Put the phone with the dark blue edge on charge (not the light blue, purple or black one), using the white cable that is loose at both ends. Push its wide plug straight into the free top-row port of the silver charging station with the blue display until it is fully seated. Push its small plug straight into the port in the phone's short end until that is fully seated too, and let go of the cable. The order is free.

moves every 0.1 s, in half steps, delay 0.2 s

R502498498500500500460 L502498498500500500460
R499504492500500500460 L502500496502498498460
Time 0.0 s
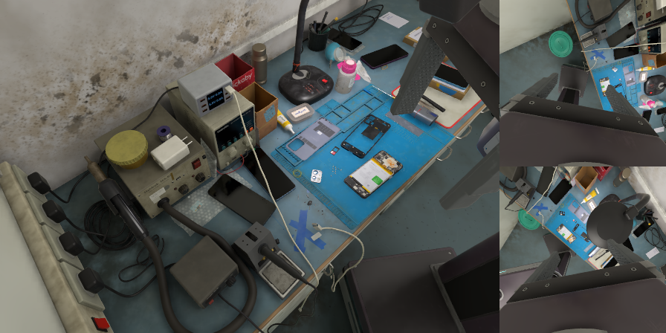C556 R570551392500600500488500599110e617502352 L549567297500600500488500599110e604513267

R495512485502502502460 L501500494506496499460
R491526471502504502460 L497500490513494495469
R484540456504506504500 L496502484519490492500
R475554443504508504500 L494504479523486490500
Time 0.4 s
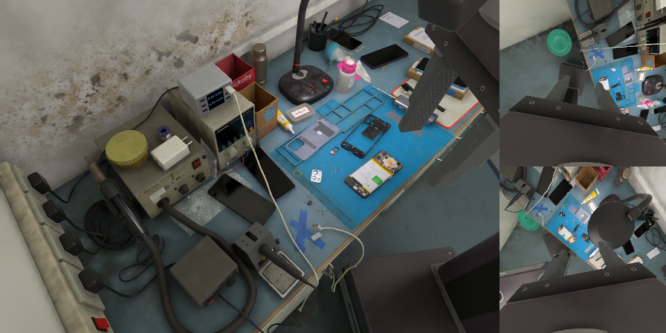C556 R569555388499600501490499599070e618501350 L549567296503600506485494599039e604513266

R470564435505510507500 L494502477527484489500
R468572431505512507500 L492502479531482487500
R469574429505512507500 L492502477532482485500
R469572429503512506500 L490502477531482487500
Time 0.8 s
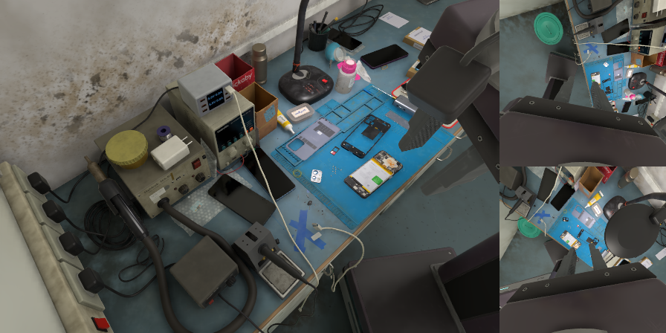C556 R563568376496600505497495600031e622500344 L547568292509597524473479594039e602512258

R469572429503510508500 L490502477531482487500
R469572429503510508500 L490500477531482487500
R469572429503512508500 L492500477532482485500
R467574429503512506500 L492500479530482485500
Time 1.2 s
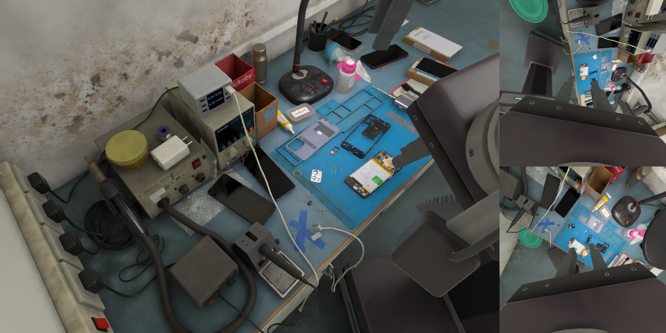C556 R555586360492599510506491599031e621500342 L545568287514585550457460581039e599513250

R467574429503512506500 L490500483530482485500
R467574429505510509500 L489500489528482483500
R468572431505510509500 L488500495528482481500
R468572431503510508500 L488500499526482480500
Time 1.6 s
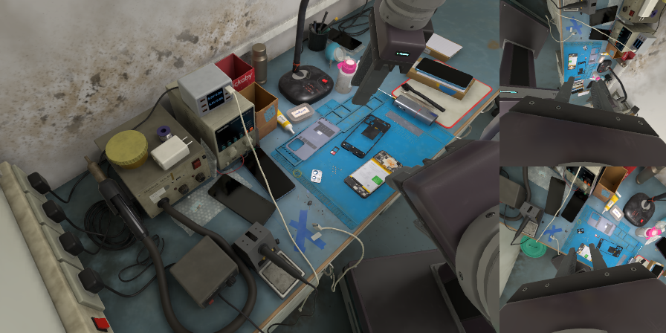C556 R548602345489598515515487598031e612502339 L542569284515571569441450564039e596516243

R466574431503512506500 L488498501526482478500
R468574431503512506500 L488498503526482478500
R466574431503510508500 L485498505526482478500
R470568435503510508500 L487498505526482478500
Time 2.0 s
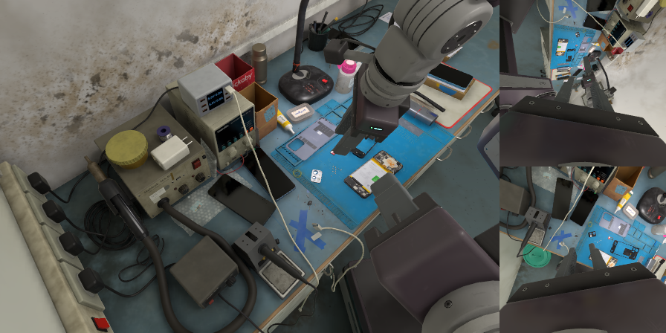C556 R542616332487597519523484596031e598508331 L539569284515556582428450548039e591521239

R473562441503510506500 L488496503526482478500
R480546456 L486496503526482478500
R487530471500504504500 L484498502526482478500
R493516485 L485498505526482478500
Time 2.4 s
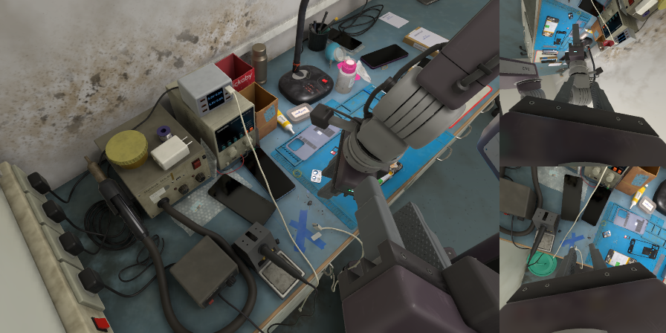C556 R537629320485596523529482594031e588517322 L536568284511537592415455528039e588525235

R498506496 L486498503526482478500
R500500500 L484498502526482478500
L484498502524482478500
L482498500524482478500
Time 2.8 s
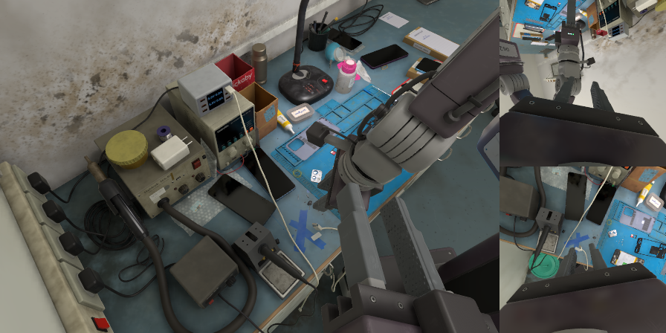C556 R536631318484596523531483594031e586518320 L531568285502514599405468506039e585529232

L482498500526482478500
L484498500526480478500
L484498498526480478500
L482498498526482478500
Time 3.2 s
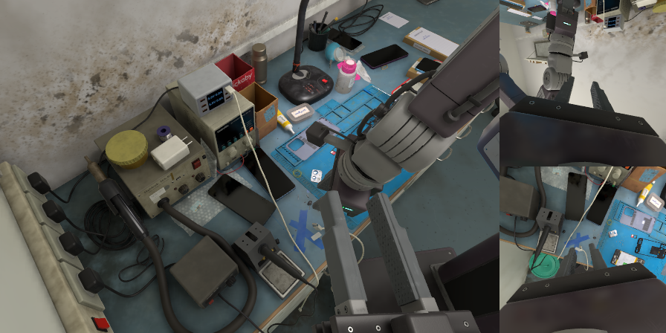C556 R535631318484596523531483594031e586518320 L527568284489496599402485488039e584532231

L482498498526484478500
L482498500526482478500
L482498498526482476500
L482500498526482476500
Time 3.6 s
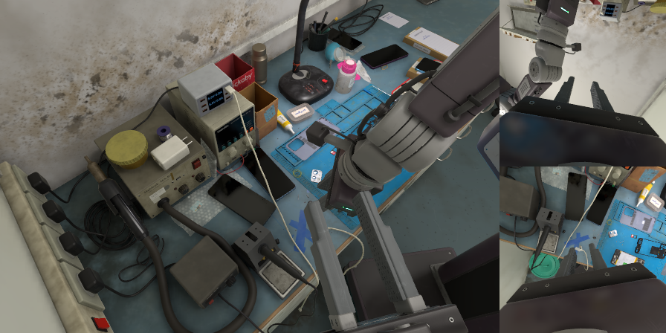C556 R535631318483596523531483594031e586518320 L523568284476482595403501476039e582534231

L482500498526482478500
L482500496524482478500
L480500496524482478500
L482502496524484480500
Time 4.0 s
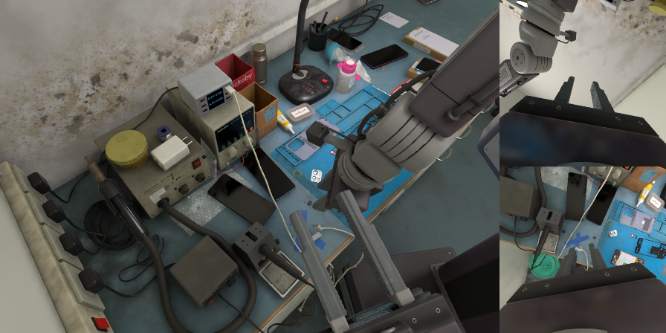C556 R535631318483596523531483594031e586518320 L518568283458469585410526465039e581536232

L486502497522486482500
L490500497517488486500
L494500499511492491500
L496500500506496497500
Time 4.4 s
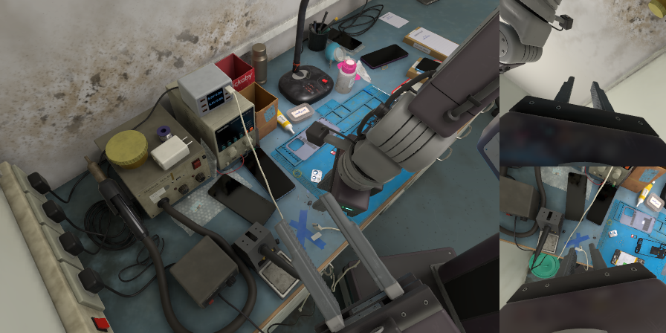C556 R535631318484596523531483594031e586518320 L515569282446463575418542462039e580537235

L500498500502498498500
hold
hold
hold
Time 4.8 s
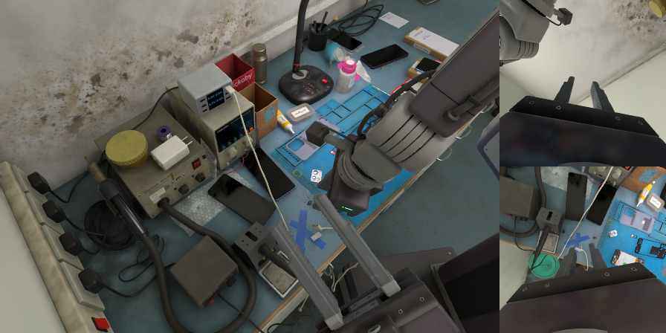C556 R535631318483596523531483594031e586518320 L515569282444462574419543461039e579537236

hold
hold
R502496502 L504498502
hold
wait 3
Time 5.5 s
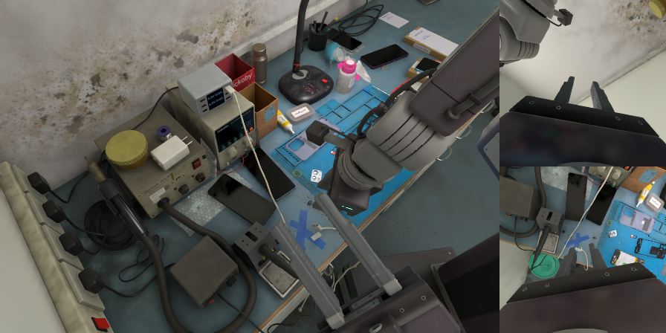C556 R535631318483596523531483594031e586518320 L515569282444462574419543461039e580537236

R502504500 L502502500
R502514500e498518498 L502512500e500516500
R502528500e500532498 L502528500e500532500
R502542500e498544498 L502542500e498544500
R502550500e494548497 L502548500e496550500
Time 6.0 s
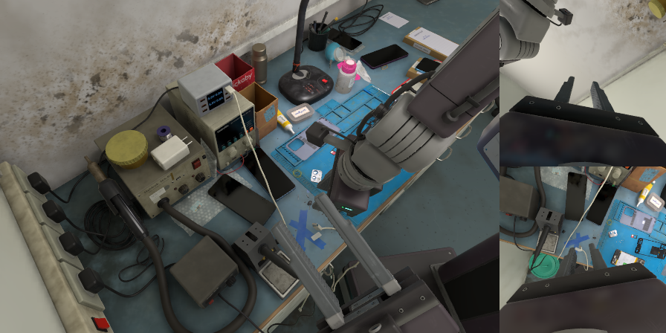C556 R536634318484596523531483594031e586522320 L515572282444462574419543461039e579540236

R502550500e496548498 L502548500e496550500
R502546500e498546498 L502546500e498548500
R502540500e500544500 L504540502e500544500
R502540502e500544500 L504540502e500542500
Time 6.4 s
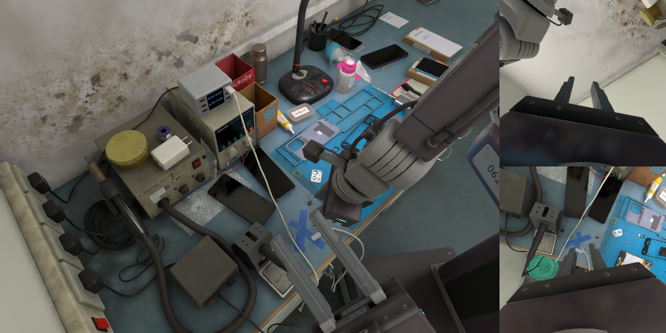C556 R535644318484596523531483594031e585531320 L515582282444462574419543461039e579551236

R502540502e500544500 L502540500e500542500
R502540500e500544500 L502540500e500544500
R502540500e500544498 L502540500e500544500
R502534500e502540500 L502534500e502538500
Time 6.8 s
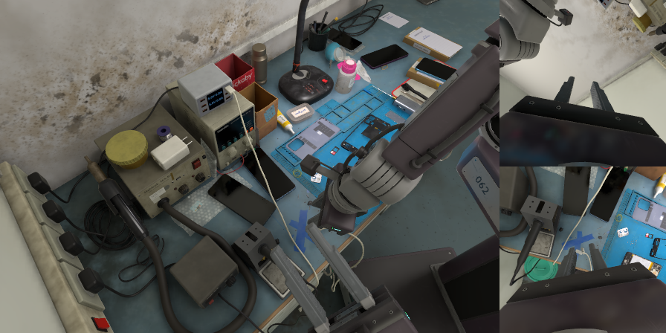C556 R535653318483596523531483594031e586541320 L515591282444462574419543461039e579560236

R502524502e506532503 L502522500e504528500
hold
R502500500 L504500502
hold
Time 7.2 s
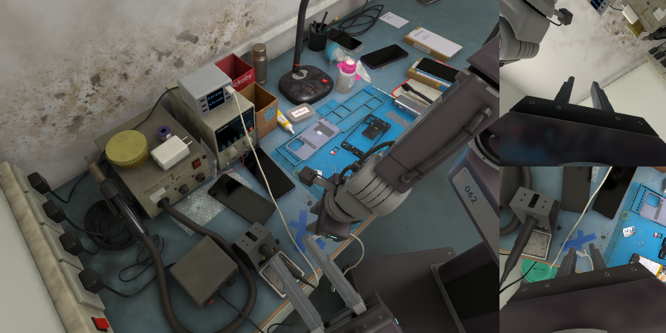C556 R535659318484596523531483594031e586547320 L515597282445462574419543461039e580565236

hold
hold
R502506502
R500514504
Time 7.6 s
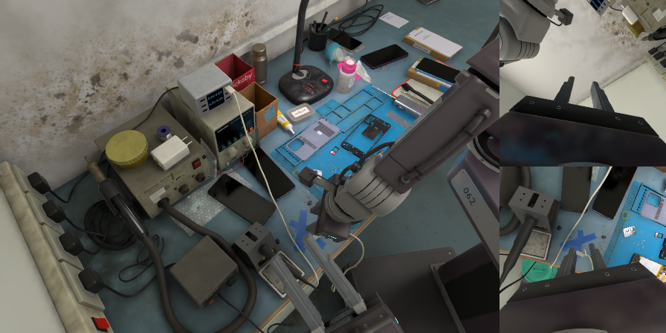C556 R535659318484596523531483594031e586547320 L515597282444462574419543461039e580565236

R497522506
R497524506
R497520506502502500500
R500514504
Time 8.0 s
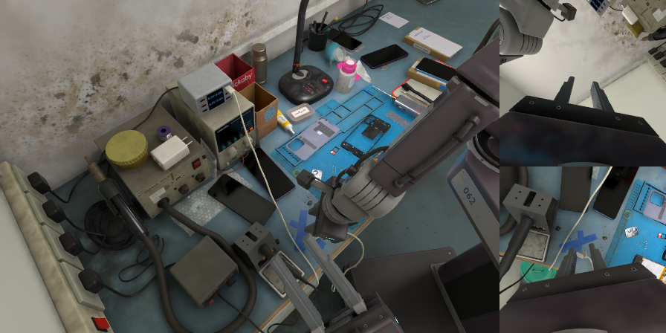C556 R535663319484596523531483594031e584549320 L515597282444462574419543461039e580565236

R502506502500500500500
hold
hold
hold
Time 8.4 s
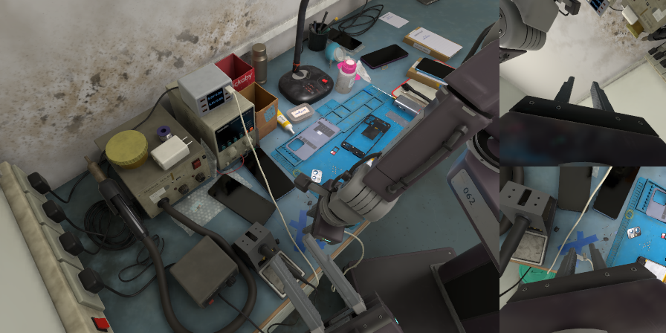C556 R535665319484596523531483593031e583550319 L515597282444462574419543461039e580565236

R502500500500500500469
hold
hold
R502498502
hold
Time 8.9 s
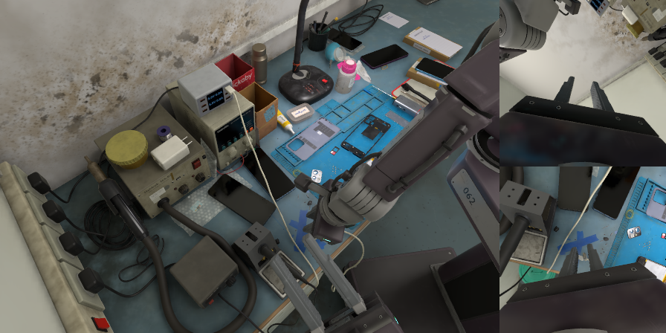C556 R535665319484596523531483593004e583550319 L515597282444462574419543461039e580565236

hold
hold
hold
hold
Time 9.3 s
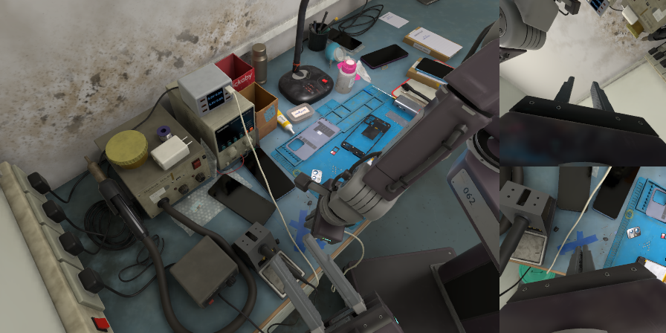C556 R535665319484596523531483593004e583550319 L515597282444462574419543461039e580565236

hold
R500488500
R500476500498500500500
R498460504494498501500 L502498500
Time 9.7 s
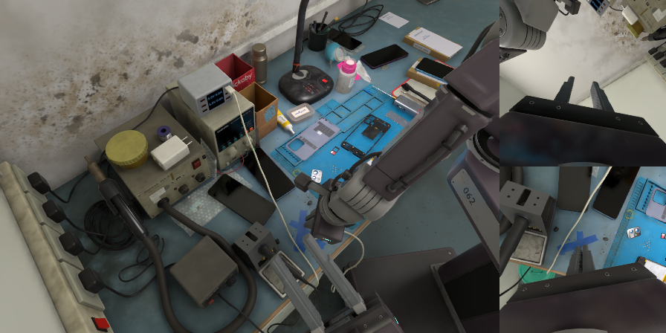C556 R534664319484596523531483593004e583550320 L515597282444462574419543461039e580565236

R493450505488496501500
R487444509480494500500
R481442512474494500500 L502500502
R479444514468494499500 L503502508
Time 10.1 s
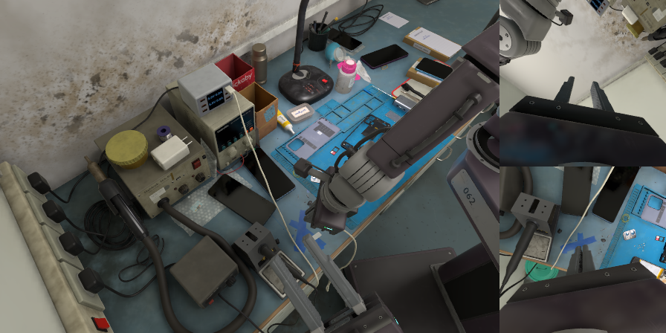C556 R533655320483598514529491595004e588544325 L515597282445462574419543461039e580565236

R478446516466492499500 L504504516
R478446516466490499500 L509508531
R477446514466490501500 L512514543
R477446514466492501500 L513518553
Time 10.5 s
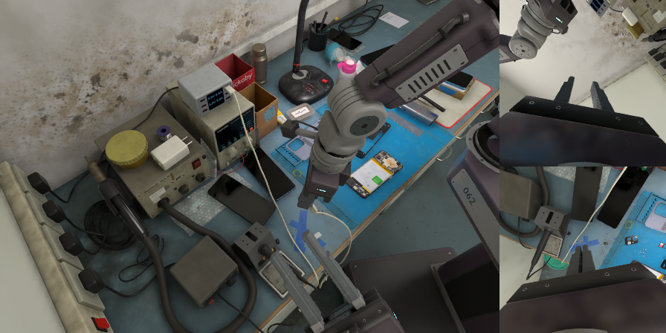C556 R528643323484598490524514596004e591540336 L516598286444462574419543461039e579566239

R477444514466492501500 L514520560
R479444514466490501500 L516522564
R479444514466490501500 L516524564
R479444514466492501500 L516522564
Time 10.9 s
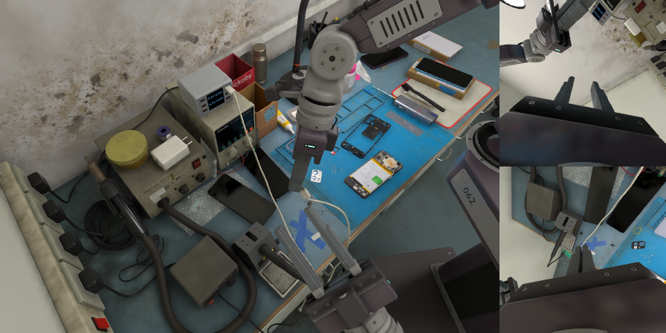C556 R523632326485592465518537591004e590540344 L518603298444462574419543461039e577569247

R479442514466492499500 L516522564
R481442514466490499500 L516522564
R481446514466490499500 L516522562
R483450512468492499500 L515520556
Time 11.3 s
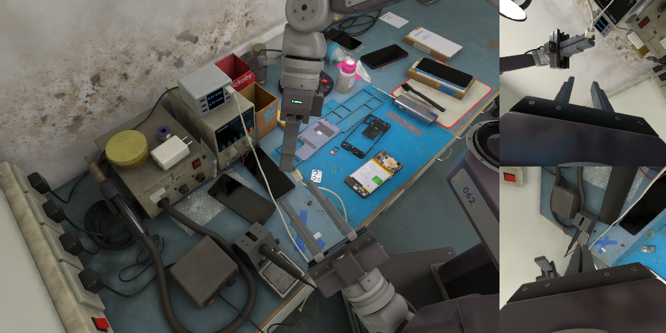C556 R517618330489579440511561578004e585546353 L521609314444462574419543461039e576573258

R485456509472494499500 L514516546
R491468505480496500500 L511510531
R498482502488498499500 L508506519
R500492498 L505502509
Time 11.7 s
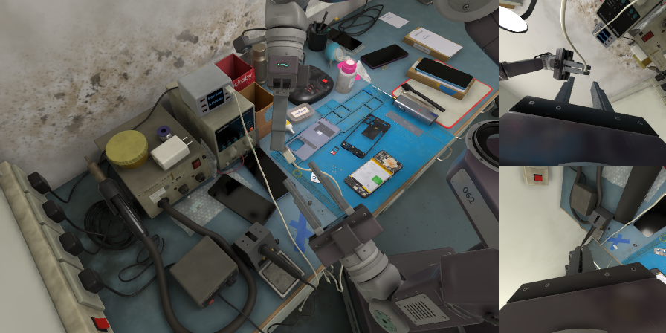C556 R514610333491568427509573567004e579554360 L523612322444462574419543461039e577576267

hold
R502498498
hold
hold
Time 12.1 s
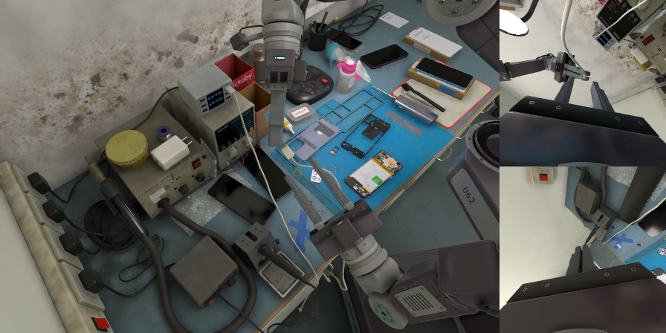C556 R514609333492566426509575566004e578555361 L523612323444462574419543461039e577577268

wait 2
R503498494 L502498496
hold
R502498496 L502498496
hold
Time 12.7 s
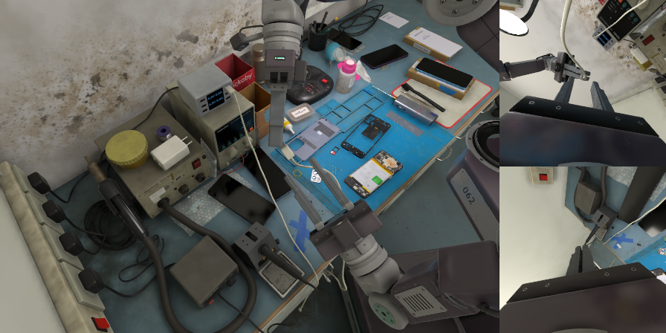C556 R514609332492566426509575566004e578555360 L523612323444462574419543461039e577576268

hold
L498496502500500500490
L495496508
L493494515
L490492519
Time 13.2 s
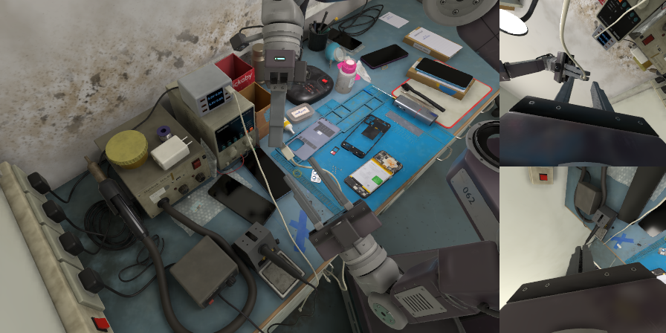C556 R514609332492566426509575566004e578555360 L522612324444462574419543461030e577576268

L488490521
L488490519
L491494515
L495496512
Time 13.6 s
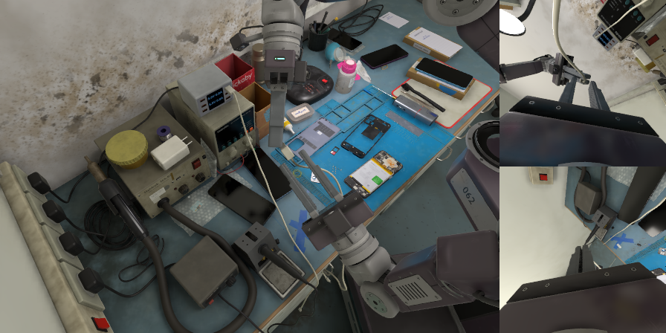C556 R514609332492566426509575566004e578555360 L519610329445462574419543461029e578576270

hold
hold
hold
L502496498502500500470
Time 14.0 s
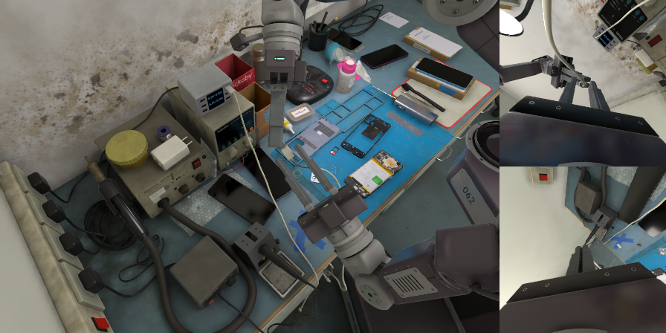C556 R514609332492566426509575566004e578555360 L519610330444462574419543461029e578577271

hold
L502498498500500500500
hold
hold
hold
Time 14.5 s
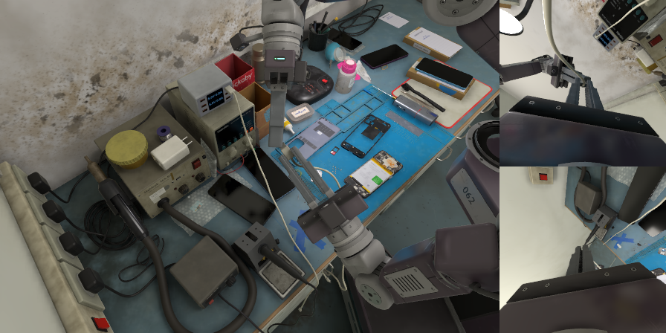C556 R514609332492566426509575566004e578555360 L519610330444462574419544461014e578577271

hold
hold
R502498498500500502519
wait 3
R502496500
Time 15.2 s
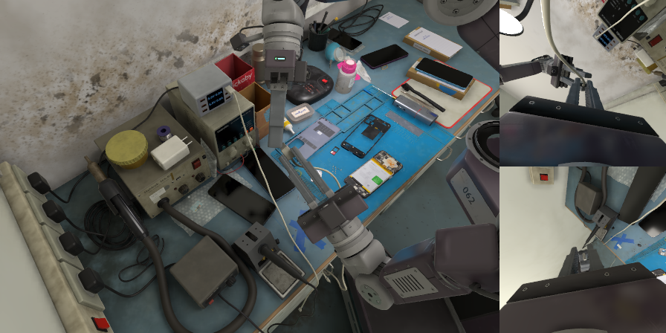C556 R514609332492566426508575566023e579554360 L519610330444462574419544461014e578577271

R504490504
R505482513
R504472522502500500500
R499470530506500503500
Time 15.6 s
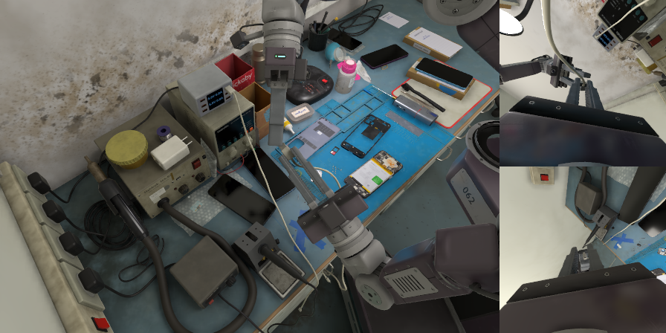C556 R514607334492566426508575566023e579555361 L519610330444462574419544461014e578577271

R490472537509502507500
R478482542515504513510 L500498500498500500500
R469496547520504518500 L495500506494500499500
R463504549524504520500 L487502515488498501500
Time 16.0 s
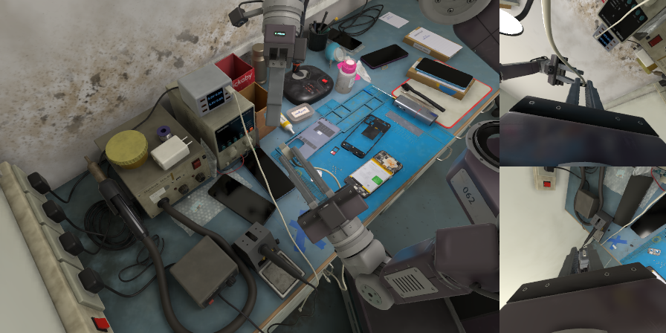C556 R510603343486572432505569572023e579556363 L518610331444463575419543461014e578576271

R457508550528506523500 L477506526480498502500
R455508550528508523500 L471510535472498501500
R457506550528508523500 L466512541466498501500
R457506550528506523500 L464512545464496501500
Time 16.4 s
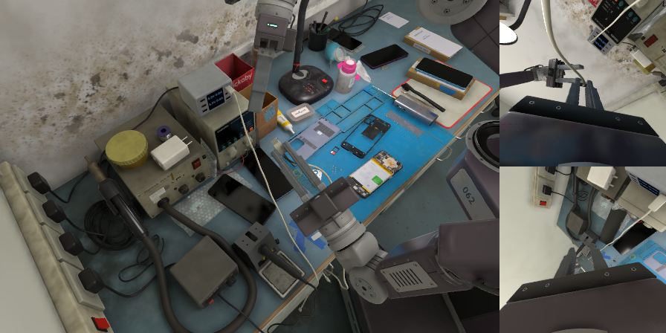C556 R502604353473579445499557582033e579556364 L514612336444472578419537455014e579574272

R455506550530506523500 L461514547462496500500
R453506550530506523500 L461514547462496500500
R451506550530508525500 L462514545462496500500
R447506547530508525500 L462512545462496500500
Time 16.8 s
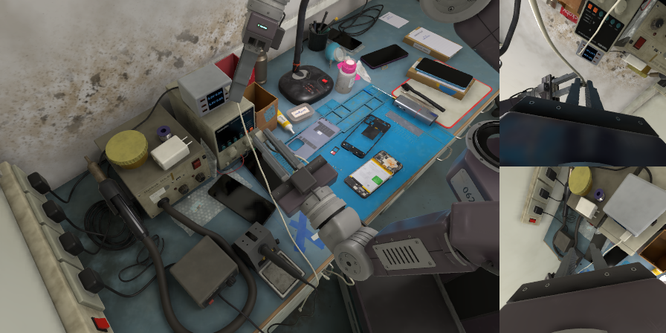C556 R492606364458583463495538592033e579555363 L505615346443493582419523445014e582571274

R447504545528506525500 L462512543462498500500
R447504545528506523500 L462510541466496501500
R447504545528508523500 L464510537472492503500
R450506541526506521500 L469506533482490504500
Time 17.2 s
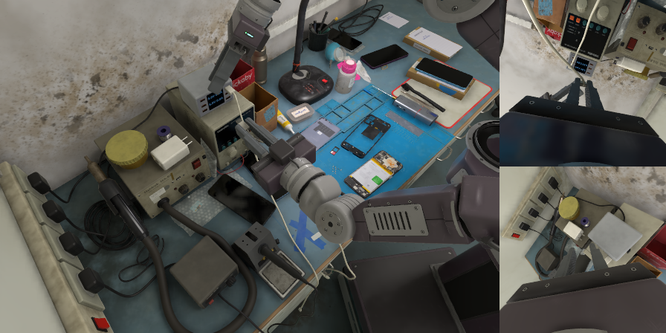C556 R479608375441579484494516599033e579555362 L495618356440516579421505439014e583571277

R458510536522504518500 L473502530492488503500
R469512527517504514500 L477500526500488504500
R482516518509504509500 L480498522504488504500
R491516509 L486498517504490504500
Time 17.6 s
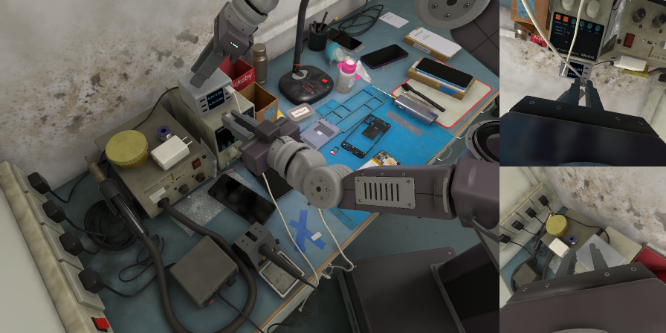C556 R471610382433574496496502600033e577557361 L489619362435519573425500434014e583578282

R497512506 L493498509504492502500
R500504502 L498498504502496502500
hold
R502498496
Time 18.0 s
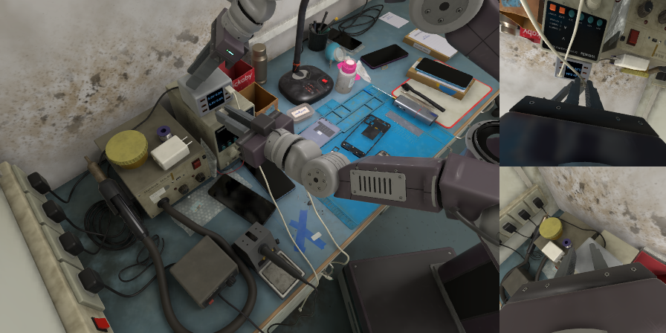C556 R470613384432573497497501600033e576559362 L487619365430516570429500430014e583582285

hold
hold
R504500498
R504504498
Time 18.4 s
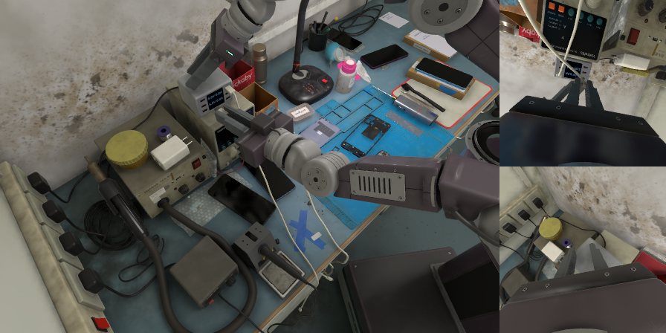C556 R470613384432573497497501600033e576559362 L487619365430516570429500430014e583582285

R502506498
R502506498
R502504498
R502502498502500500500
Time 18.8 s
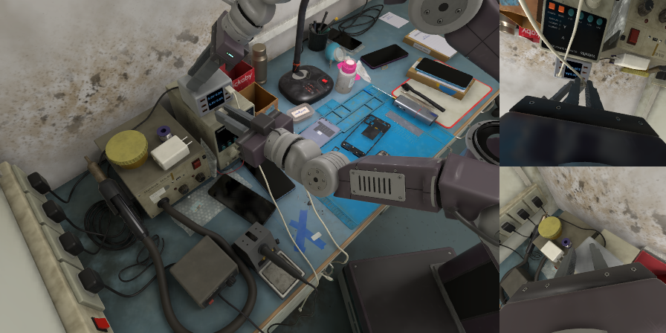C556 R470614384432573497497501600032e576559362 L487619365430516570429500430014e583582285

hold
hold
R504502496
R507504495500496500500
R511506489500494500500
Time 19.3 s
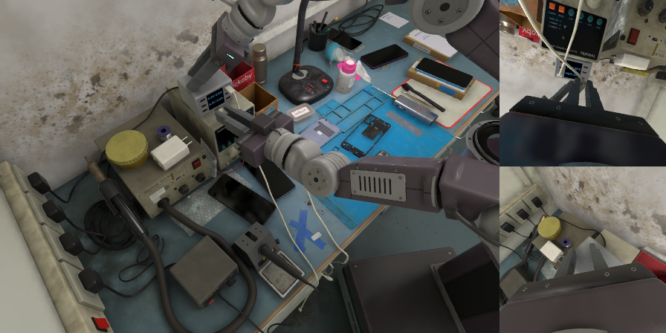C556 R470615384431573498497500600033e576559362 L487619365430516570429500430014e583582285

R516506483500490498500
R520508478500488496500
R522508476500486496500 L502498498
R522508476500486496500
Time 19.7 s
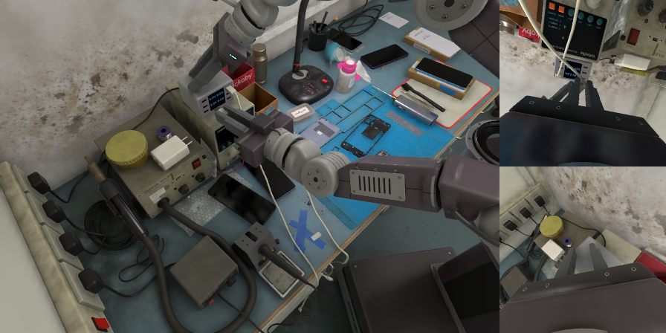C556 R472614382431572494491500600032e577557362 L487619365430516570429500430014e583582285

R518508482500488498500
R513508485500490498500
hold
hold
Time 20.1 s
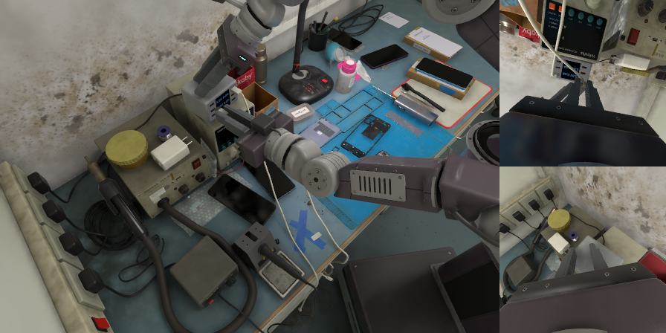C556 R475614378432572488483500599032e579554362 L487619365430516570429500430014e583583285

R505508494
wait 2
R505510494
R505514494
R505520494
R505526494
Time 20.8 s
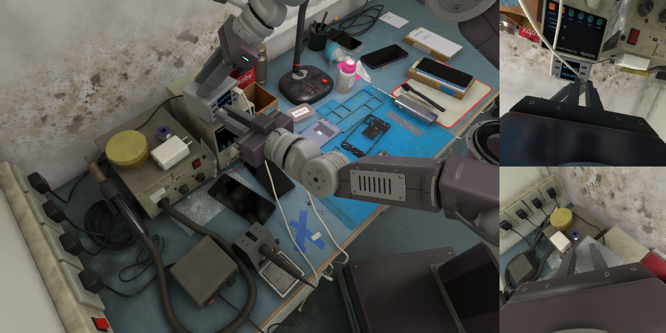C556 R475614378432572488483500598032e579554362 L487619365430516570429500430014e583583285

R505532494
R505536494
R505540494
hold
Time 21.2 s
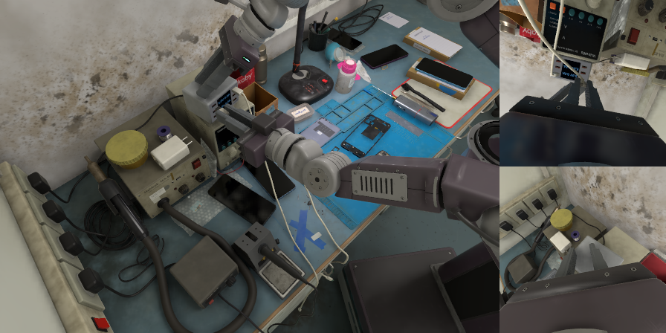C556 R475614378430571488483500598032e579554362 L487619365430516570429500430014e583583285

R505542494
hold
hold
R505544494 L496502504500498500500
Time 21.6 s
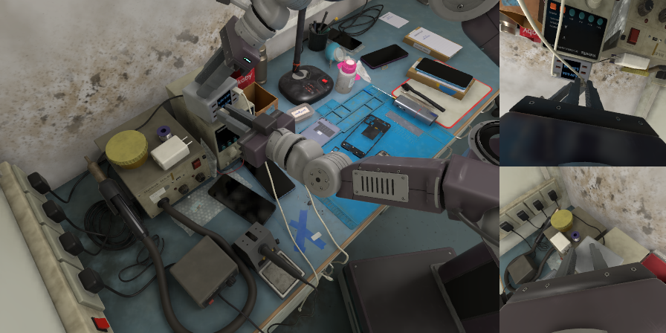C556 R475614378430570488483500598032e579554362 L488619365430516570429500430014e583583285

L493502505500496500500
L491504509500494500500
L489506511500494498500
L489506513500494498500
L491506509
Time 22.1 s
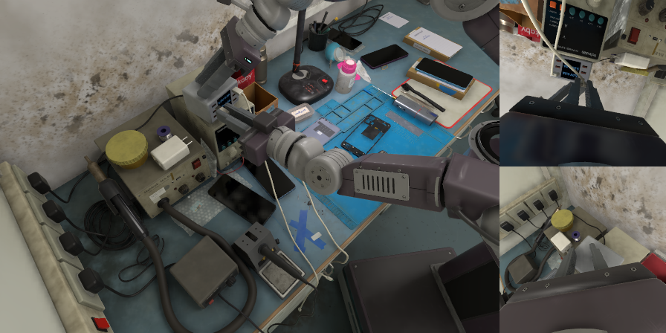C556 R475614378430570488482500598033e580554362 L487619366428515568431499428014e584585287

L493504505500498500500
hold
hold
hold
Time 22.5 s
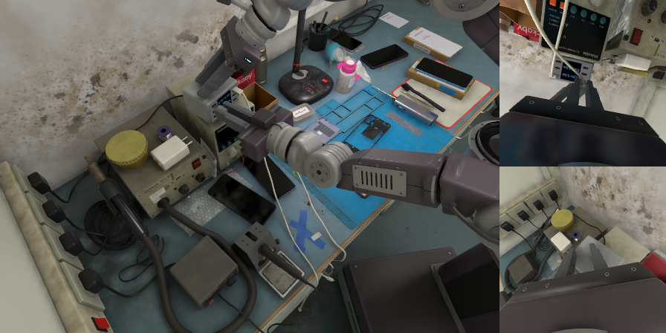C556 R475614378430570488482500598033e580554362 L486619367427515566433500426014e584587288

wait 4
L494504501
hold
L494504503
L492504503
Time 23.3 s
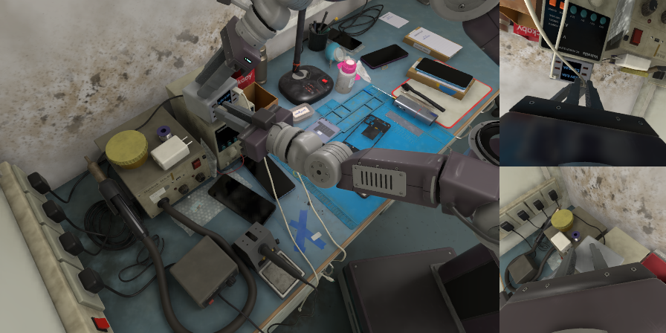C556 R475614378430570488482500598033e580554362 L486620367427516566433500426014e584587288

hold
hold
hold
hold
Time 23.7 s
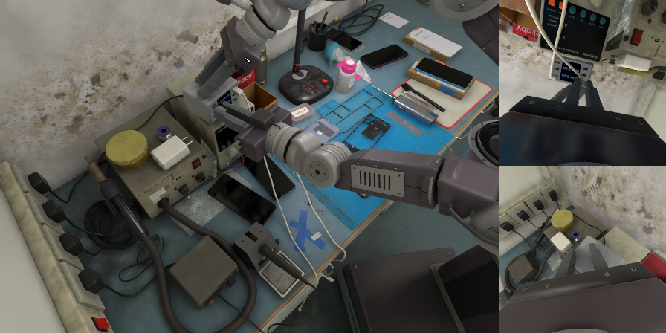C556 R475614378430570488482500598033e580554362 L486620367427515566433500426014e584588288

L496502502
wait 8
L494504503
L491504505
L491504505
hold
L491504505
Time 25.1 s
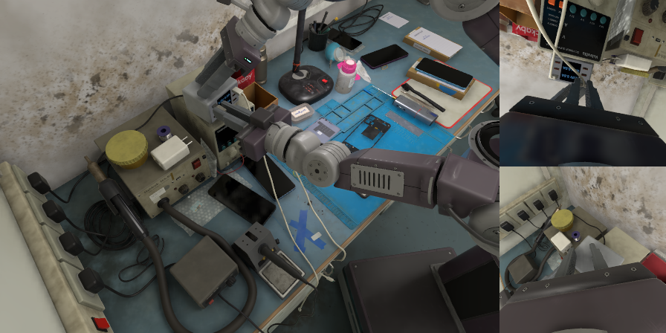C556 R475614378430570488482500598033e579554362 L485620368427516566433500426014e584589288

R502546498
L496504502
hold
hold
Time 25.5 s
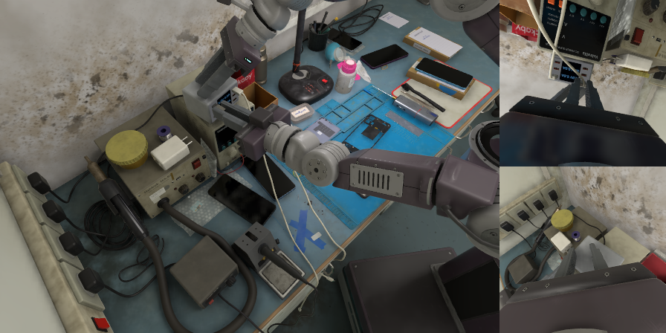C556 R475614378430570488482500598033e580554362 L485620368427516566433500426014e584590288

hold
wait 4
L494504503
L491504505
L489504507
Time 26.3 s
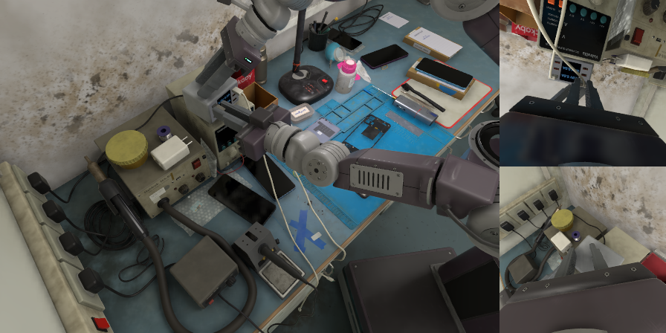C556 R475614378430570488482500598033e579554362 L485620368427515566433500426014e584590288

R500546498 L487504509
L487504509
R500548498 L485504511
L483504512
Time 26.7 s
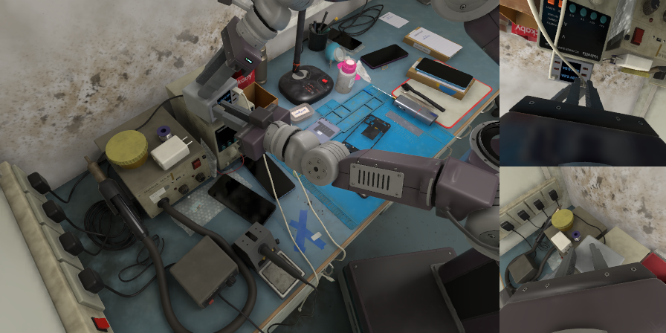C556 R475614378430570488482500598033e579554362 L485620368427516566433500426014e583592288

R498550500
L485504511
hold
hold
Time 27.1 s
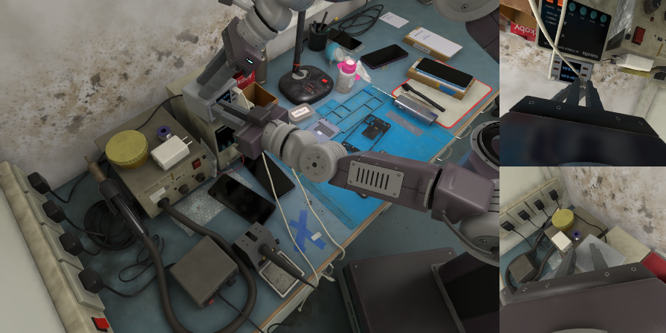C556 R476614377430570488483500598032e579554362 L484620369427516566433500426014e583596289

hold
R496544502
R496536502
R496526502 L491502509
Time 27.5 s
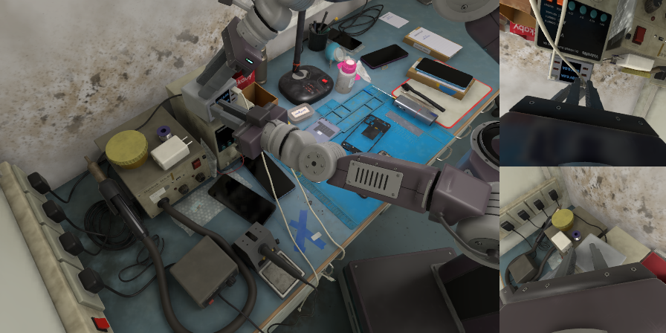C556 R476614377430570488483500598033e579554362 L484620369427516566433500426014e583597289

R498514502
R498502500
R500492496 L498500502
R495484493500498498500
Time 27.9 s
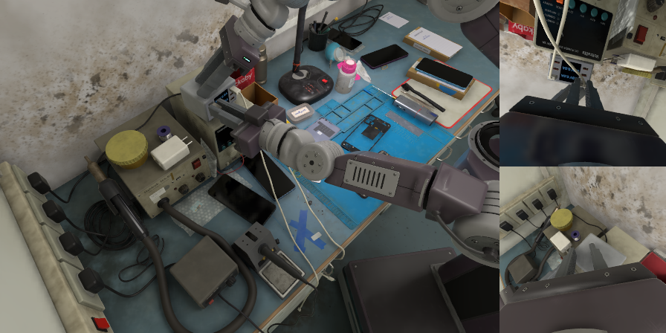C556 R475614378432572488483500599032e579555362 L482620370427516566433500426014e583597289

R487480493500498502540
R477488490500498504540
R471496487499500506540
R465498487499500506540
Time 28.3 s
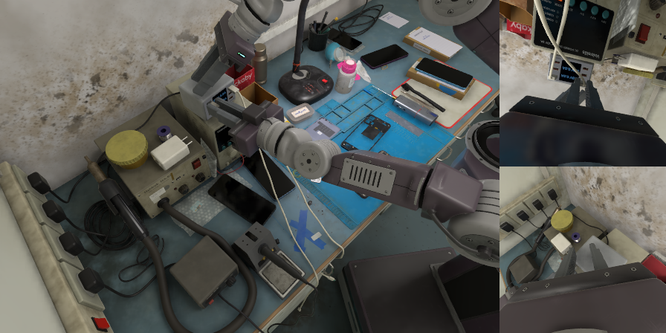C556 R472612378432572487482500598044e577557362 L482620371427515566433500426014e583597289

R465498487497498508538
R465500487497498508500
R467500489499500508500
R473498489499500506500
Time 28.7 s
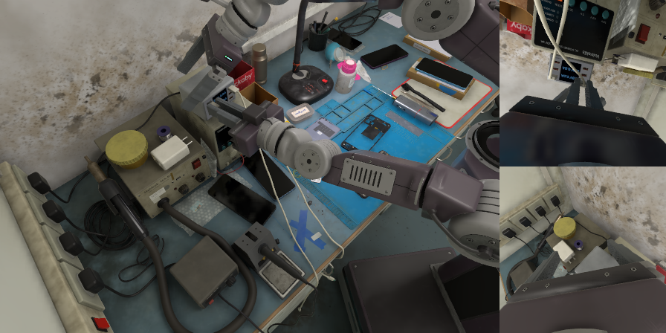C556 R465612375429569485481501598110e572564362 L482620371427516566433500426014e583597289

R481498492
R490498495
R498500498500500502500
hold
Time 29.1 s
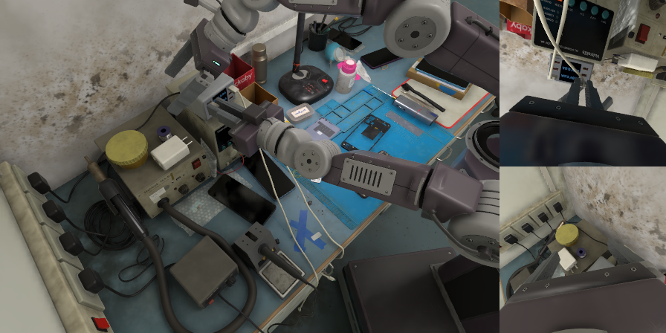C556 R459612373427567485481501598110e569571362 L482620371427516566433500426014e583598289

hold
hold
hold
hold
hold
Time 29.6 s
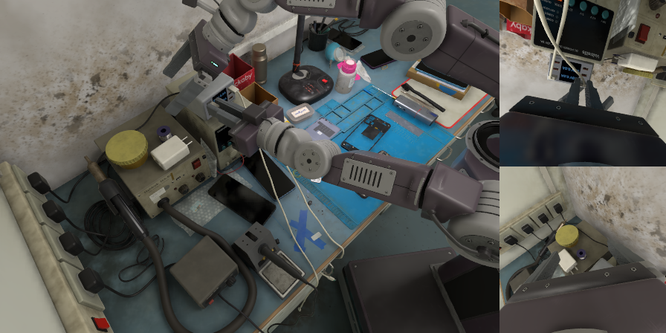C556 R459612373427567485481501598110e569570362 L482620371427515566433500426014e583598289

R504498498
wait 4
R504502498
R504504496
R504506496
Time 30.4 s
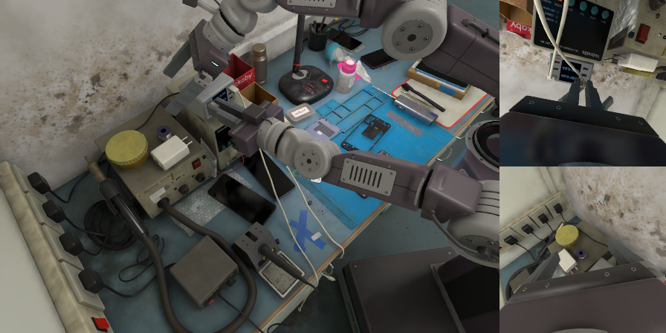C556 R459613373427567485481501598110e569570362 L482620371427515566433500426014e583598289

R506508497
R506510497
R506510497
R504508496
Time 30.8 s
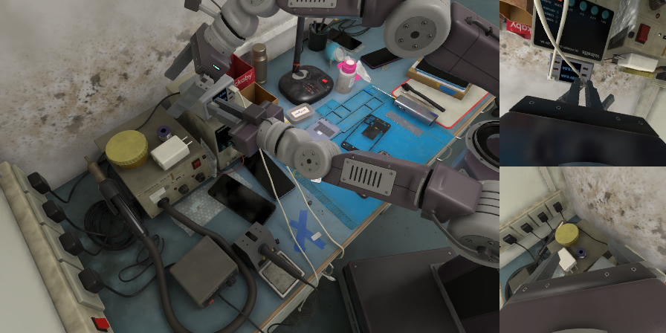C556 R459615373427566485481501598110e570568362 L482620371427515566433500426014e583598289

R504508496
R504510496
R507508495
R507506495
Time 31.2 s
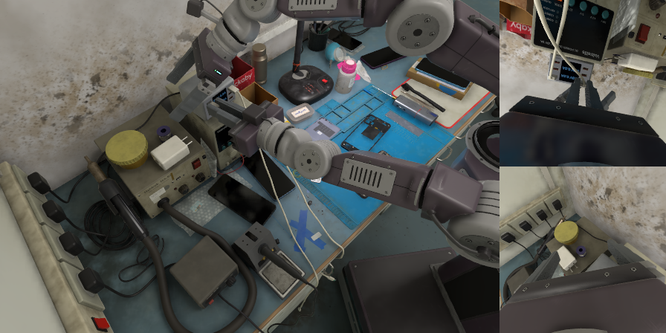C556 R460617373427566485481501598110e570568362 L482620371427515566433500426014e583598289

R509502495
R509500493
R511498491
R513500487
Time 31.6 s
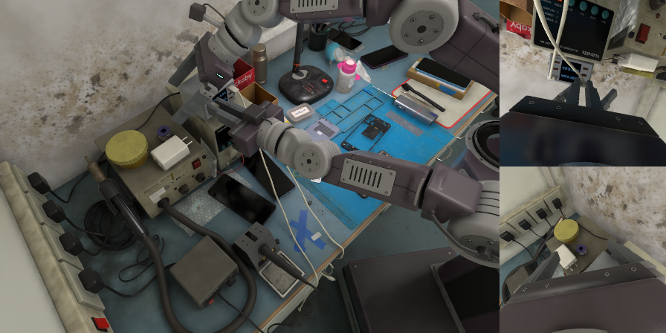C556 R461618372427566485480501598110e571566361 L482620371427515566433500426014e583598289

R515502485
R515504485
R518508484
R518510482
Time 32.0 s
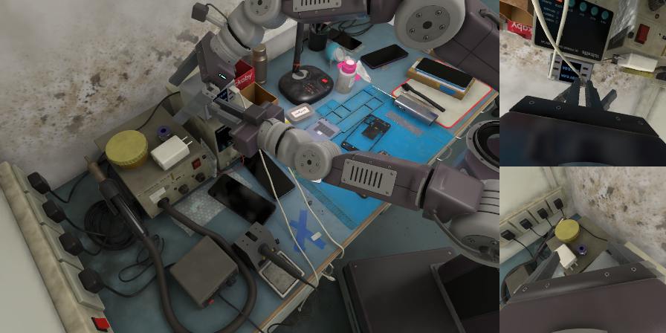C556 R461617372426565485479499598110e572564361 L482620370427516567433500426014e583597289

R520510480
R520512478
R500500498500500500500 L502498498500500500500
hold
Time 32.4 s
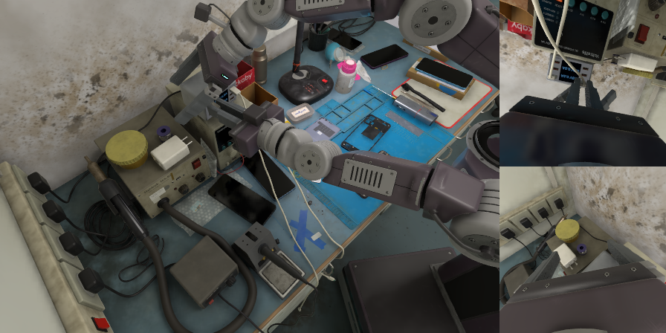C556 R462617372425565485478497598110e573562360 L482620370427516566433500426014e583597289

R498494502
hold
hold
L504498496
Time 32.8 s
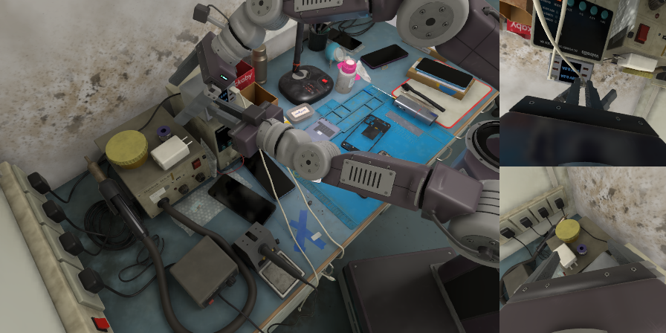C556 R461617372425565485478497598110e572563361 L482620370427515567433500426014e583597289

hold
R504500498
R504502496
R507504495
R507504493
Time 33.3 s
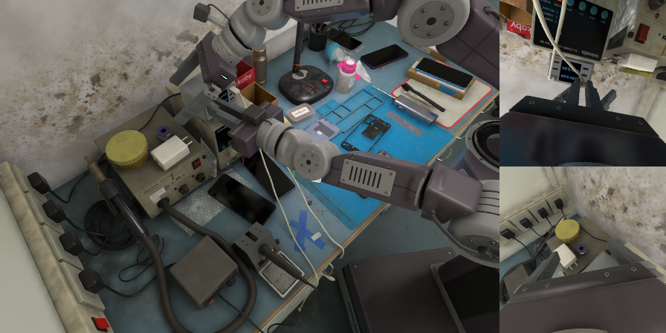C556 R462618372425565486479497598110e572563361 L482620370427515567433500426014e583597289

R509504491
R513504489
R515504487
R515504485 L504498498
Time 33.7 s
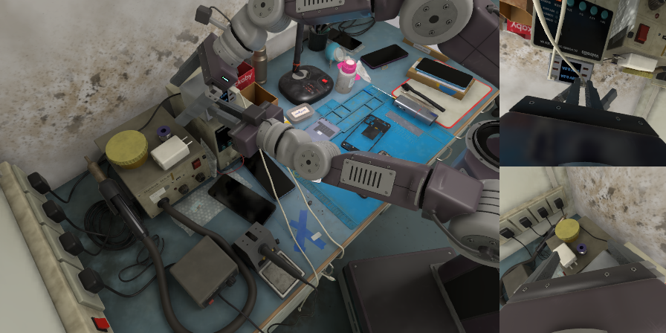C556 R462618372425564486478496598110e573562360 L482620370427516567432500426014e583596288

R518506482
R518508480
R520510478
R522510476
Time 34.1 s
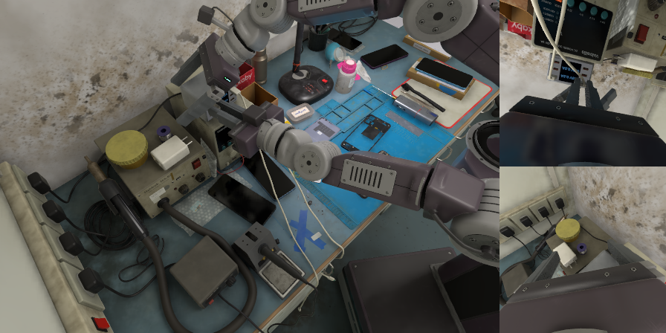C556 R463617371424563486478495597110e574560360 L482620370427516567432500426014e583596288

R523512474
R523514472
R525516472
R500498498500500500500 L502498498500500500500
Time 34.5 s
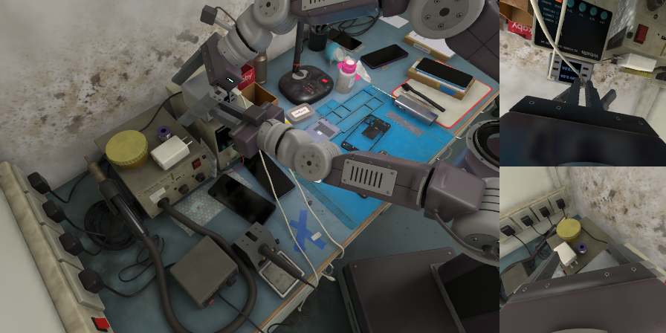C556 R464617371423563487477493597110e575559360 L482620370427516567432500427014e583595288

hold
R502494504
hold
hold
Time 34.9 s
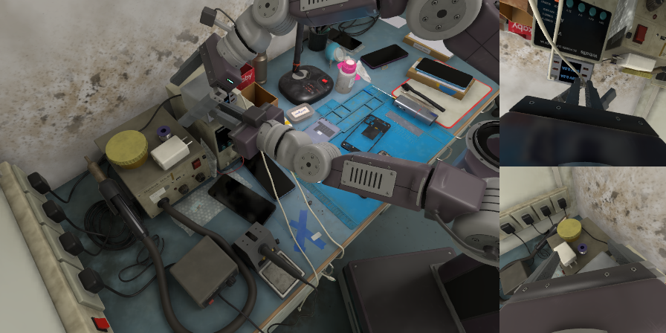C556 R463617371423563486475492597110e575559360 L482620370428516567432500427014e583595288

hold
R502490498 L506498499500500500516
R502480500
R506472503500500498500
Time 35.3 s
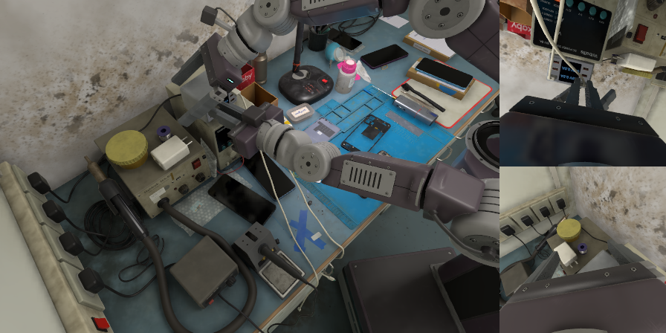C556 R463617371423563486477493597110e575559360 L482620370427516567432500426014e583595288

R509470507500500496460
R519478514499500494460 L507496493
R528488521497502490460 L511496489
R534494523497502488460 L518494484
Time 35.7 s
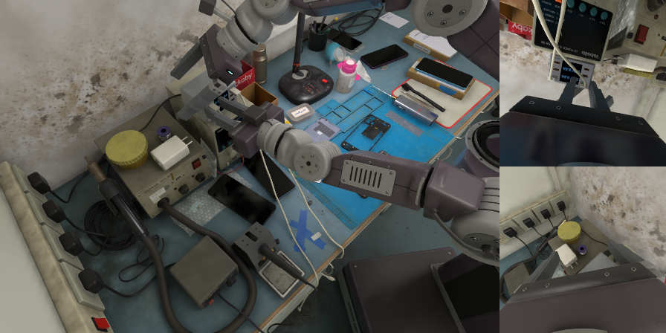C556 R464612372425564486477493597110e576558360 L482620370427516567432500426030e583594288

R536494524497500488460 L524494480
R536494525497500488467 L526494476
R532496523497500488500 L526496478
R525504516499500490500 L520496484
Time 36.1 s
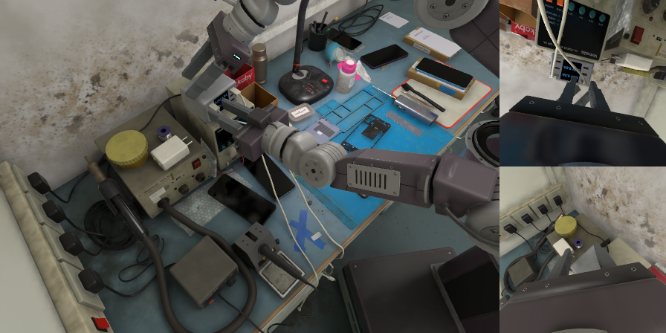C556 R472611378431571485477498597033e578557363 L486619366427516567432500426030e584583287

R517510510499500494500 L513496489
R510512503
R506510501
R504506498
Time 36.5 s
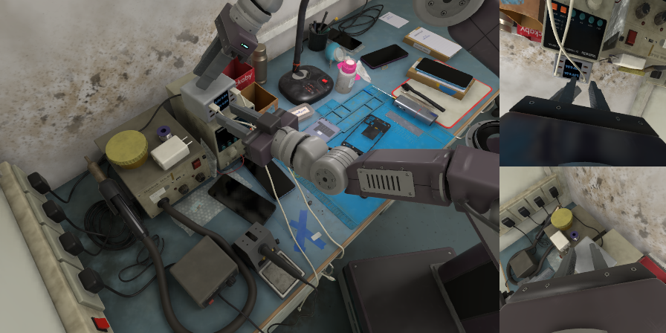C556 R475612381435574484477501597033e578558365 L489619364427516567432500426030e585578286

R502500498
hold
hold
hold
hold
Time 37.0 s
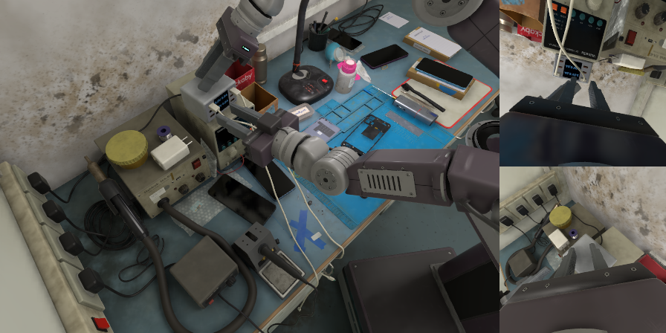C556 R475613381435574484477501597033e578558365 L489619364427516567432500426030e585578286

hold
hold
R502496496
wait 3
R502500498
R502504498
R502506498
R504506498
R504504498
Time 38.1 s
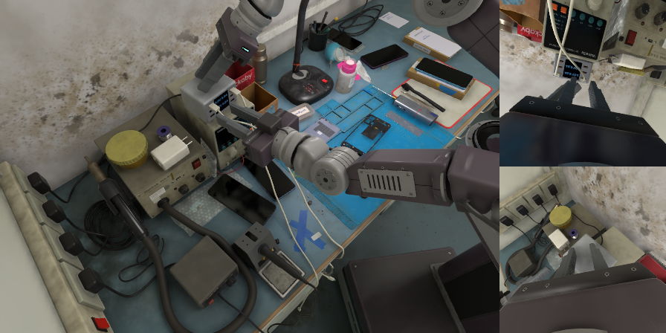C556 R475614381435574484477500597033e578558365 L489619364427516567432500426030e585578286

hold
R504502498500500498500
hold
hold
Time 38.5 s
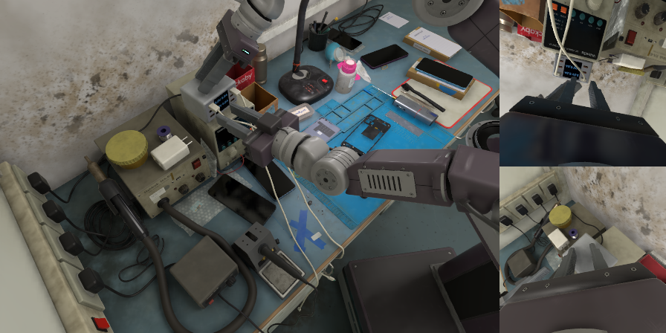C556 R475615381434574485477500597033e578558365 L489619364427516567432500426030e585578286

R502504500500502500500
R502506504500506498500
R499506510500510498500
R498508518500514498500
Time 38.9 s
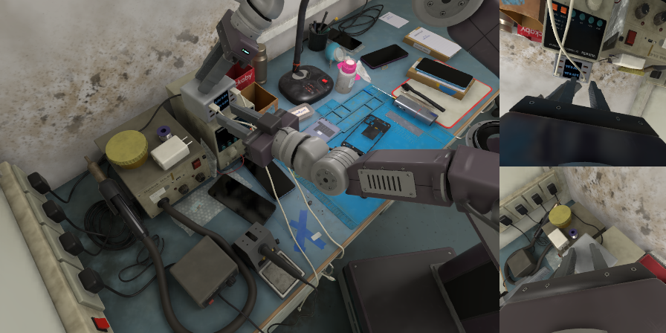C556 R475615381434574486479500598032e578558365 L489619364427516567432500426030e585578286

R496508522500516498500
R496508522500516498500
R496508518502514498500
R499508514502512498500
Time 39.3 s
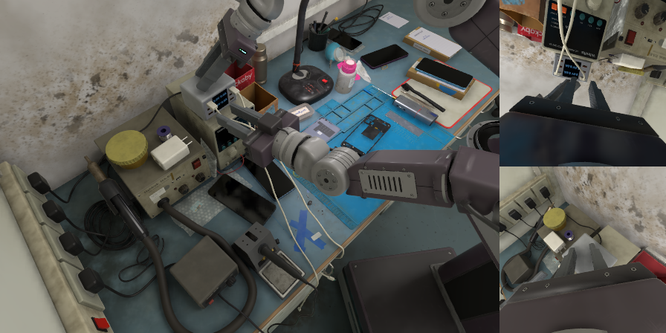C556 R474615384434574492488500599031e577558364 L489619364427516567432500426030e585579286

R499510508
hold
R499508506
hold
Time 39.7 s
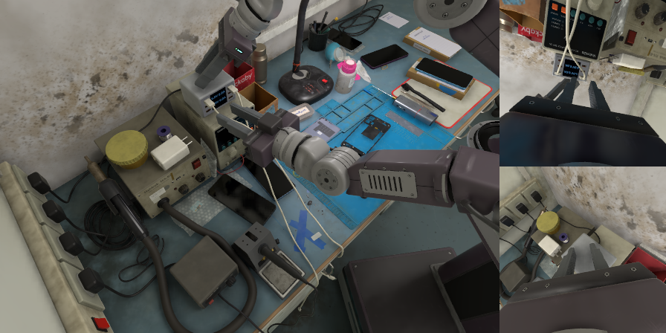C556 R474615386433574496494500600034e577558364 L489619363427516567432500426030e585579286

hold
hold
hold
R502502500 L507494493498502504500
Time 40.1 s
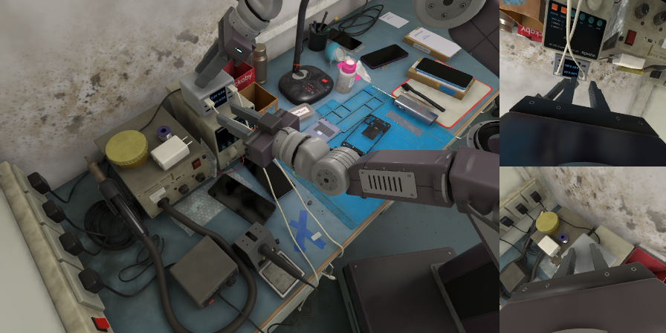C556 R474615387433574496494500600033e577558364 L489619364427516567432500426030e585579286

R504492496 L513490485495504508500
R509476491500502500500 L523484472491506513500
R511458485500502500500 L532474461486510519500
R518452478496502498500 L541470450484514523500
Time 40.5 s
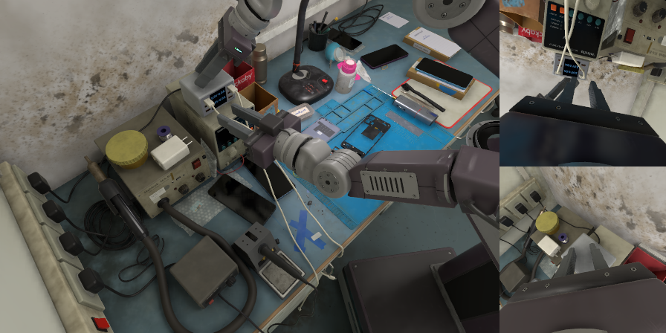C556 R474614387434575496494500600033e578556363 L490618362428515568431496428030e586574284

R521462472491504493497 L545474444481514526500
R521480468485508491500 L545486450481514528500
R524500464479512488500 L542498458479516528500
R526512458473512483500 L540508462479516528500
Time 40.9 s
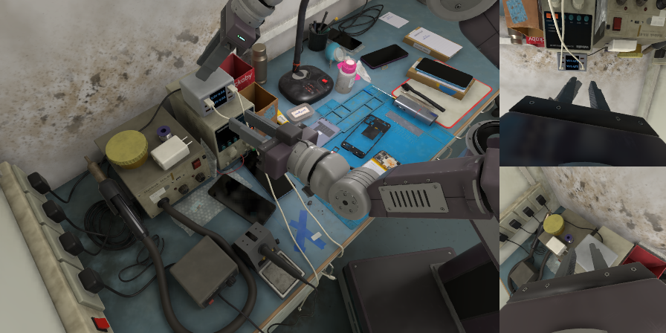C556 R477606382436577495497505600033e580553361 L499613352432511572428475436030e588563277

R526516456469514483500 L540514464481516528500
R526518456469514483500 L539518466481516528500
R528518456472514481500 L539520466479516528500
R530518457472516479500 L541522468479516528500
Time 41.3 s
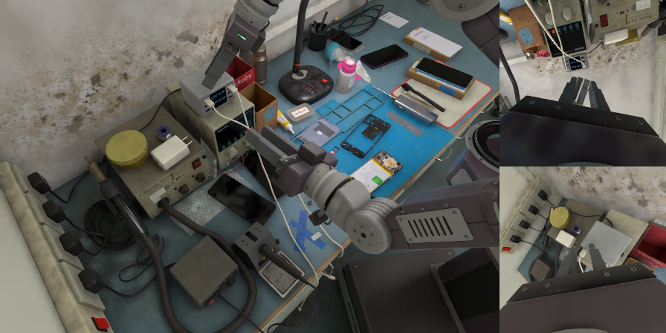C556 R482609374444581485509524597030e580553360 L507615344438509578429452449030e587560272

R532516457472516479500 L539522468479516528500
R532514457474516479500 L539522466479516528500
R532512457474516479500 L539522466481516528500
R534512455474516477500 L539522466481516528500
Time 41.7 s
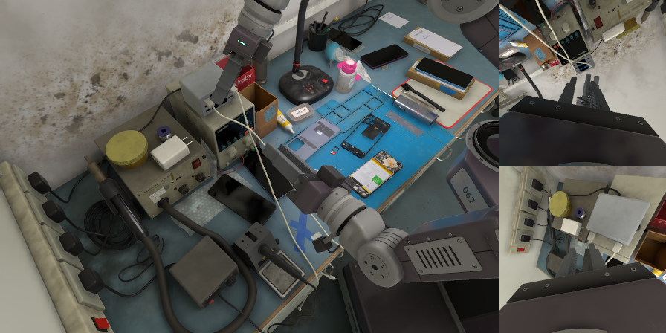C556 R488613365454585474525540588030e579553360 L515619337445510583436431466030e586560267

R534512455474514477500 L539524468479516528500
R534512455474516477500 L539522468479516528500
R534510457476516478500 L539522466479516528500
R534508457476516476500 L539522466479516528500
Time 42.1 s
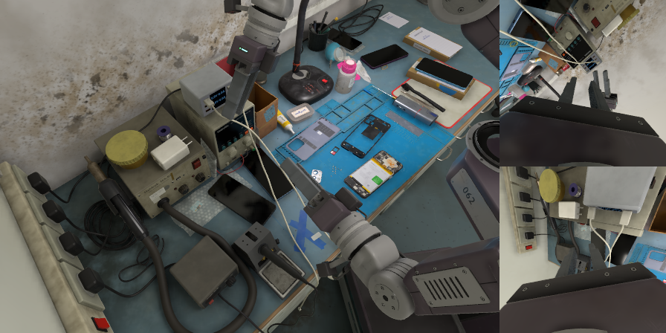C556 R495616355465585462544551574030e579553359 L524625329453512587451414486030e584560262

R536508457478516476500 L539524466481516528500
R536510459478516474500 L539524466481516528500
R536508459478516474500 L539524466479516528500
R536508459478516474500 L539522466479516528500
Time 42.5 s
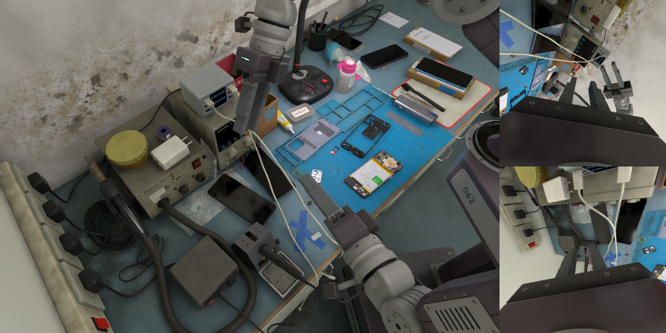C556 R501618347474584453560553560030e579553358 L531629323459515590467406501030e583560257

R536508459478516474500 L539522466479516528500
R536508457479516472500 L537522465479516528500
R536508459481514472500 L537522465481514528500
R536508461483514472500 L537522465481514526500
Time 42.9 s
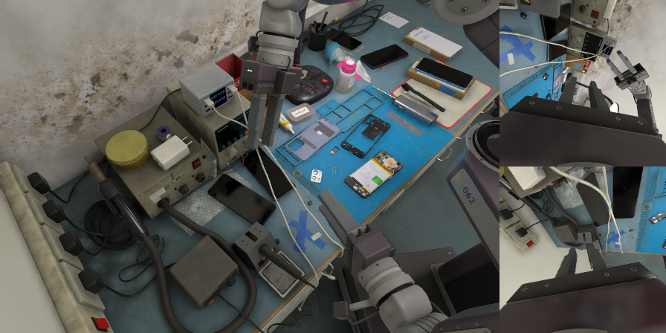C556 R509620339483580442576547544030e579553358 L539634316465521591489402519030e582559251

R536508461483514472500 L539524466479516526500
R536508461483514470500 L539524466479516528500
R536508463483516470500 L537524465479516528500
R533508465483516470500 L537522465479516528500
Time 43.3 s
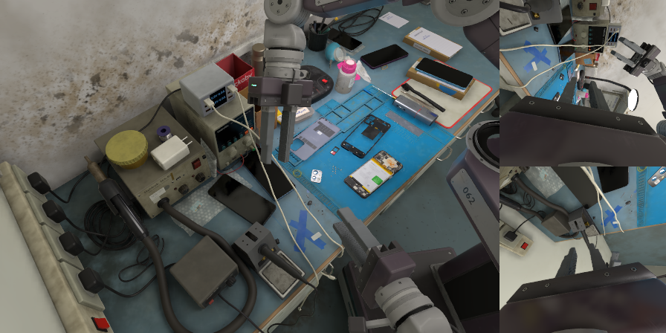C556 R516622331493574433589535529030e579553357 L547640309470528591511406533030e583559246

R533506465483514470500 L537524465479516528500
R533506465483512468500 L537524465479514528500
R533508467485512468500 L537524465479514526500
R533508467485512468500 L535528467482514524500
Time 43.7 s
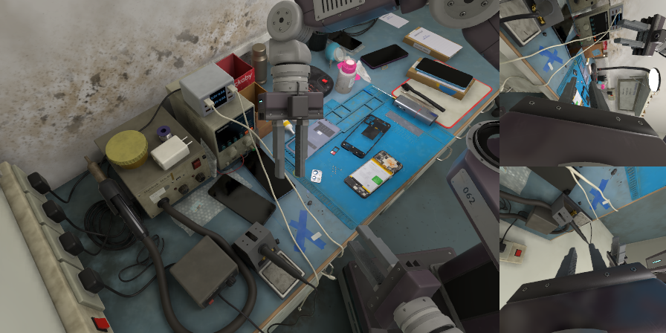C556 R523625323502565424598514514030e578554357 L555646301473537589537418545030e584558241

R533508469485512468500 L531536469484514523500
R531508469487512467500 L522552476486510519500
R531508469487512467500 L513568485489508513500
R529508471487512467500 L503586492493504507500
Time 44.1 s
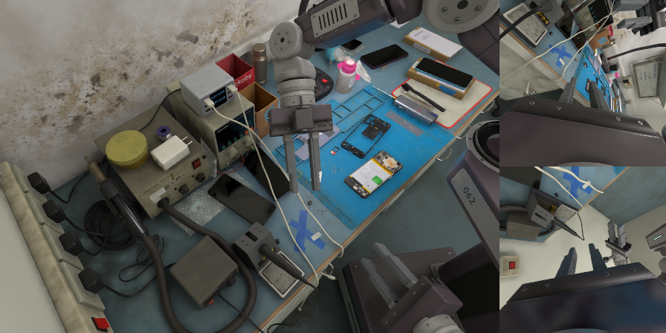C556 R529626317508556418600494506030e576556357 L561652295475542587552430549030e582561236

R529508473487510467500 L496598498
R527506474487510467500 L492606499
R527506474487510467500 L492608499
R527506474487510467500 L490606501
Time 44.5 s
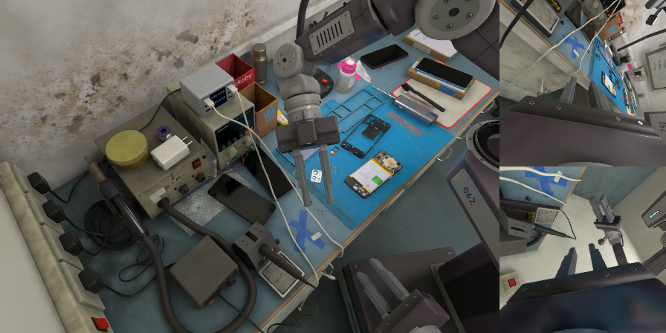C556 R535629310514544412594467499030e574559357 L561674294475544586557435550030e574581234

R526506476487508467500 L486604501
R524504480489506469500 L480604502
R520504482492506475500 L474602502
R515502487494506481500 L474592502
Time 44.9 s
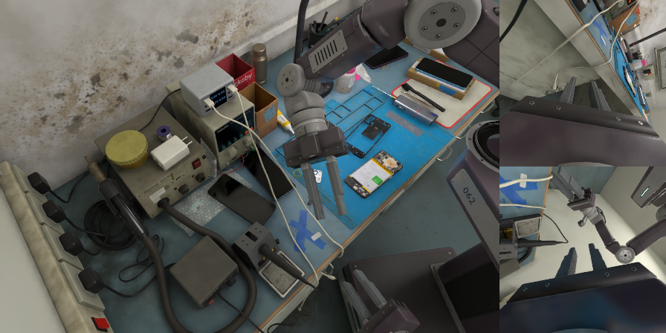C556 R540630305518532407583445497030e571562357 L558697294475544586557434549030e571603235

R511502491495504487500 L478578500
L484554500
L490534501
L494516499
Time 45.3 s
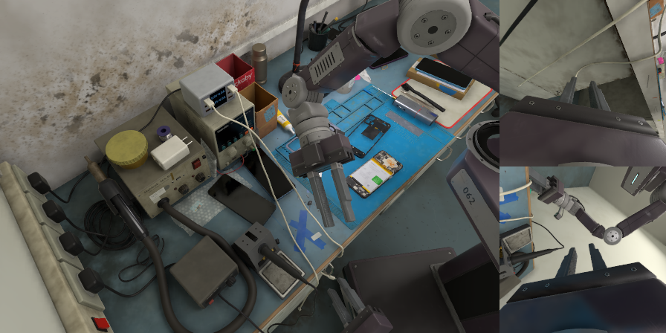C556 R542631303518527406577437496030e571564357 L553713295475544586557434550030e574620236

hold
hold
hold
hold
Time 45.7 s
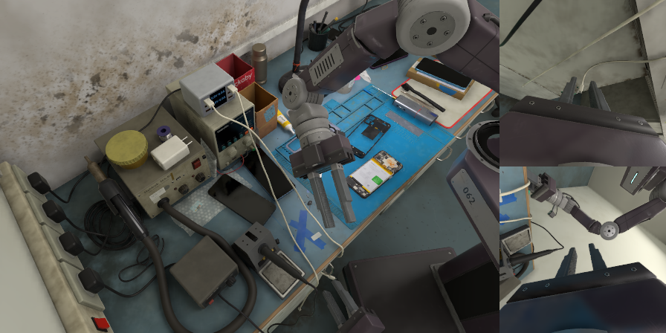C556 R542631303518527406577437496030e571564357 L552716295475544586557435550030e574622237

hold
hold
R502498500 L500498500
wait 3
L497502510
L494504522
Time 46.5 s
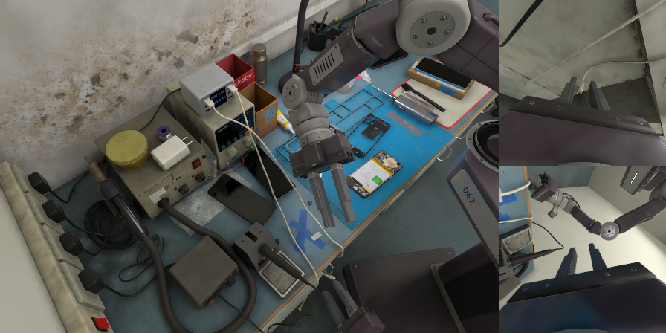C556 R542631303518527406577437496030e571564357 L552716295475545586557435551030e574622237

L491508533
L486510539
L489510535
L491510527
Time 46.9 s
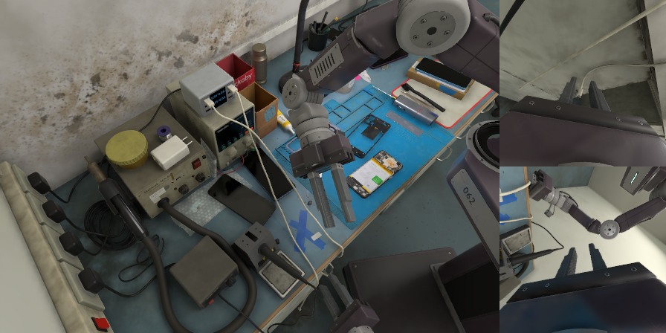C556 R542631303518527406577437496030e571564357 L550718301475545586557435550030e574624243

L494508520
L497504514
hold
hold
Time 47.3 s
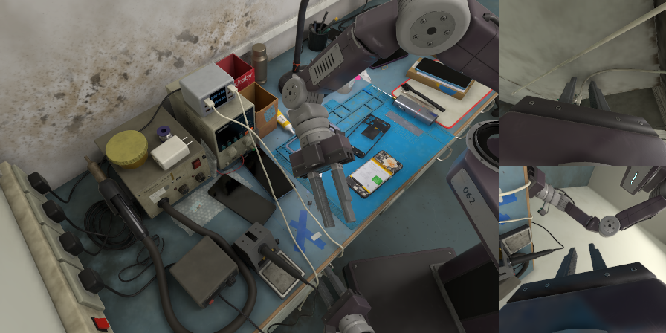C556 R542631303518527406577437496030e571564357 L548720306475545586557435551030e575626247

hold
L500498500500500502470
hold
hold
hold
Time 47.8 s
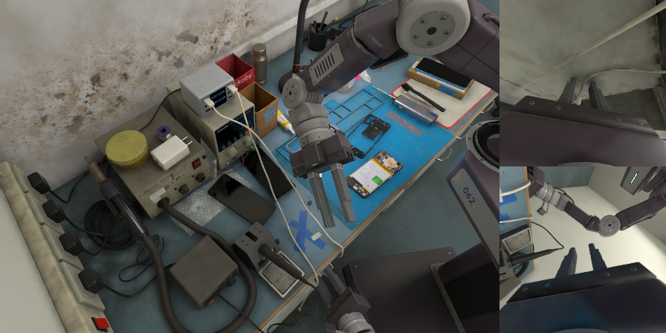C556 R542631303518527406577437496030e571564357 L548720306474545586557435551022e575626248

hold
hold
hold
hold
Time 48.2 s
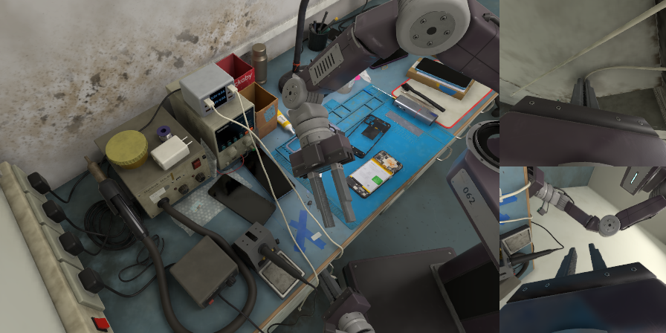C556 R542631303518527406577437496030e571564357 L548720306474545586557435551003e575626248

hold
R502500504 L505494488
R499498508 L510488475
R498498516 L518474462502500500500
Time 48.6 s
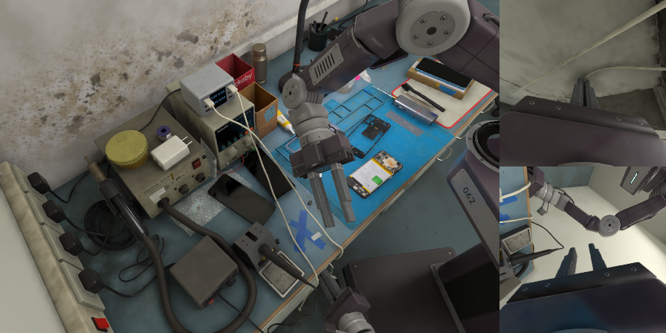C556 R542631304518527406577437496030e571564357 L548719306474545586557435551003e575626247

R498498524 L521458452504500500500
R497498532500502500500 L522436454506496503500
R495498534 L524416462510494505500
R495498532500502498500 L522400480515494507500
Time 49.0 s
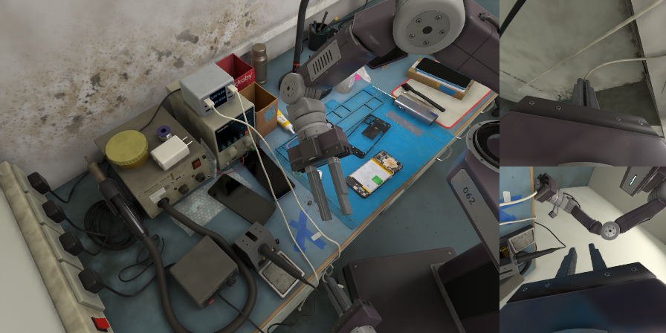C556 R541631309518527405577437496030e571565360 L552711296472543586557435551003e573618238

R497498528500502498500 L519388494517494510500
R498498520500502500500 L514382499519492512500
R499498512 L514378501519490512500
L514378501521490512500
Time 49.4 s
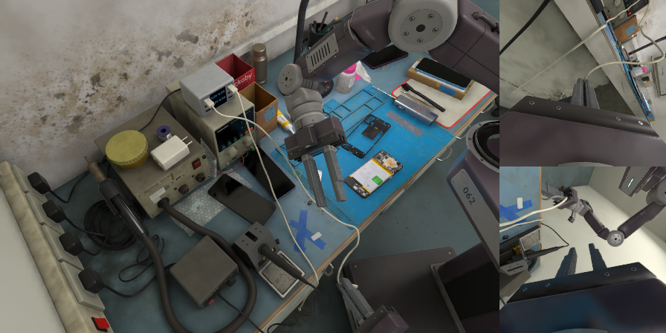C556 R540631315517527405577436495030e571567363 L556689294465532588558434548003e572604232

L512380503521490510500
L501384506521492510500
L487388513519492512500
L468394521519490512500
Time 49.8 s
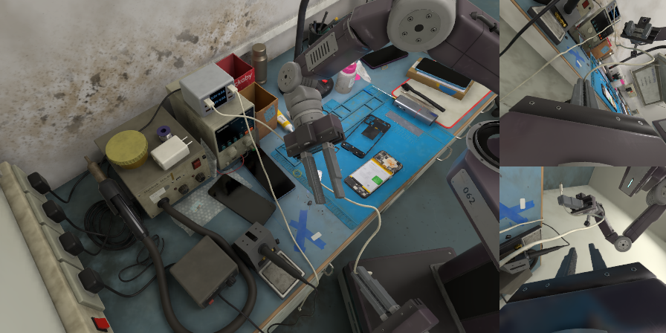C556 R540631315516527405577436495030e571567364 L557665294456518588559432544003e573590231

L453400528517490512500
L441404531517490512500
L437406532517490510500
L441416529517490510500
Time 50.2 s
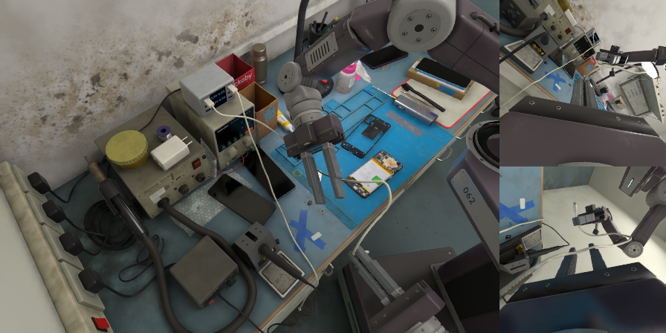C556 R540631315516527405577436495030e571567364 L546641300449503586562432540003e574577240

L451428526515492509500
L464446517509494507500
L479466510506496503500
L491482505
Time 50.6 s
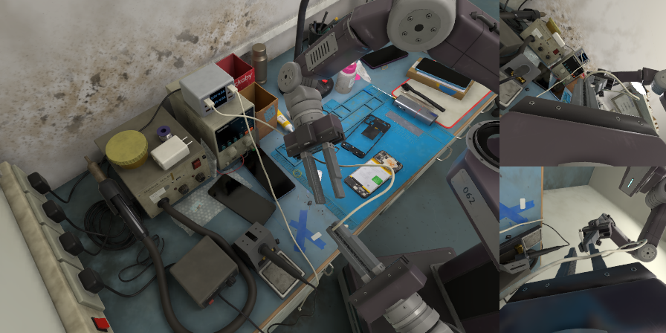C556 R540631316516527405577436495030e571567364 L537629305445494583563432537003e576570248

L498492500
hold
hold
hold
hold
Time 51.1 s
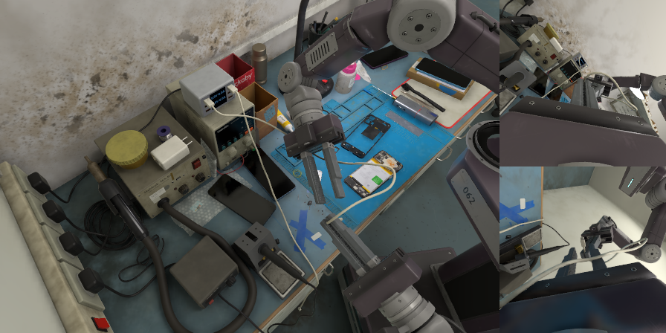C556 R540631316516527405577436495030e571567364 L536627305444493583563432537003e577568249

hold
hold
hold
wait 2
R503500492502498498491
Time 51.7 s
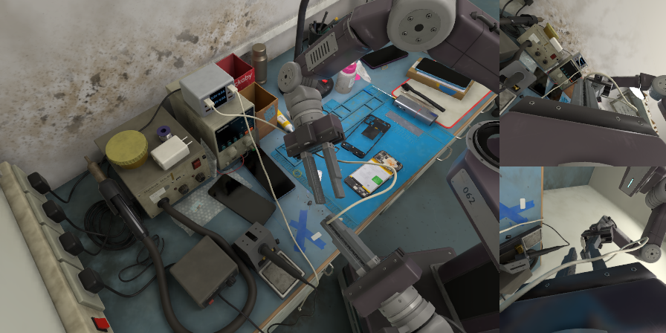C556 R540631316516527405577436495030e571567364 L536627305444493583563432537003e577568249

R506502482502498496500
R509506471505496494500
R511508465505494492500
R509508467505496494500
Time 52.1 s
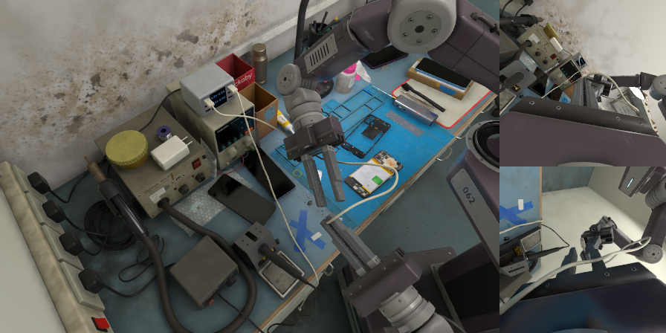C556 R540631312519528406575434495021e570567362 L536627306444493583563432537003e577568249

R509506473502498496500
R506502480
R505502486
hold
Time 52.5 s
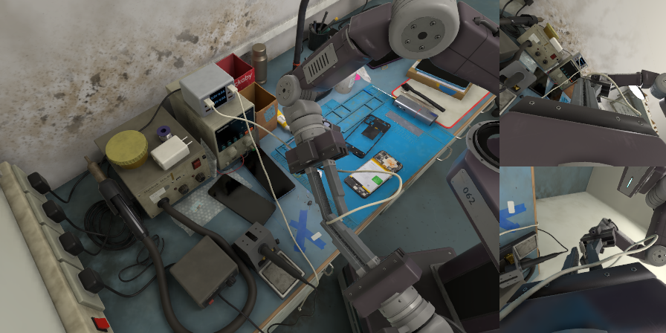C556 R542633306522529407573432496021e569567358 L536627305444493583563432537003e577568249

hold
hold
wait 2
R502498498504504502500
R500498498508508505500
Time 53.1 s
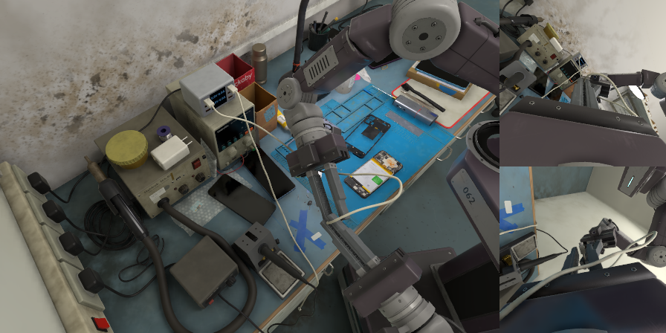C556 R542633306522530407573432495021e569567358 L536627305444493583563432537003e577568249

R500498500509510507500 L504498498
R502498500510510505500
R502498500506506503500
hold
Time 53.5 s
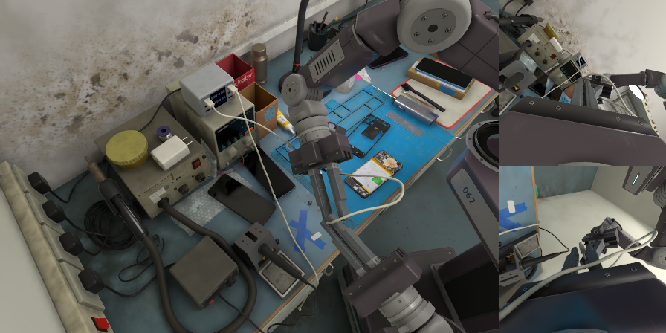C556 R542633306515536408575435487021e573561357 L536627305444493583563432537003e577568249

hold
R502498498500500500480
hold
hold
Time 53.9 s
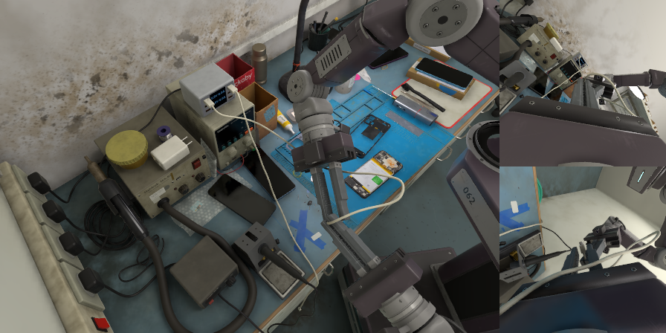C556 R542633306514536408575435486021e573560357 L536627305444493583563432537003e577568249

hold
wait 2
L502500498502500500515
hold
hold
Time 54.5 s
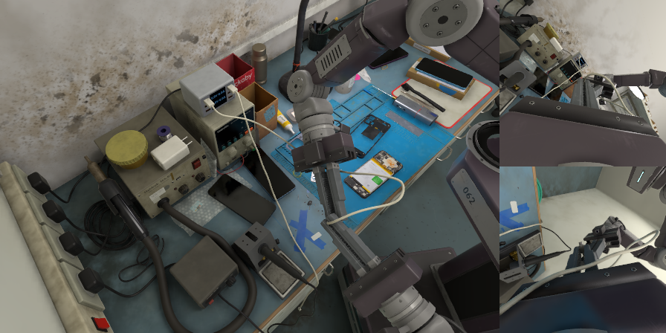C556 R542633306514536408575435486010e573560357 L536627305444493583563432537003e577569249

L502498500
L504498496
L505498492
L510496483
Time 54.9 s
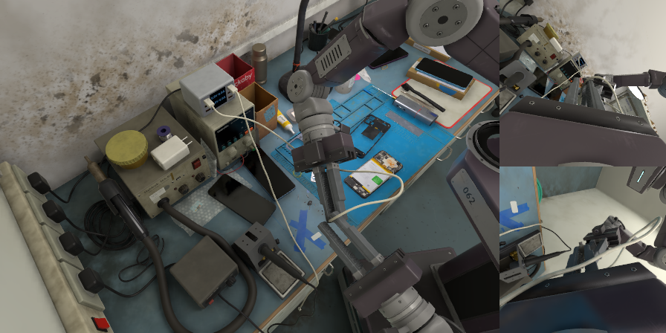C556 R542633306514536408575435486010e573560357 L536627305444492583563431536018e577569249

L515496473
R502500500502498502500 L517496467
R502502502504496504500 L515496467
R499508506507492507500 L513496473
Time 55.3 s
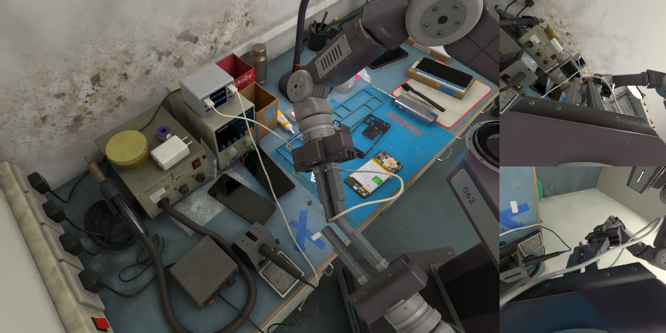C556 R542633306514536408575435486010e573560357 L538627301444492582563431536018e577568244

R499514510513486511500 L510498483
R497518514517482516500 L507498491
R496520518518478518500
R496524520520476518500 L500500502
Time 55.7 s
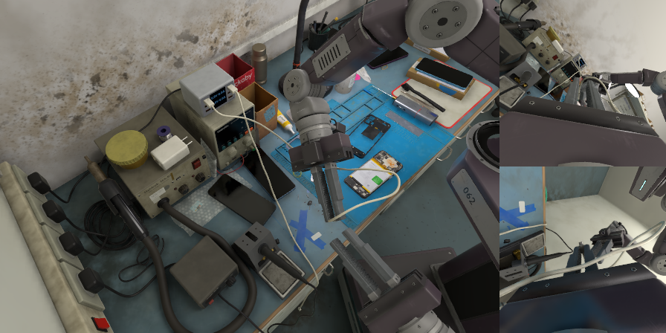C556 R541636308518544412580441487010e572561356 L540627297444492583563431536018e578568240

R496526520522476518500 L497504506500500498500
R496524522522476520500 L493512511499498494500
R496524522522474520500 L488520521499498490500
R494524522522476520500 L485526529501498486500
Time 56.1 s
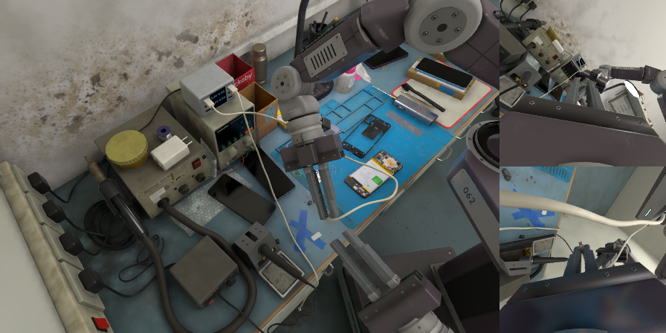C556 R540641312526559423589454494010e571561353 L539627297444493582562431536018e577569241

R492524521522476518500 L483528531502498484500
R494522522522476518500 L486524525499498486500
R494522522522474520500 L490516517499498490500
R492522521522476520500 L495508510
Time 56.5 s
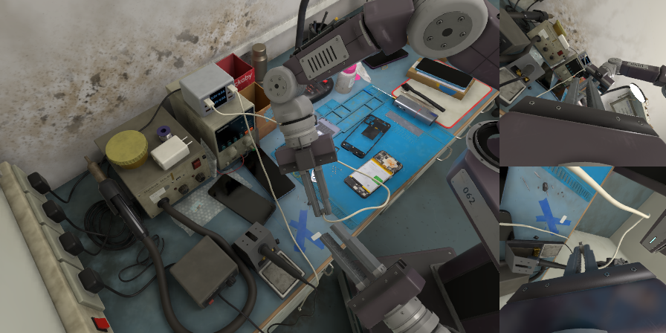C556 R538646317529573439594467505010e571561350 L536633303442498582554425537018e576571248

R492522521522476520500
R492522521522476520500
R492522523522474520500
R492522523522474518500
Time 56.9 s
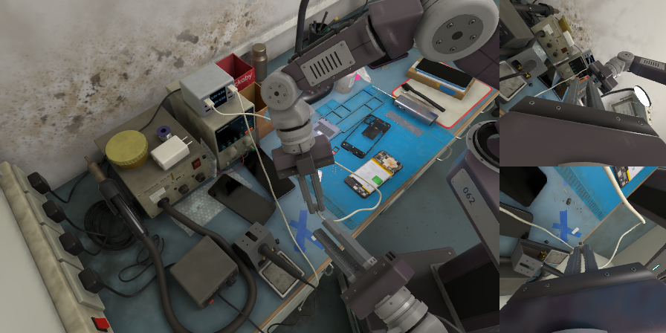C556 R536652322526587459596481520010e572558346 L534635305442501581552423537018e576571249

R490522523522476518500
R490520523522476520500
R492520523522476520500
R490520523522476520500
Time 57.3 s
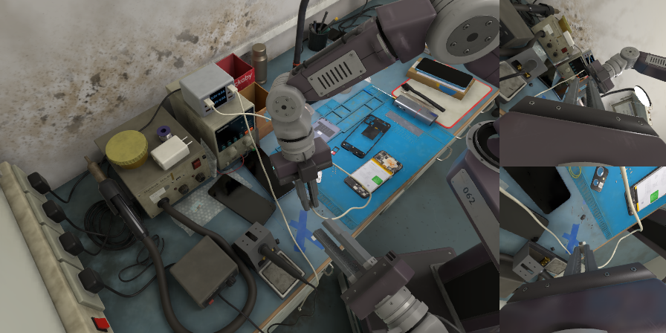C556 R534657327519595477593489535010e573556342 L534635305442501581552423537018e576571249

R490520521520476518500
R488520521520478518500
R488522519517480516500
R490526517513484513500
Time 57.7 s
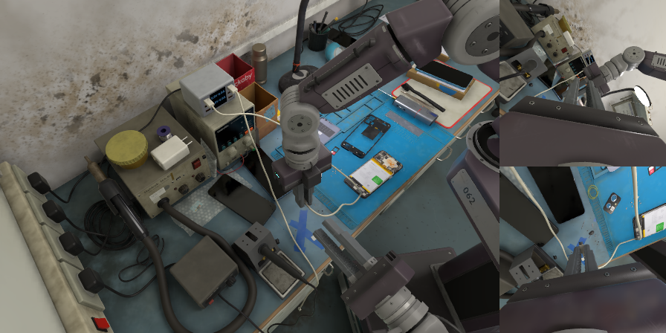C556 R531661332510599492587495548010e575554338 L534635305442501581552423537018e576571249

R493534513509490509500
R495536512506496505500
R497532508
R497526506
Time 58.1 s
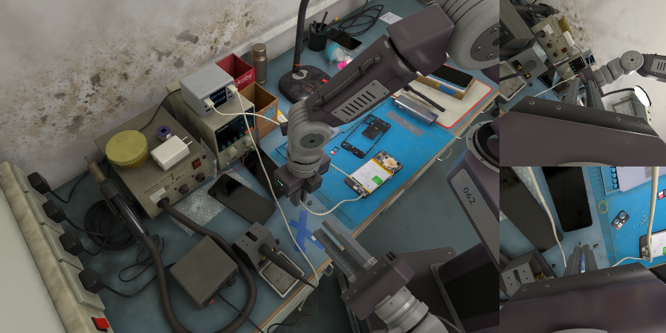C556 R529669335502600502582497557010e573556337 L534635305442501581552423538018e576571249

R500518504
R500508502
R502502500
hold
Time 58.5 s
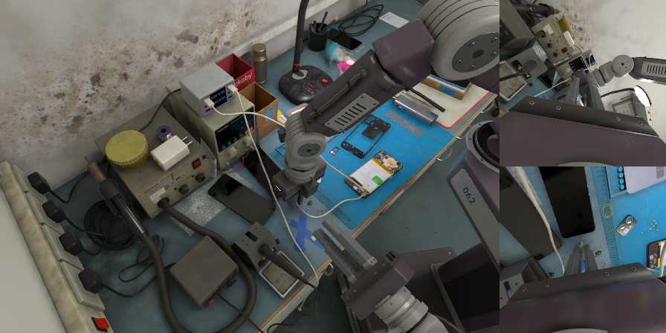C556 R528673336502600502582497557010e571559337 L534635305442501581552423538018e576571249

hold
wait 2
R500498502
R500500504
R497502506
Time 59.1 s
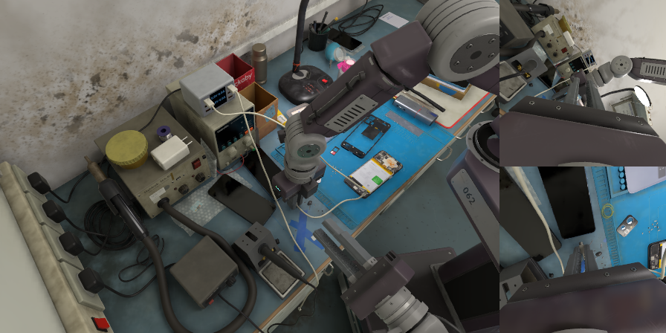C556 R528674336502600502582497557010e571559337 L534635305442501581552423537018e576571249

R497502508
R497500508
R497500506498500500500
hold
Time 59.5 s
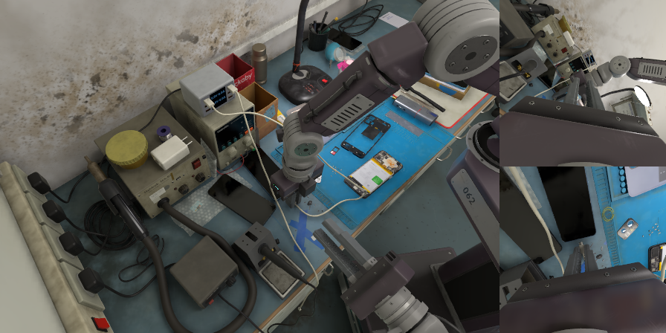C556 R527674338502600502582497557010e571560338 L534635305442501581552423537018e576571249

hold
hold
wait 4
R500498502
hold
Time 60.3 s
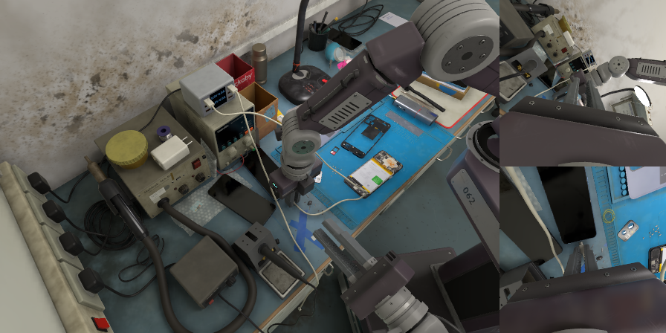C556 R527674338502600501582497557010e570561339 L534635305442501581552423537018e576571249

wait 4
R502498500
hold
R500498504
R498498504
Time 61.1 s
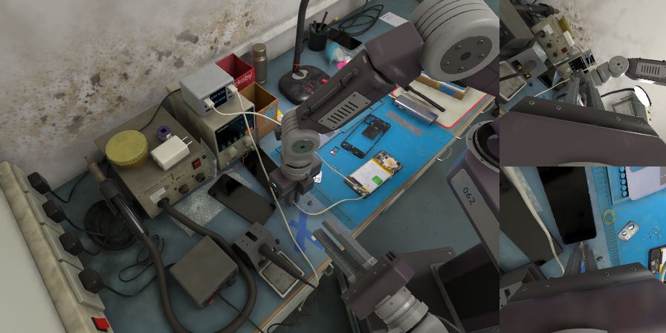C556 R527675339502600501582497557010e570561339 L534635305442501581552423537018e576571249

R498498504
hold
hold
hold
hold
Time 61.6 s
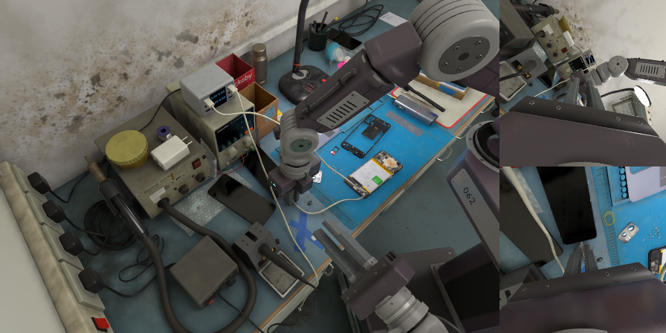C556 R526675339503600501582497557010e570561339 L534635305442501581552423537018e576571249

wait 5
R500498504
R497498506
R495498508
R493498509
R493498511
R491498511
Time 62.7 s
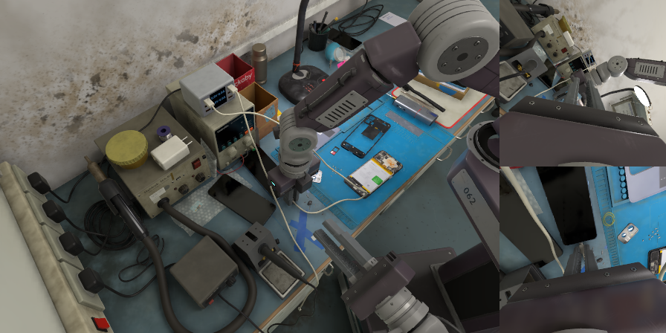C556 R526675340503600500582497557010e570562340 L534635305442500581552423537018e576571249

R500500500500500500500
R498500500502500502500
hold
hold
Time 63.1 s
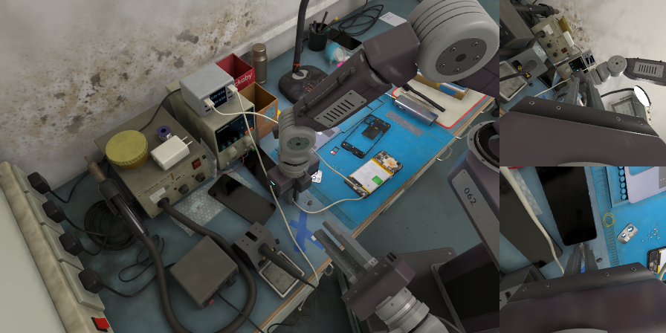C556 R526675340504600501582497556010e570562340 L534635305442501581552423537018e576571249

R500498502
hold
R498498502
R498498502502500502500
R498498504
R495498506
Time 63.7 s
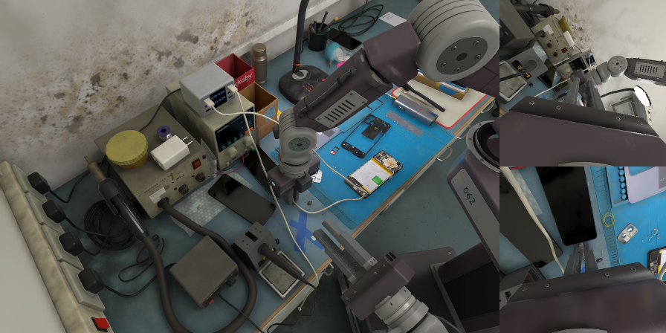C556 R526675340503600501582497557010e570562340 L534635305442501581552423537018e576571249

R493498507502500502500
R491498511
R489498513504500504500
R486498517
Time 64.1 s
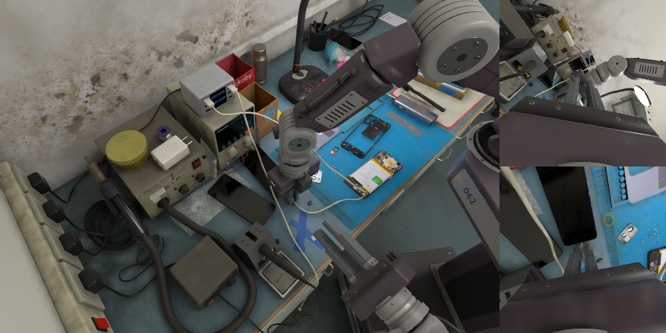C556 R526675340504600501582496557010e569562340 L535635305442500581552423537018e576571249

R484498519
R484498519503498506500
R482498520
R482498520
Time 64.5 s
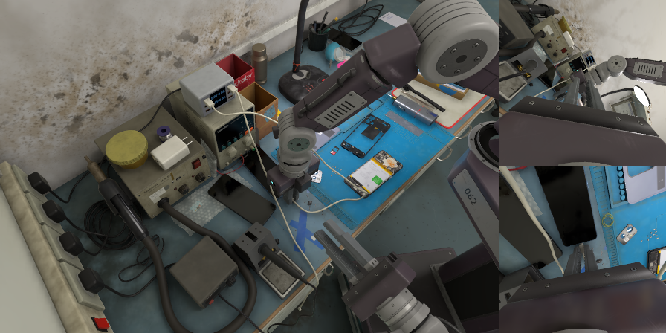C556 R526675341504600501582496557010e569562340 L535635304442500581552423537018e576571249

R480498520
R480498520
R500500502500500500500
hold
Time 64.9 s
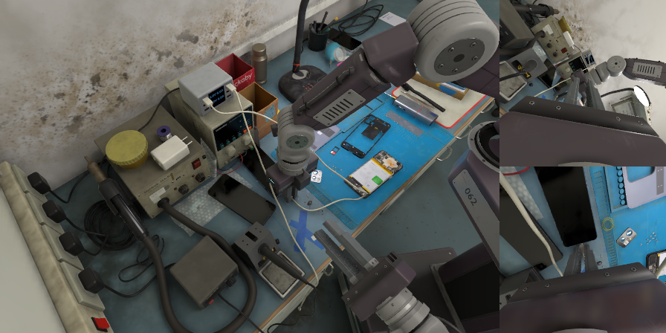C556 R525675342504600501582496557010e569563341 L535635305442500581552423537018e576571249

hold
R502500502
L504498500
hold
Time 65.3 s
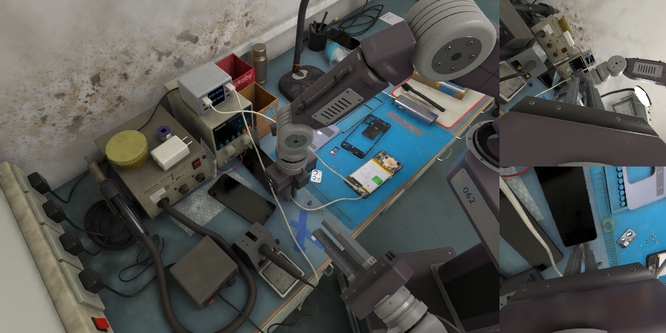C556 R525675342504600501582496557010e569562341 L534635305442501581552423537018e576571250

L502498502500500500537
L502500502498500502500
L502504504494502503500
L503510510487504505500
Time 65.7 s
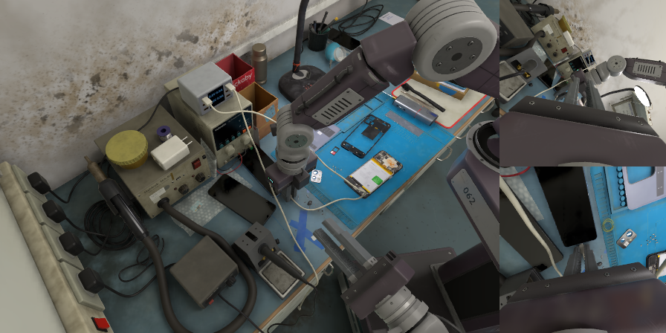C556 R525675342504600501582496557010e569562341 L534635305442501581552424538038e576571250

L505516515481506508500
R502500500 L506520521475508512500
L506524523469508513500
L506526525466508515500
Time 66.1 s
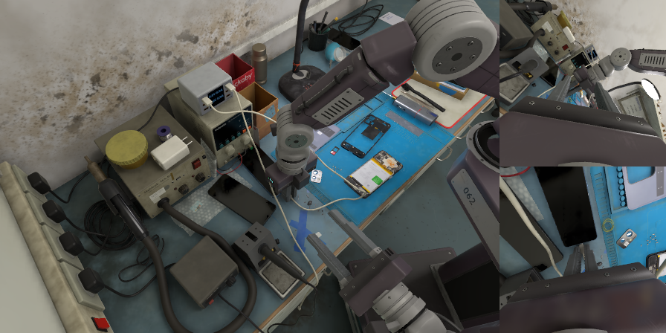C556 R525675342504600501582496557010e569562341 L535638308445508583558432545055e577569251

L506526525466510515500
L506526525466510515500
L506526523468508515500
L508526523468508515500
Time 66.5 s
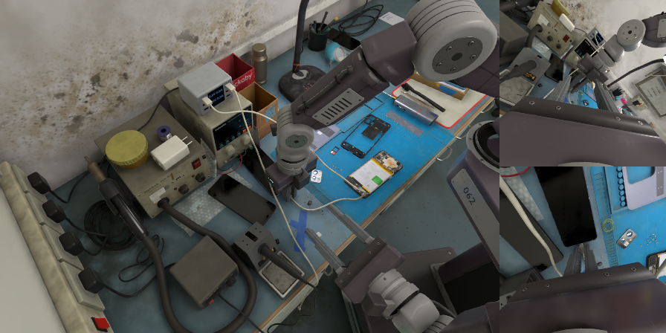C556 R525675342504600501582496557010e569562341 L536644313449522583568451555055e579566256

L508526523467510513500
L504526524467508513500
L500528526471508511500
L495532532473506509500
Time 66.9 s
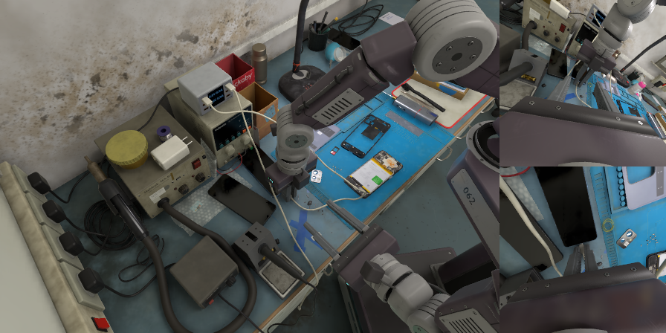C556 R525675342504600501582496557010e569562341 L537650319451537579575472559055e582563262

L488534539477504506500
L484536545480502504500
L480538546484500502500
L478534546486500503500
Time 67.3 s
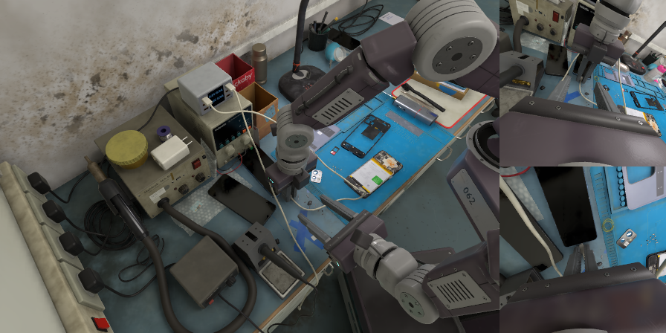C556 R525675342504600501582496557010e569562341 L534658327452547574579487560055e583564270

L478530546487502505500
L476522544491504507500
L474518540493504507500
L475516536495504508500
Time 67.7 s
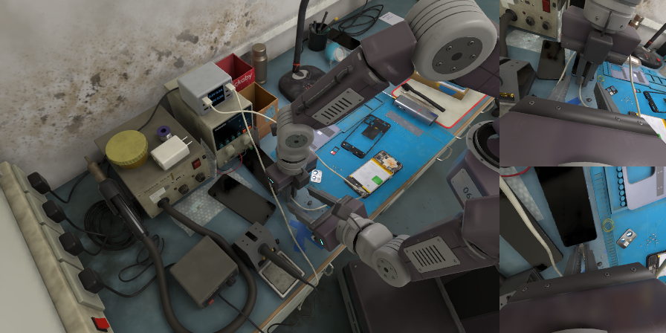C556 R525675342504600501582496557010e569562341 L529664337452552570580495559055e584570278

L477514534495504506500
L479510530
L481508526500500502500
L486508521500500502500
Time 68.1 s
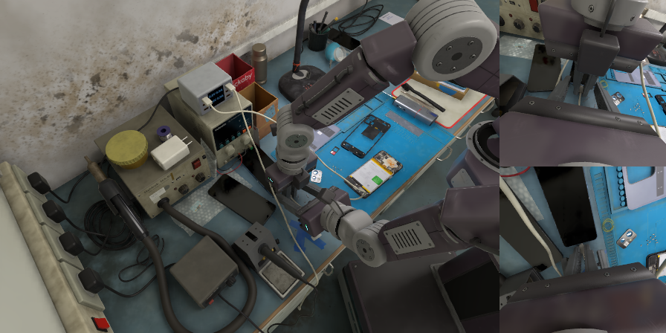C556 R525675342504600501582496557010e569562341 L523668345452553570582500557055e583576281

L488506519
L493504513
L495502508
L498500502
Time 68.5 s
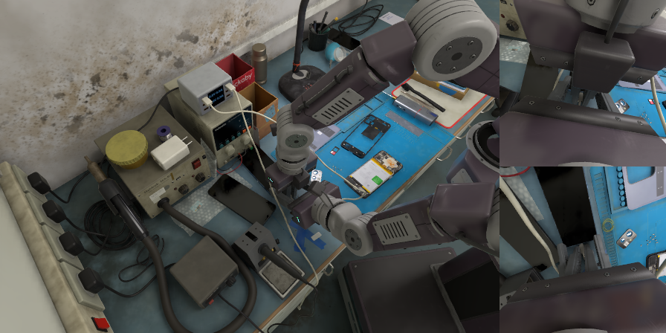C556 R525675342504600501582496557010e569562341 L520670349451552570582500557055e583580283

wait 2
L502498500
hold
L502502500
L502508498
L502510498
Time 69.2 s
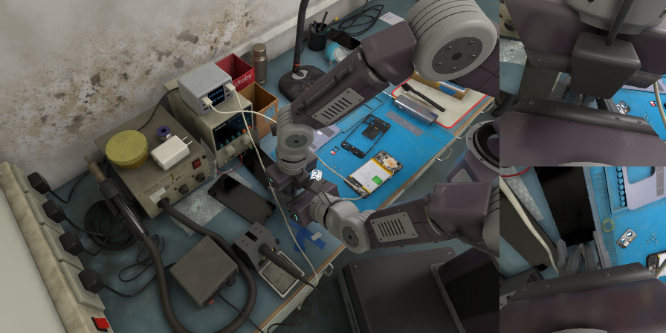C556 R525675342504600501582496557010e569562341 L520670349451552570582500557055e583581284

L502514498
L502518498
L502520496
L505522494
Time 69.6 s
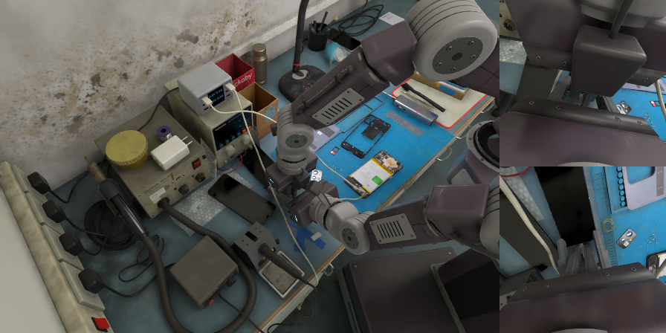C556 R525675342503600501582496557010e569563341 L520670350451551571582500557055e582582284

L505524494
hold
hold
hold
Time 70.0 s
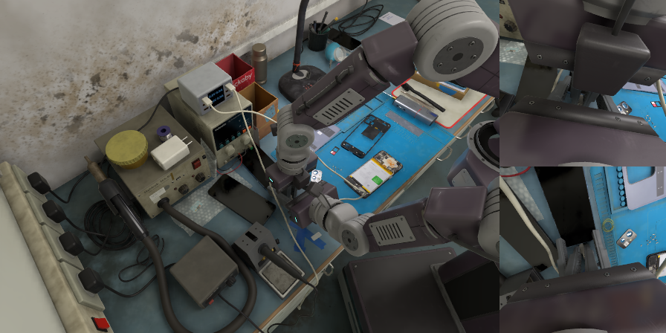C556 R525675342503600501582497557010e569563341 L519670350450550571582500557055e582583283

R500500502
R500500504502500500500 L506526497
R497502506504500502500
R495502508504500502500
R493502511504500502500 L504526496
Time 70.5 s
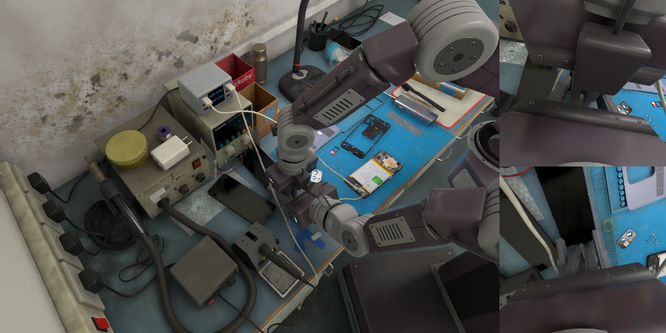C556 R525675342502600503582496557010e569563340 L519670350450549571582500557055e582583284

R493502513504500502500
R491502515
R488502517
R488502519 L504528498
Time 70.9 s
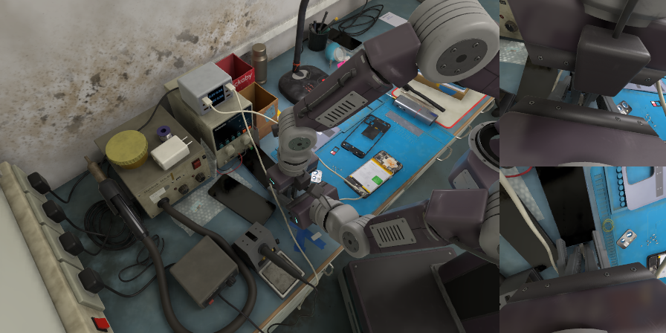C556 R525675342502600503582496557010e569563340 L520670349450549571582500557055e582583283

R486502521
hold
hold
hold
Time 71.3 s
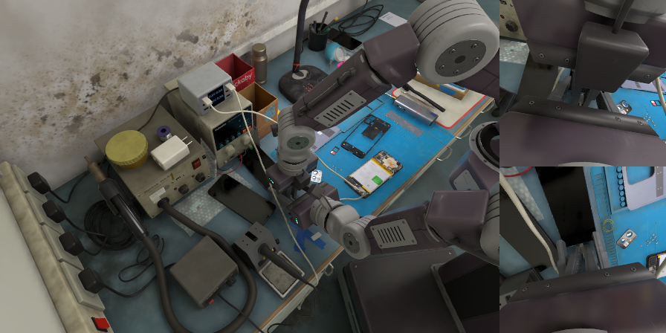C556 R525675342503600502582496557010e569563341 L520670349450549572582500557055e582584283

R486502523506502505500
R484502525507502507500 L502530500
R483502527509500507500
R481502530510500505500
R479502530
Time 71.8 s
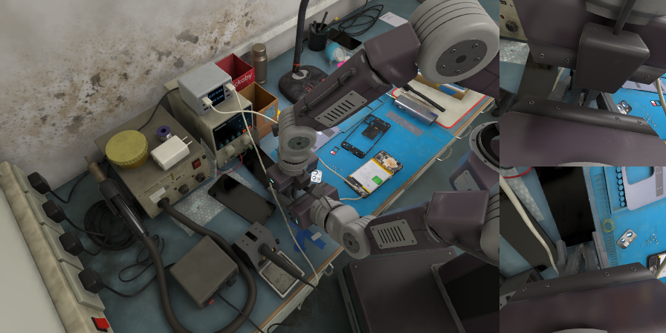C556 R525675343501600504582497557010e569563341 L520670349450549572582500557055e582584284

R479502528
hold
hold
hold
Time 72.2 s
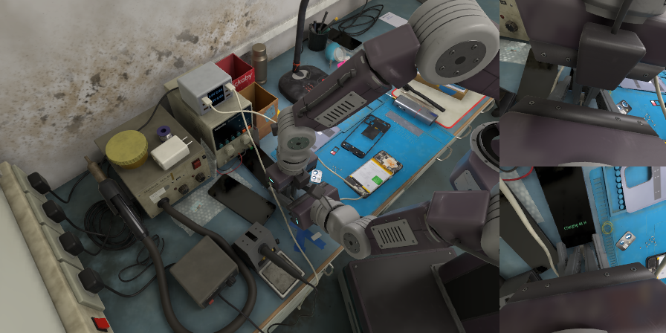C556 R525675343502600504582496557010e569563341 L520670349450549572582500557055e582584284

R482502524
R484502521
R486502517506500505500
R491502511504500502500
R495502508502500500500
R500500504500500500500 L502530498
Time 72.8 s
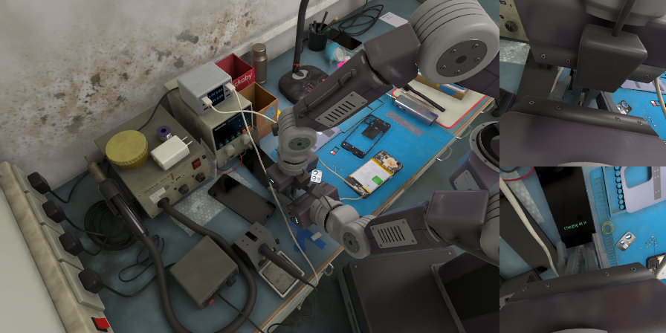C556 R525675343502600505582496557010e569563341 L520670349450549572582500557055e582584284

R502500500
R504500498500502498500
L507528495
R504500496 L507528493
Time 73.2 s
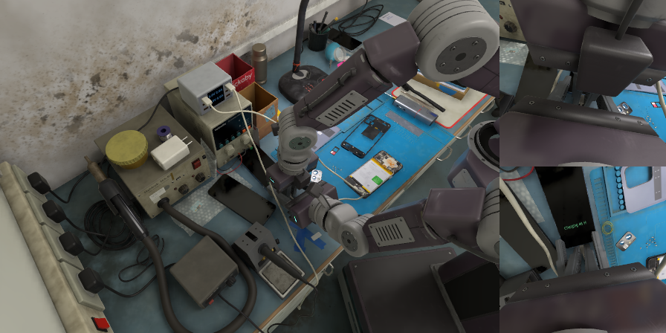C556 R525675343502600505582496557010e569562340 L519670350450549572582500557055e582583284

hold
R504500498 L507528495
L509526495
L509520495
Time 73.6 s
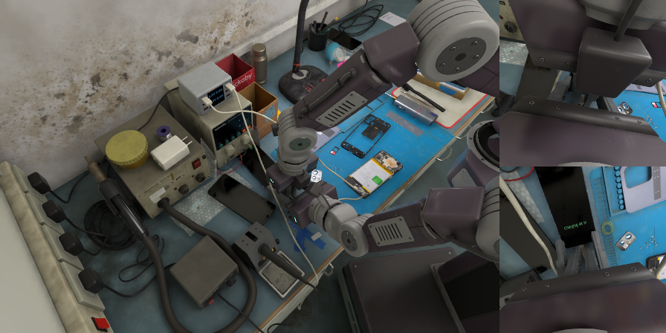C556 R525675343502600505582496557010e569562340 L519670350450549572582500557055e582583283

R502500500500500500500 L509512493
L511502489
L516494481
L523486472
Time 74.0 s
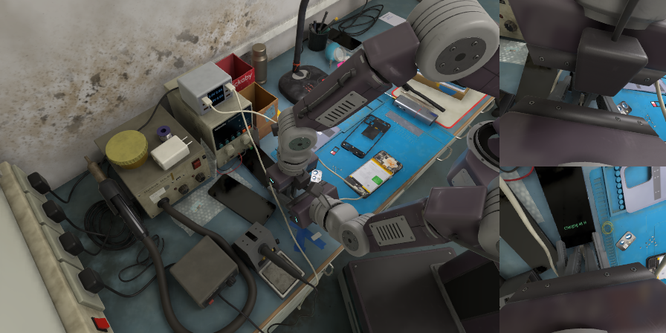C556 R525675343502600505582496557010e570562340 L520670349451551571582500557055e582581283

L528482462500500498500
L533480453505496494500
R502500500500500500511 L537478447507494491500
L540472443509492489500
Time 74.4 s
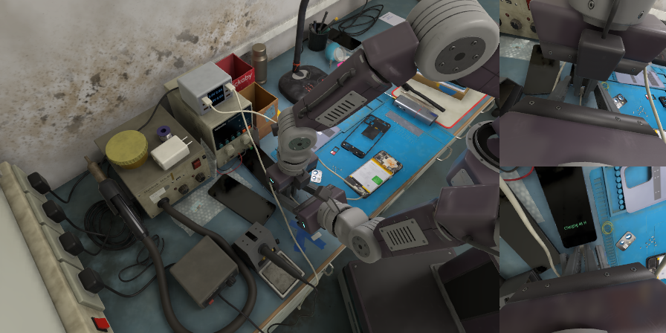C556 R525675343502600505582496557010e570562340 L526667341451552570581498558055e583574280

L540468443511490487500
L538462441515490487500
R502498498 L538456439519490488500
R502492496 L536454439521490488500
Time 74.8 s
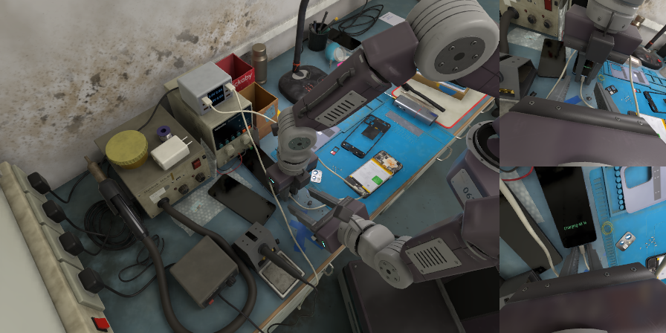C556 R525675343502600505582496557021e569562340 L533662331451551570577488563055e584565273

R502484496 L534454441521490490500
R505470490 L529462451517492492500
R505456484 L522472464513494493500
R506440474 L512484481
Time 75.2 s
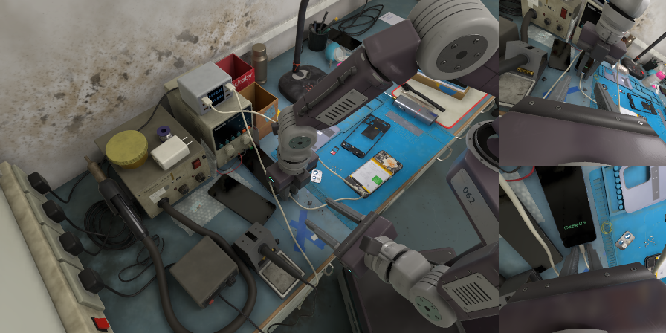C556 R525673343502600505582496557021e571560340 L540653318449545573571473566055e585559264

R507430465500500500519
R511418465
R513412471
R512424481
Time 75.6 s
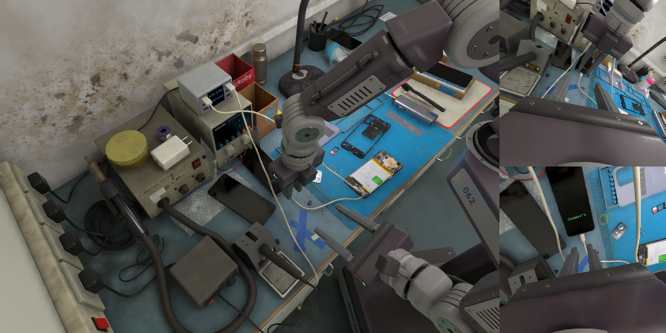C556 R527657336501600505582496557039e577551337 L541650315449543574569469566055e585558262

R509442487
R505468492
hold
hold
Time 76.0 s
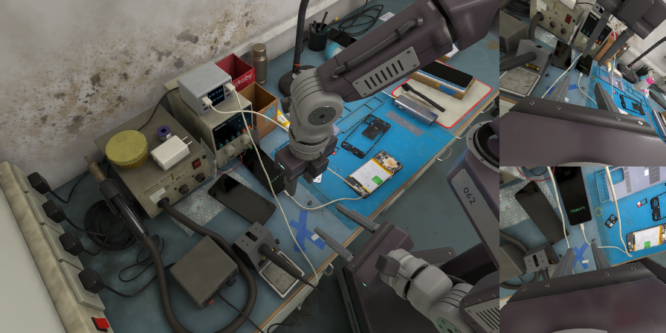C556 R528645334501600505582496557040e583546335 L542650315449543574569469565055e585558262

R502500500
hold
hold
hold
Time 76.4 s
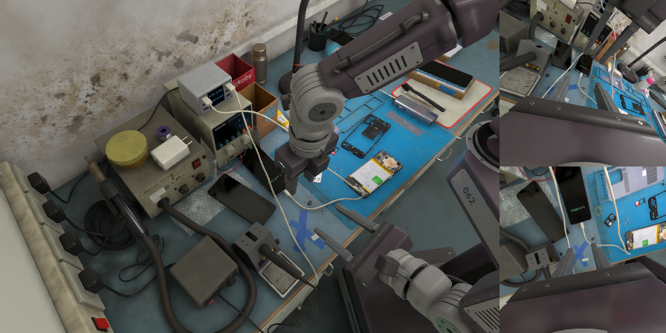C556 R528645333502600505582496557040e583546336 L541650315449543574569469566055e585558262

hold
hold
hold
hold
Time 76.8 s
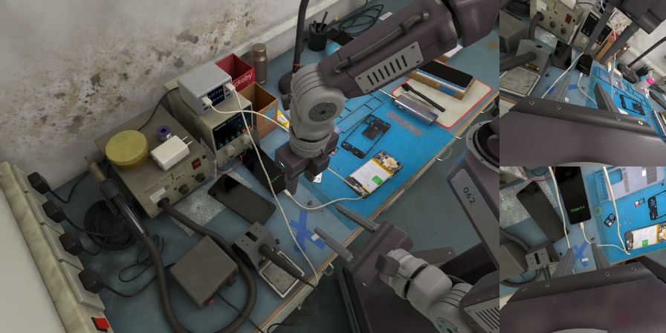C556 R528645333502600505582496557040e583546336 L542650315449543574569469566055e585558262

hold
hold
hold
hold
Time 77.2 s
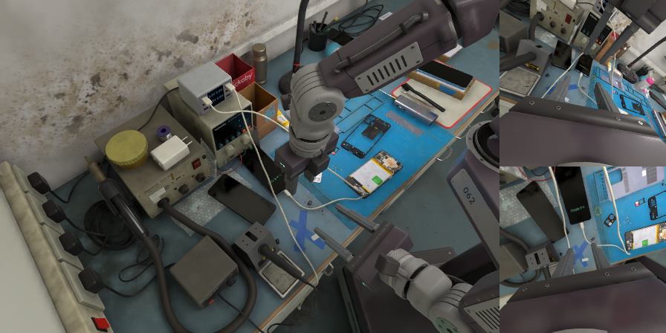C556 R528645333502600505582496557040e583546336 L542650315449543574569469566055e585558262

done
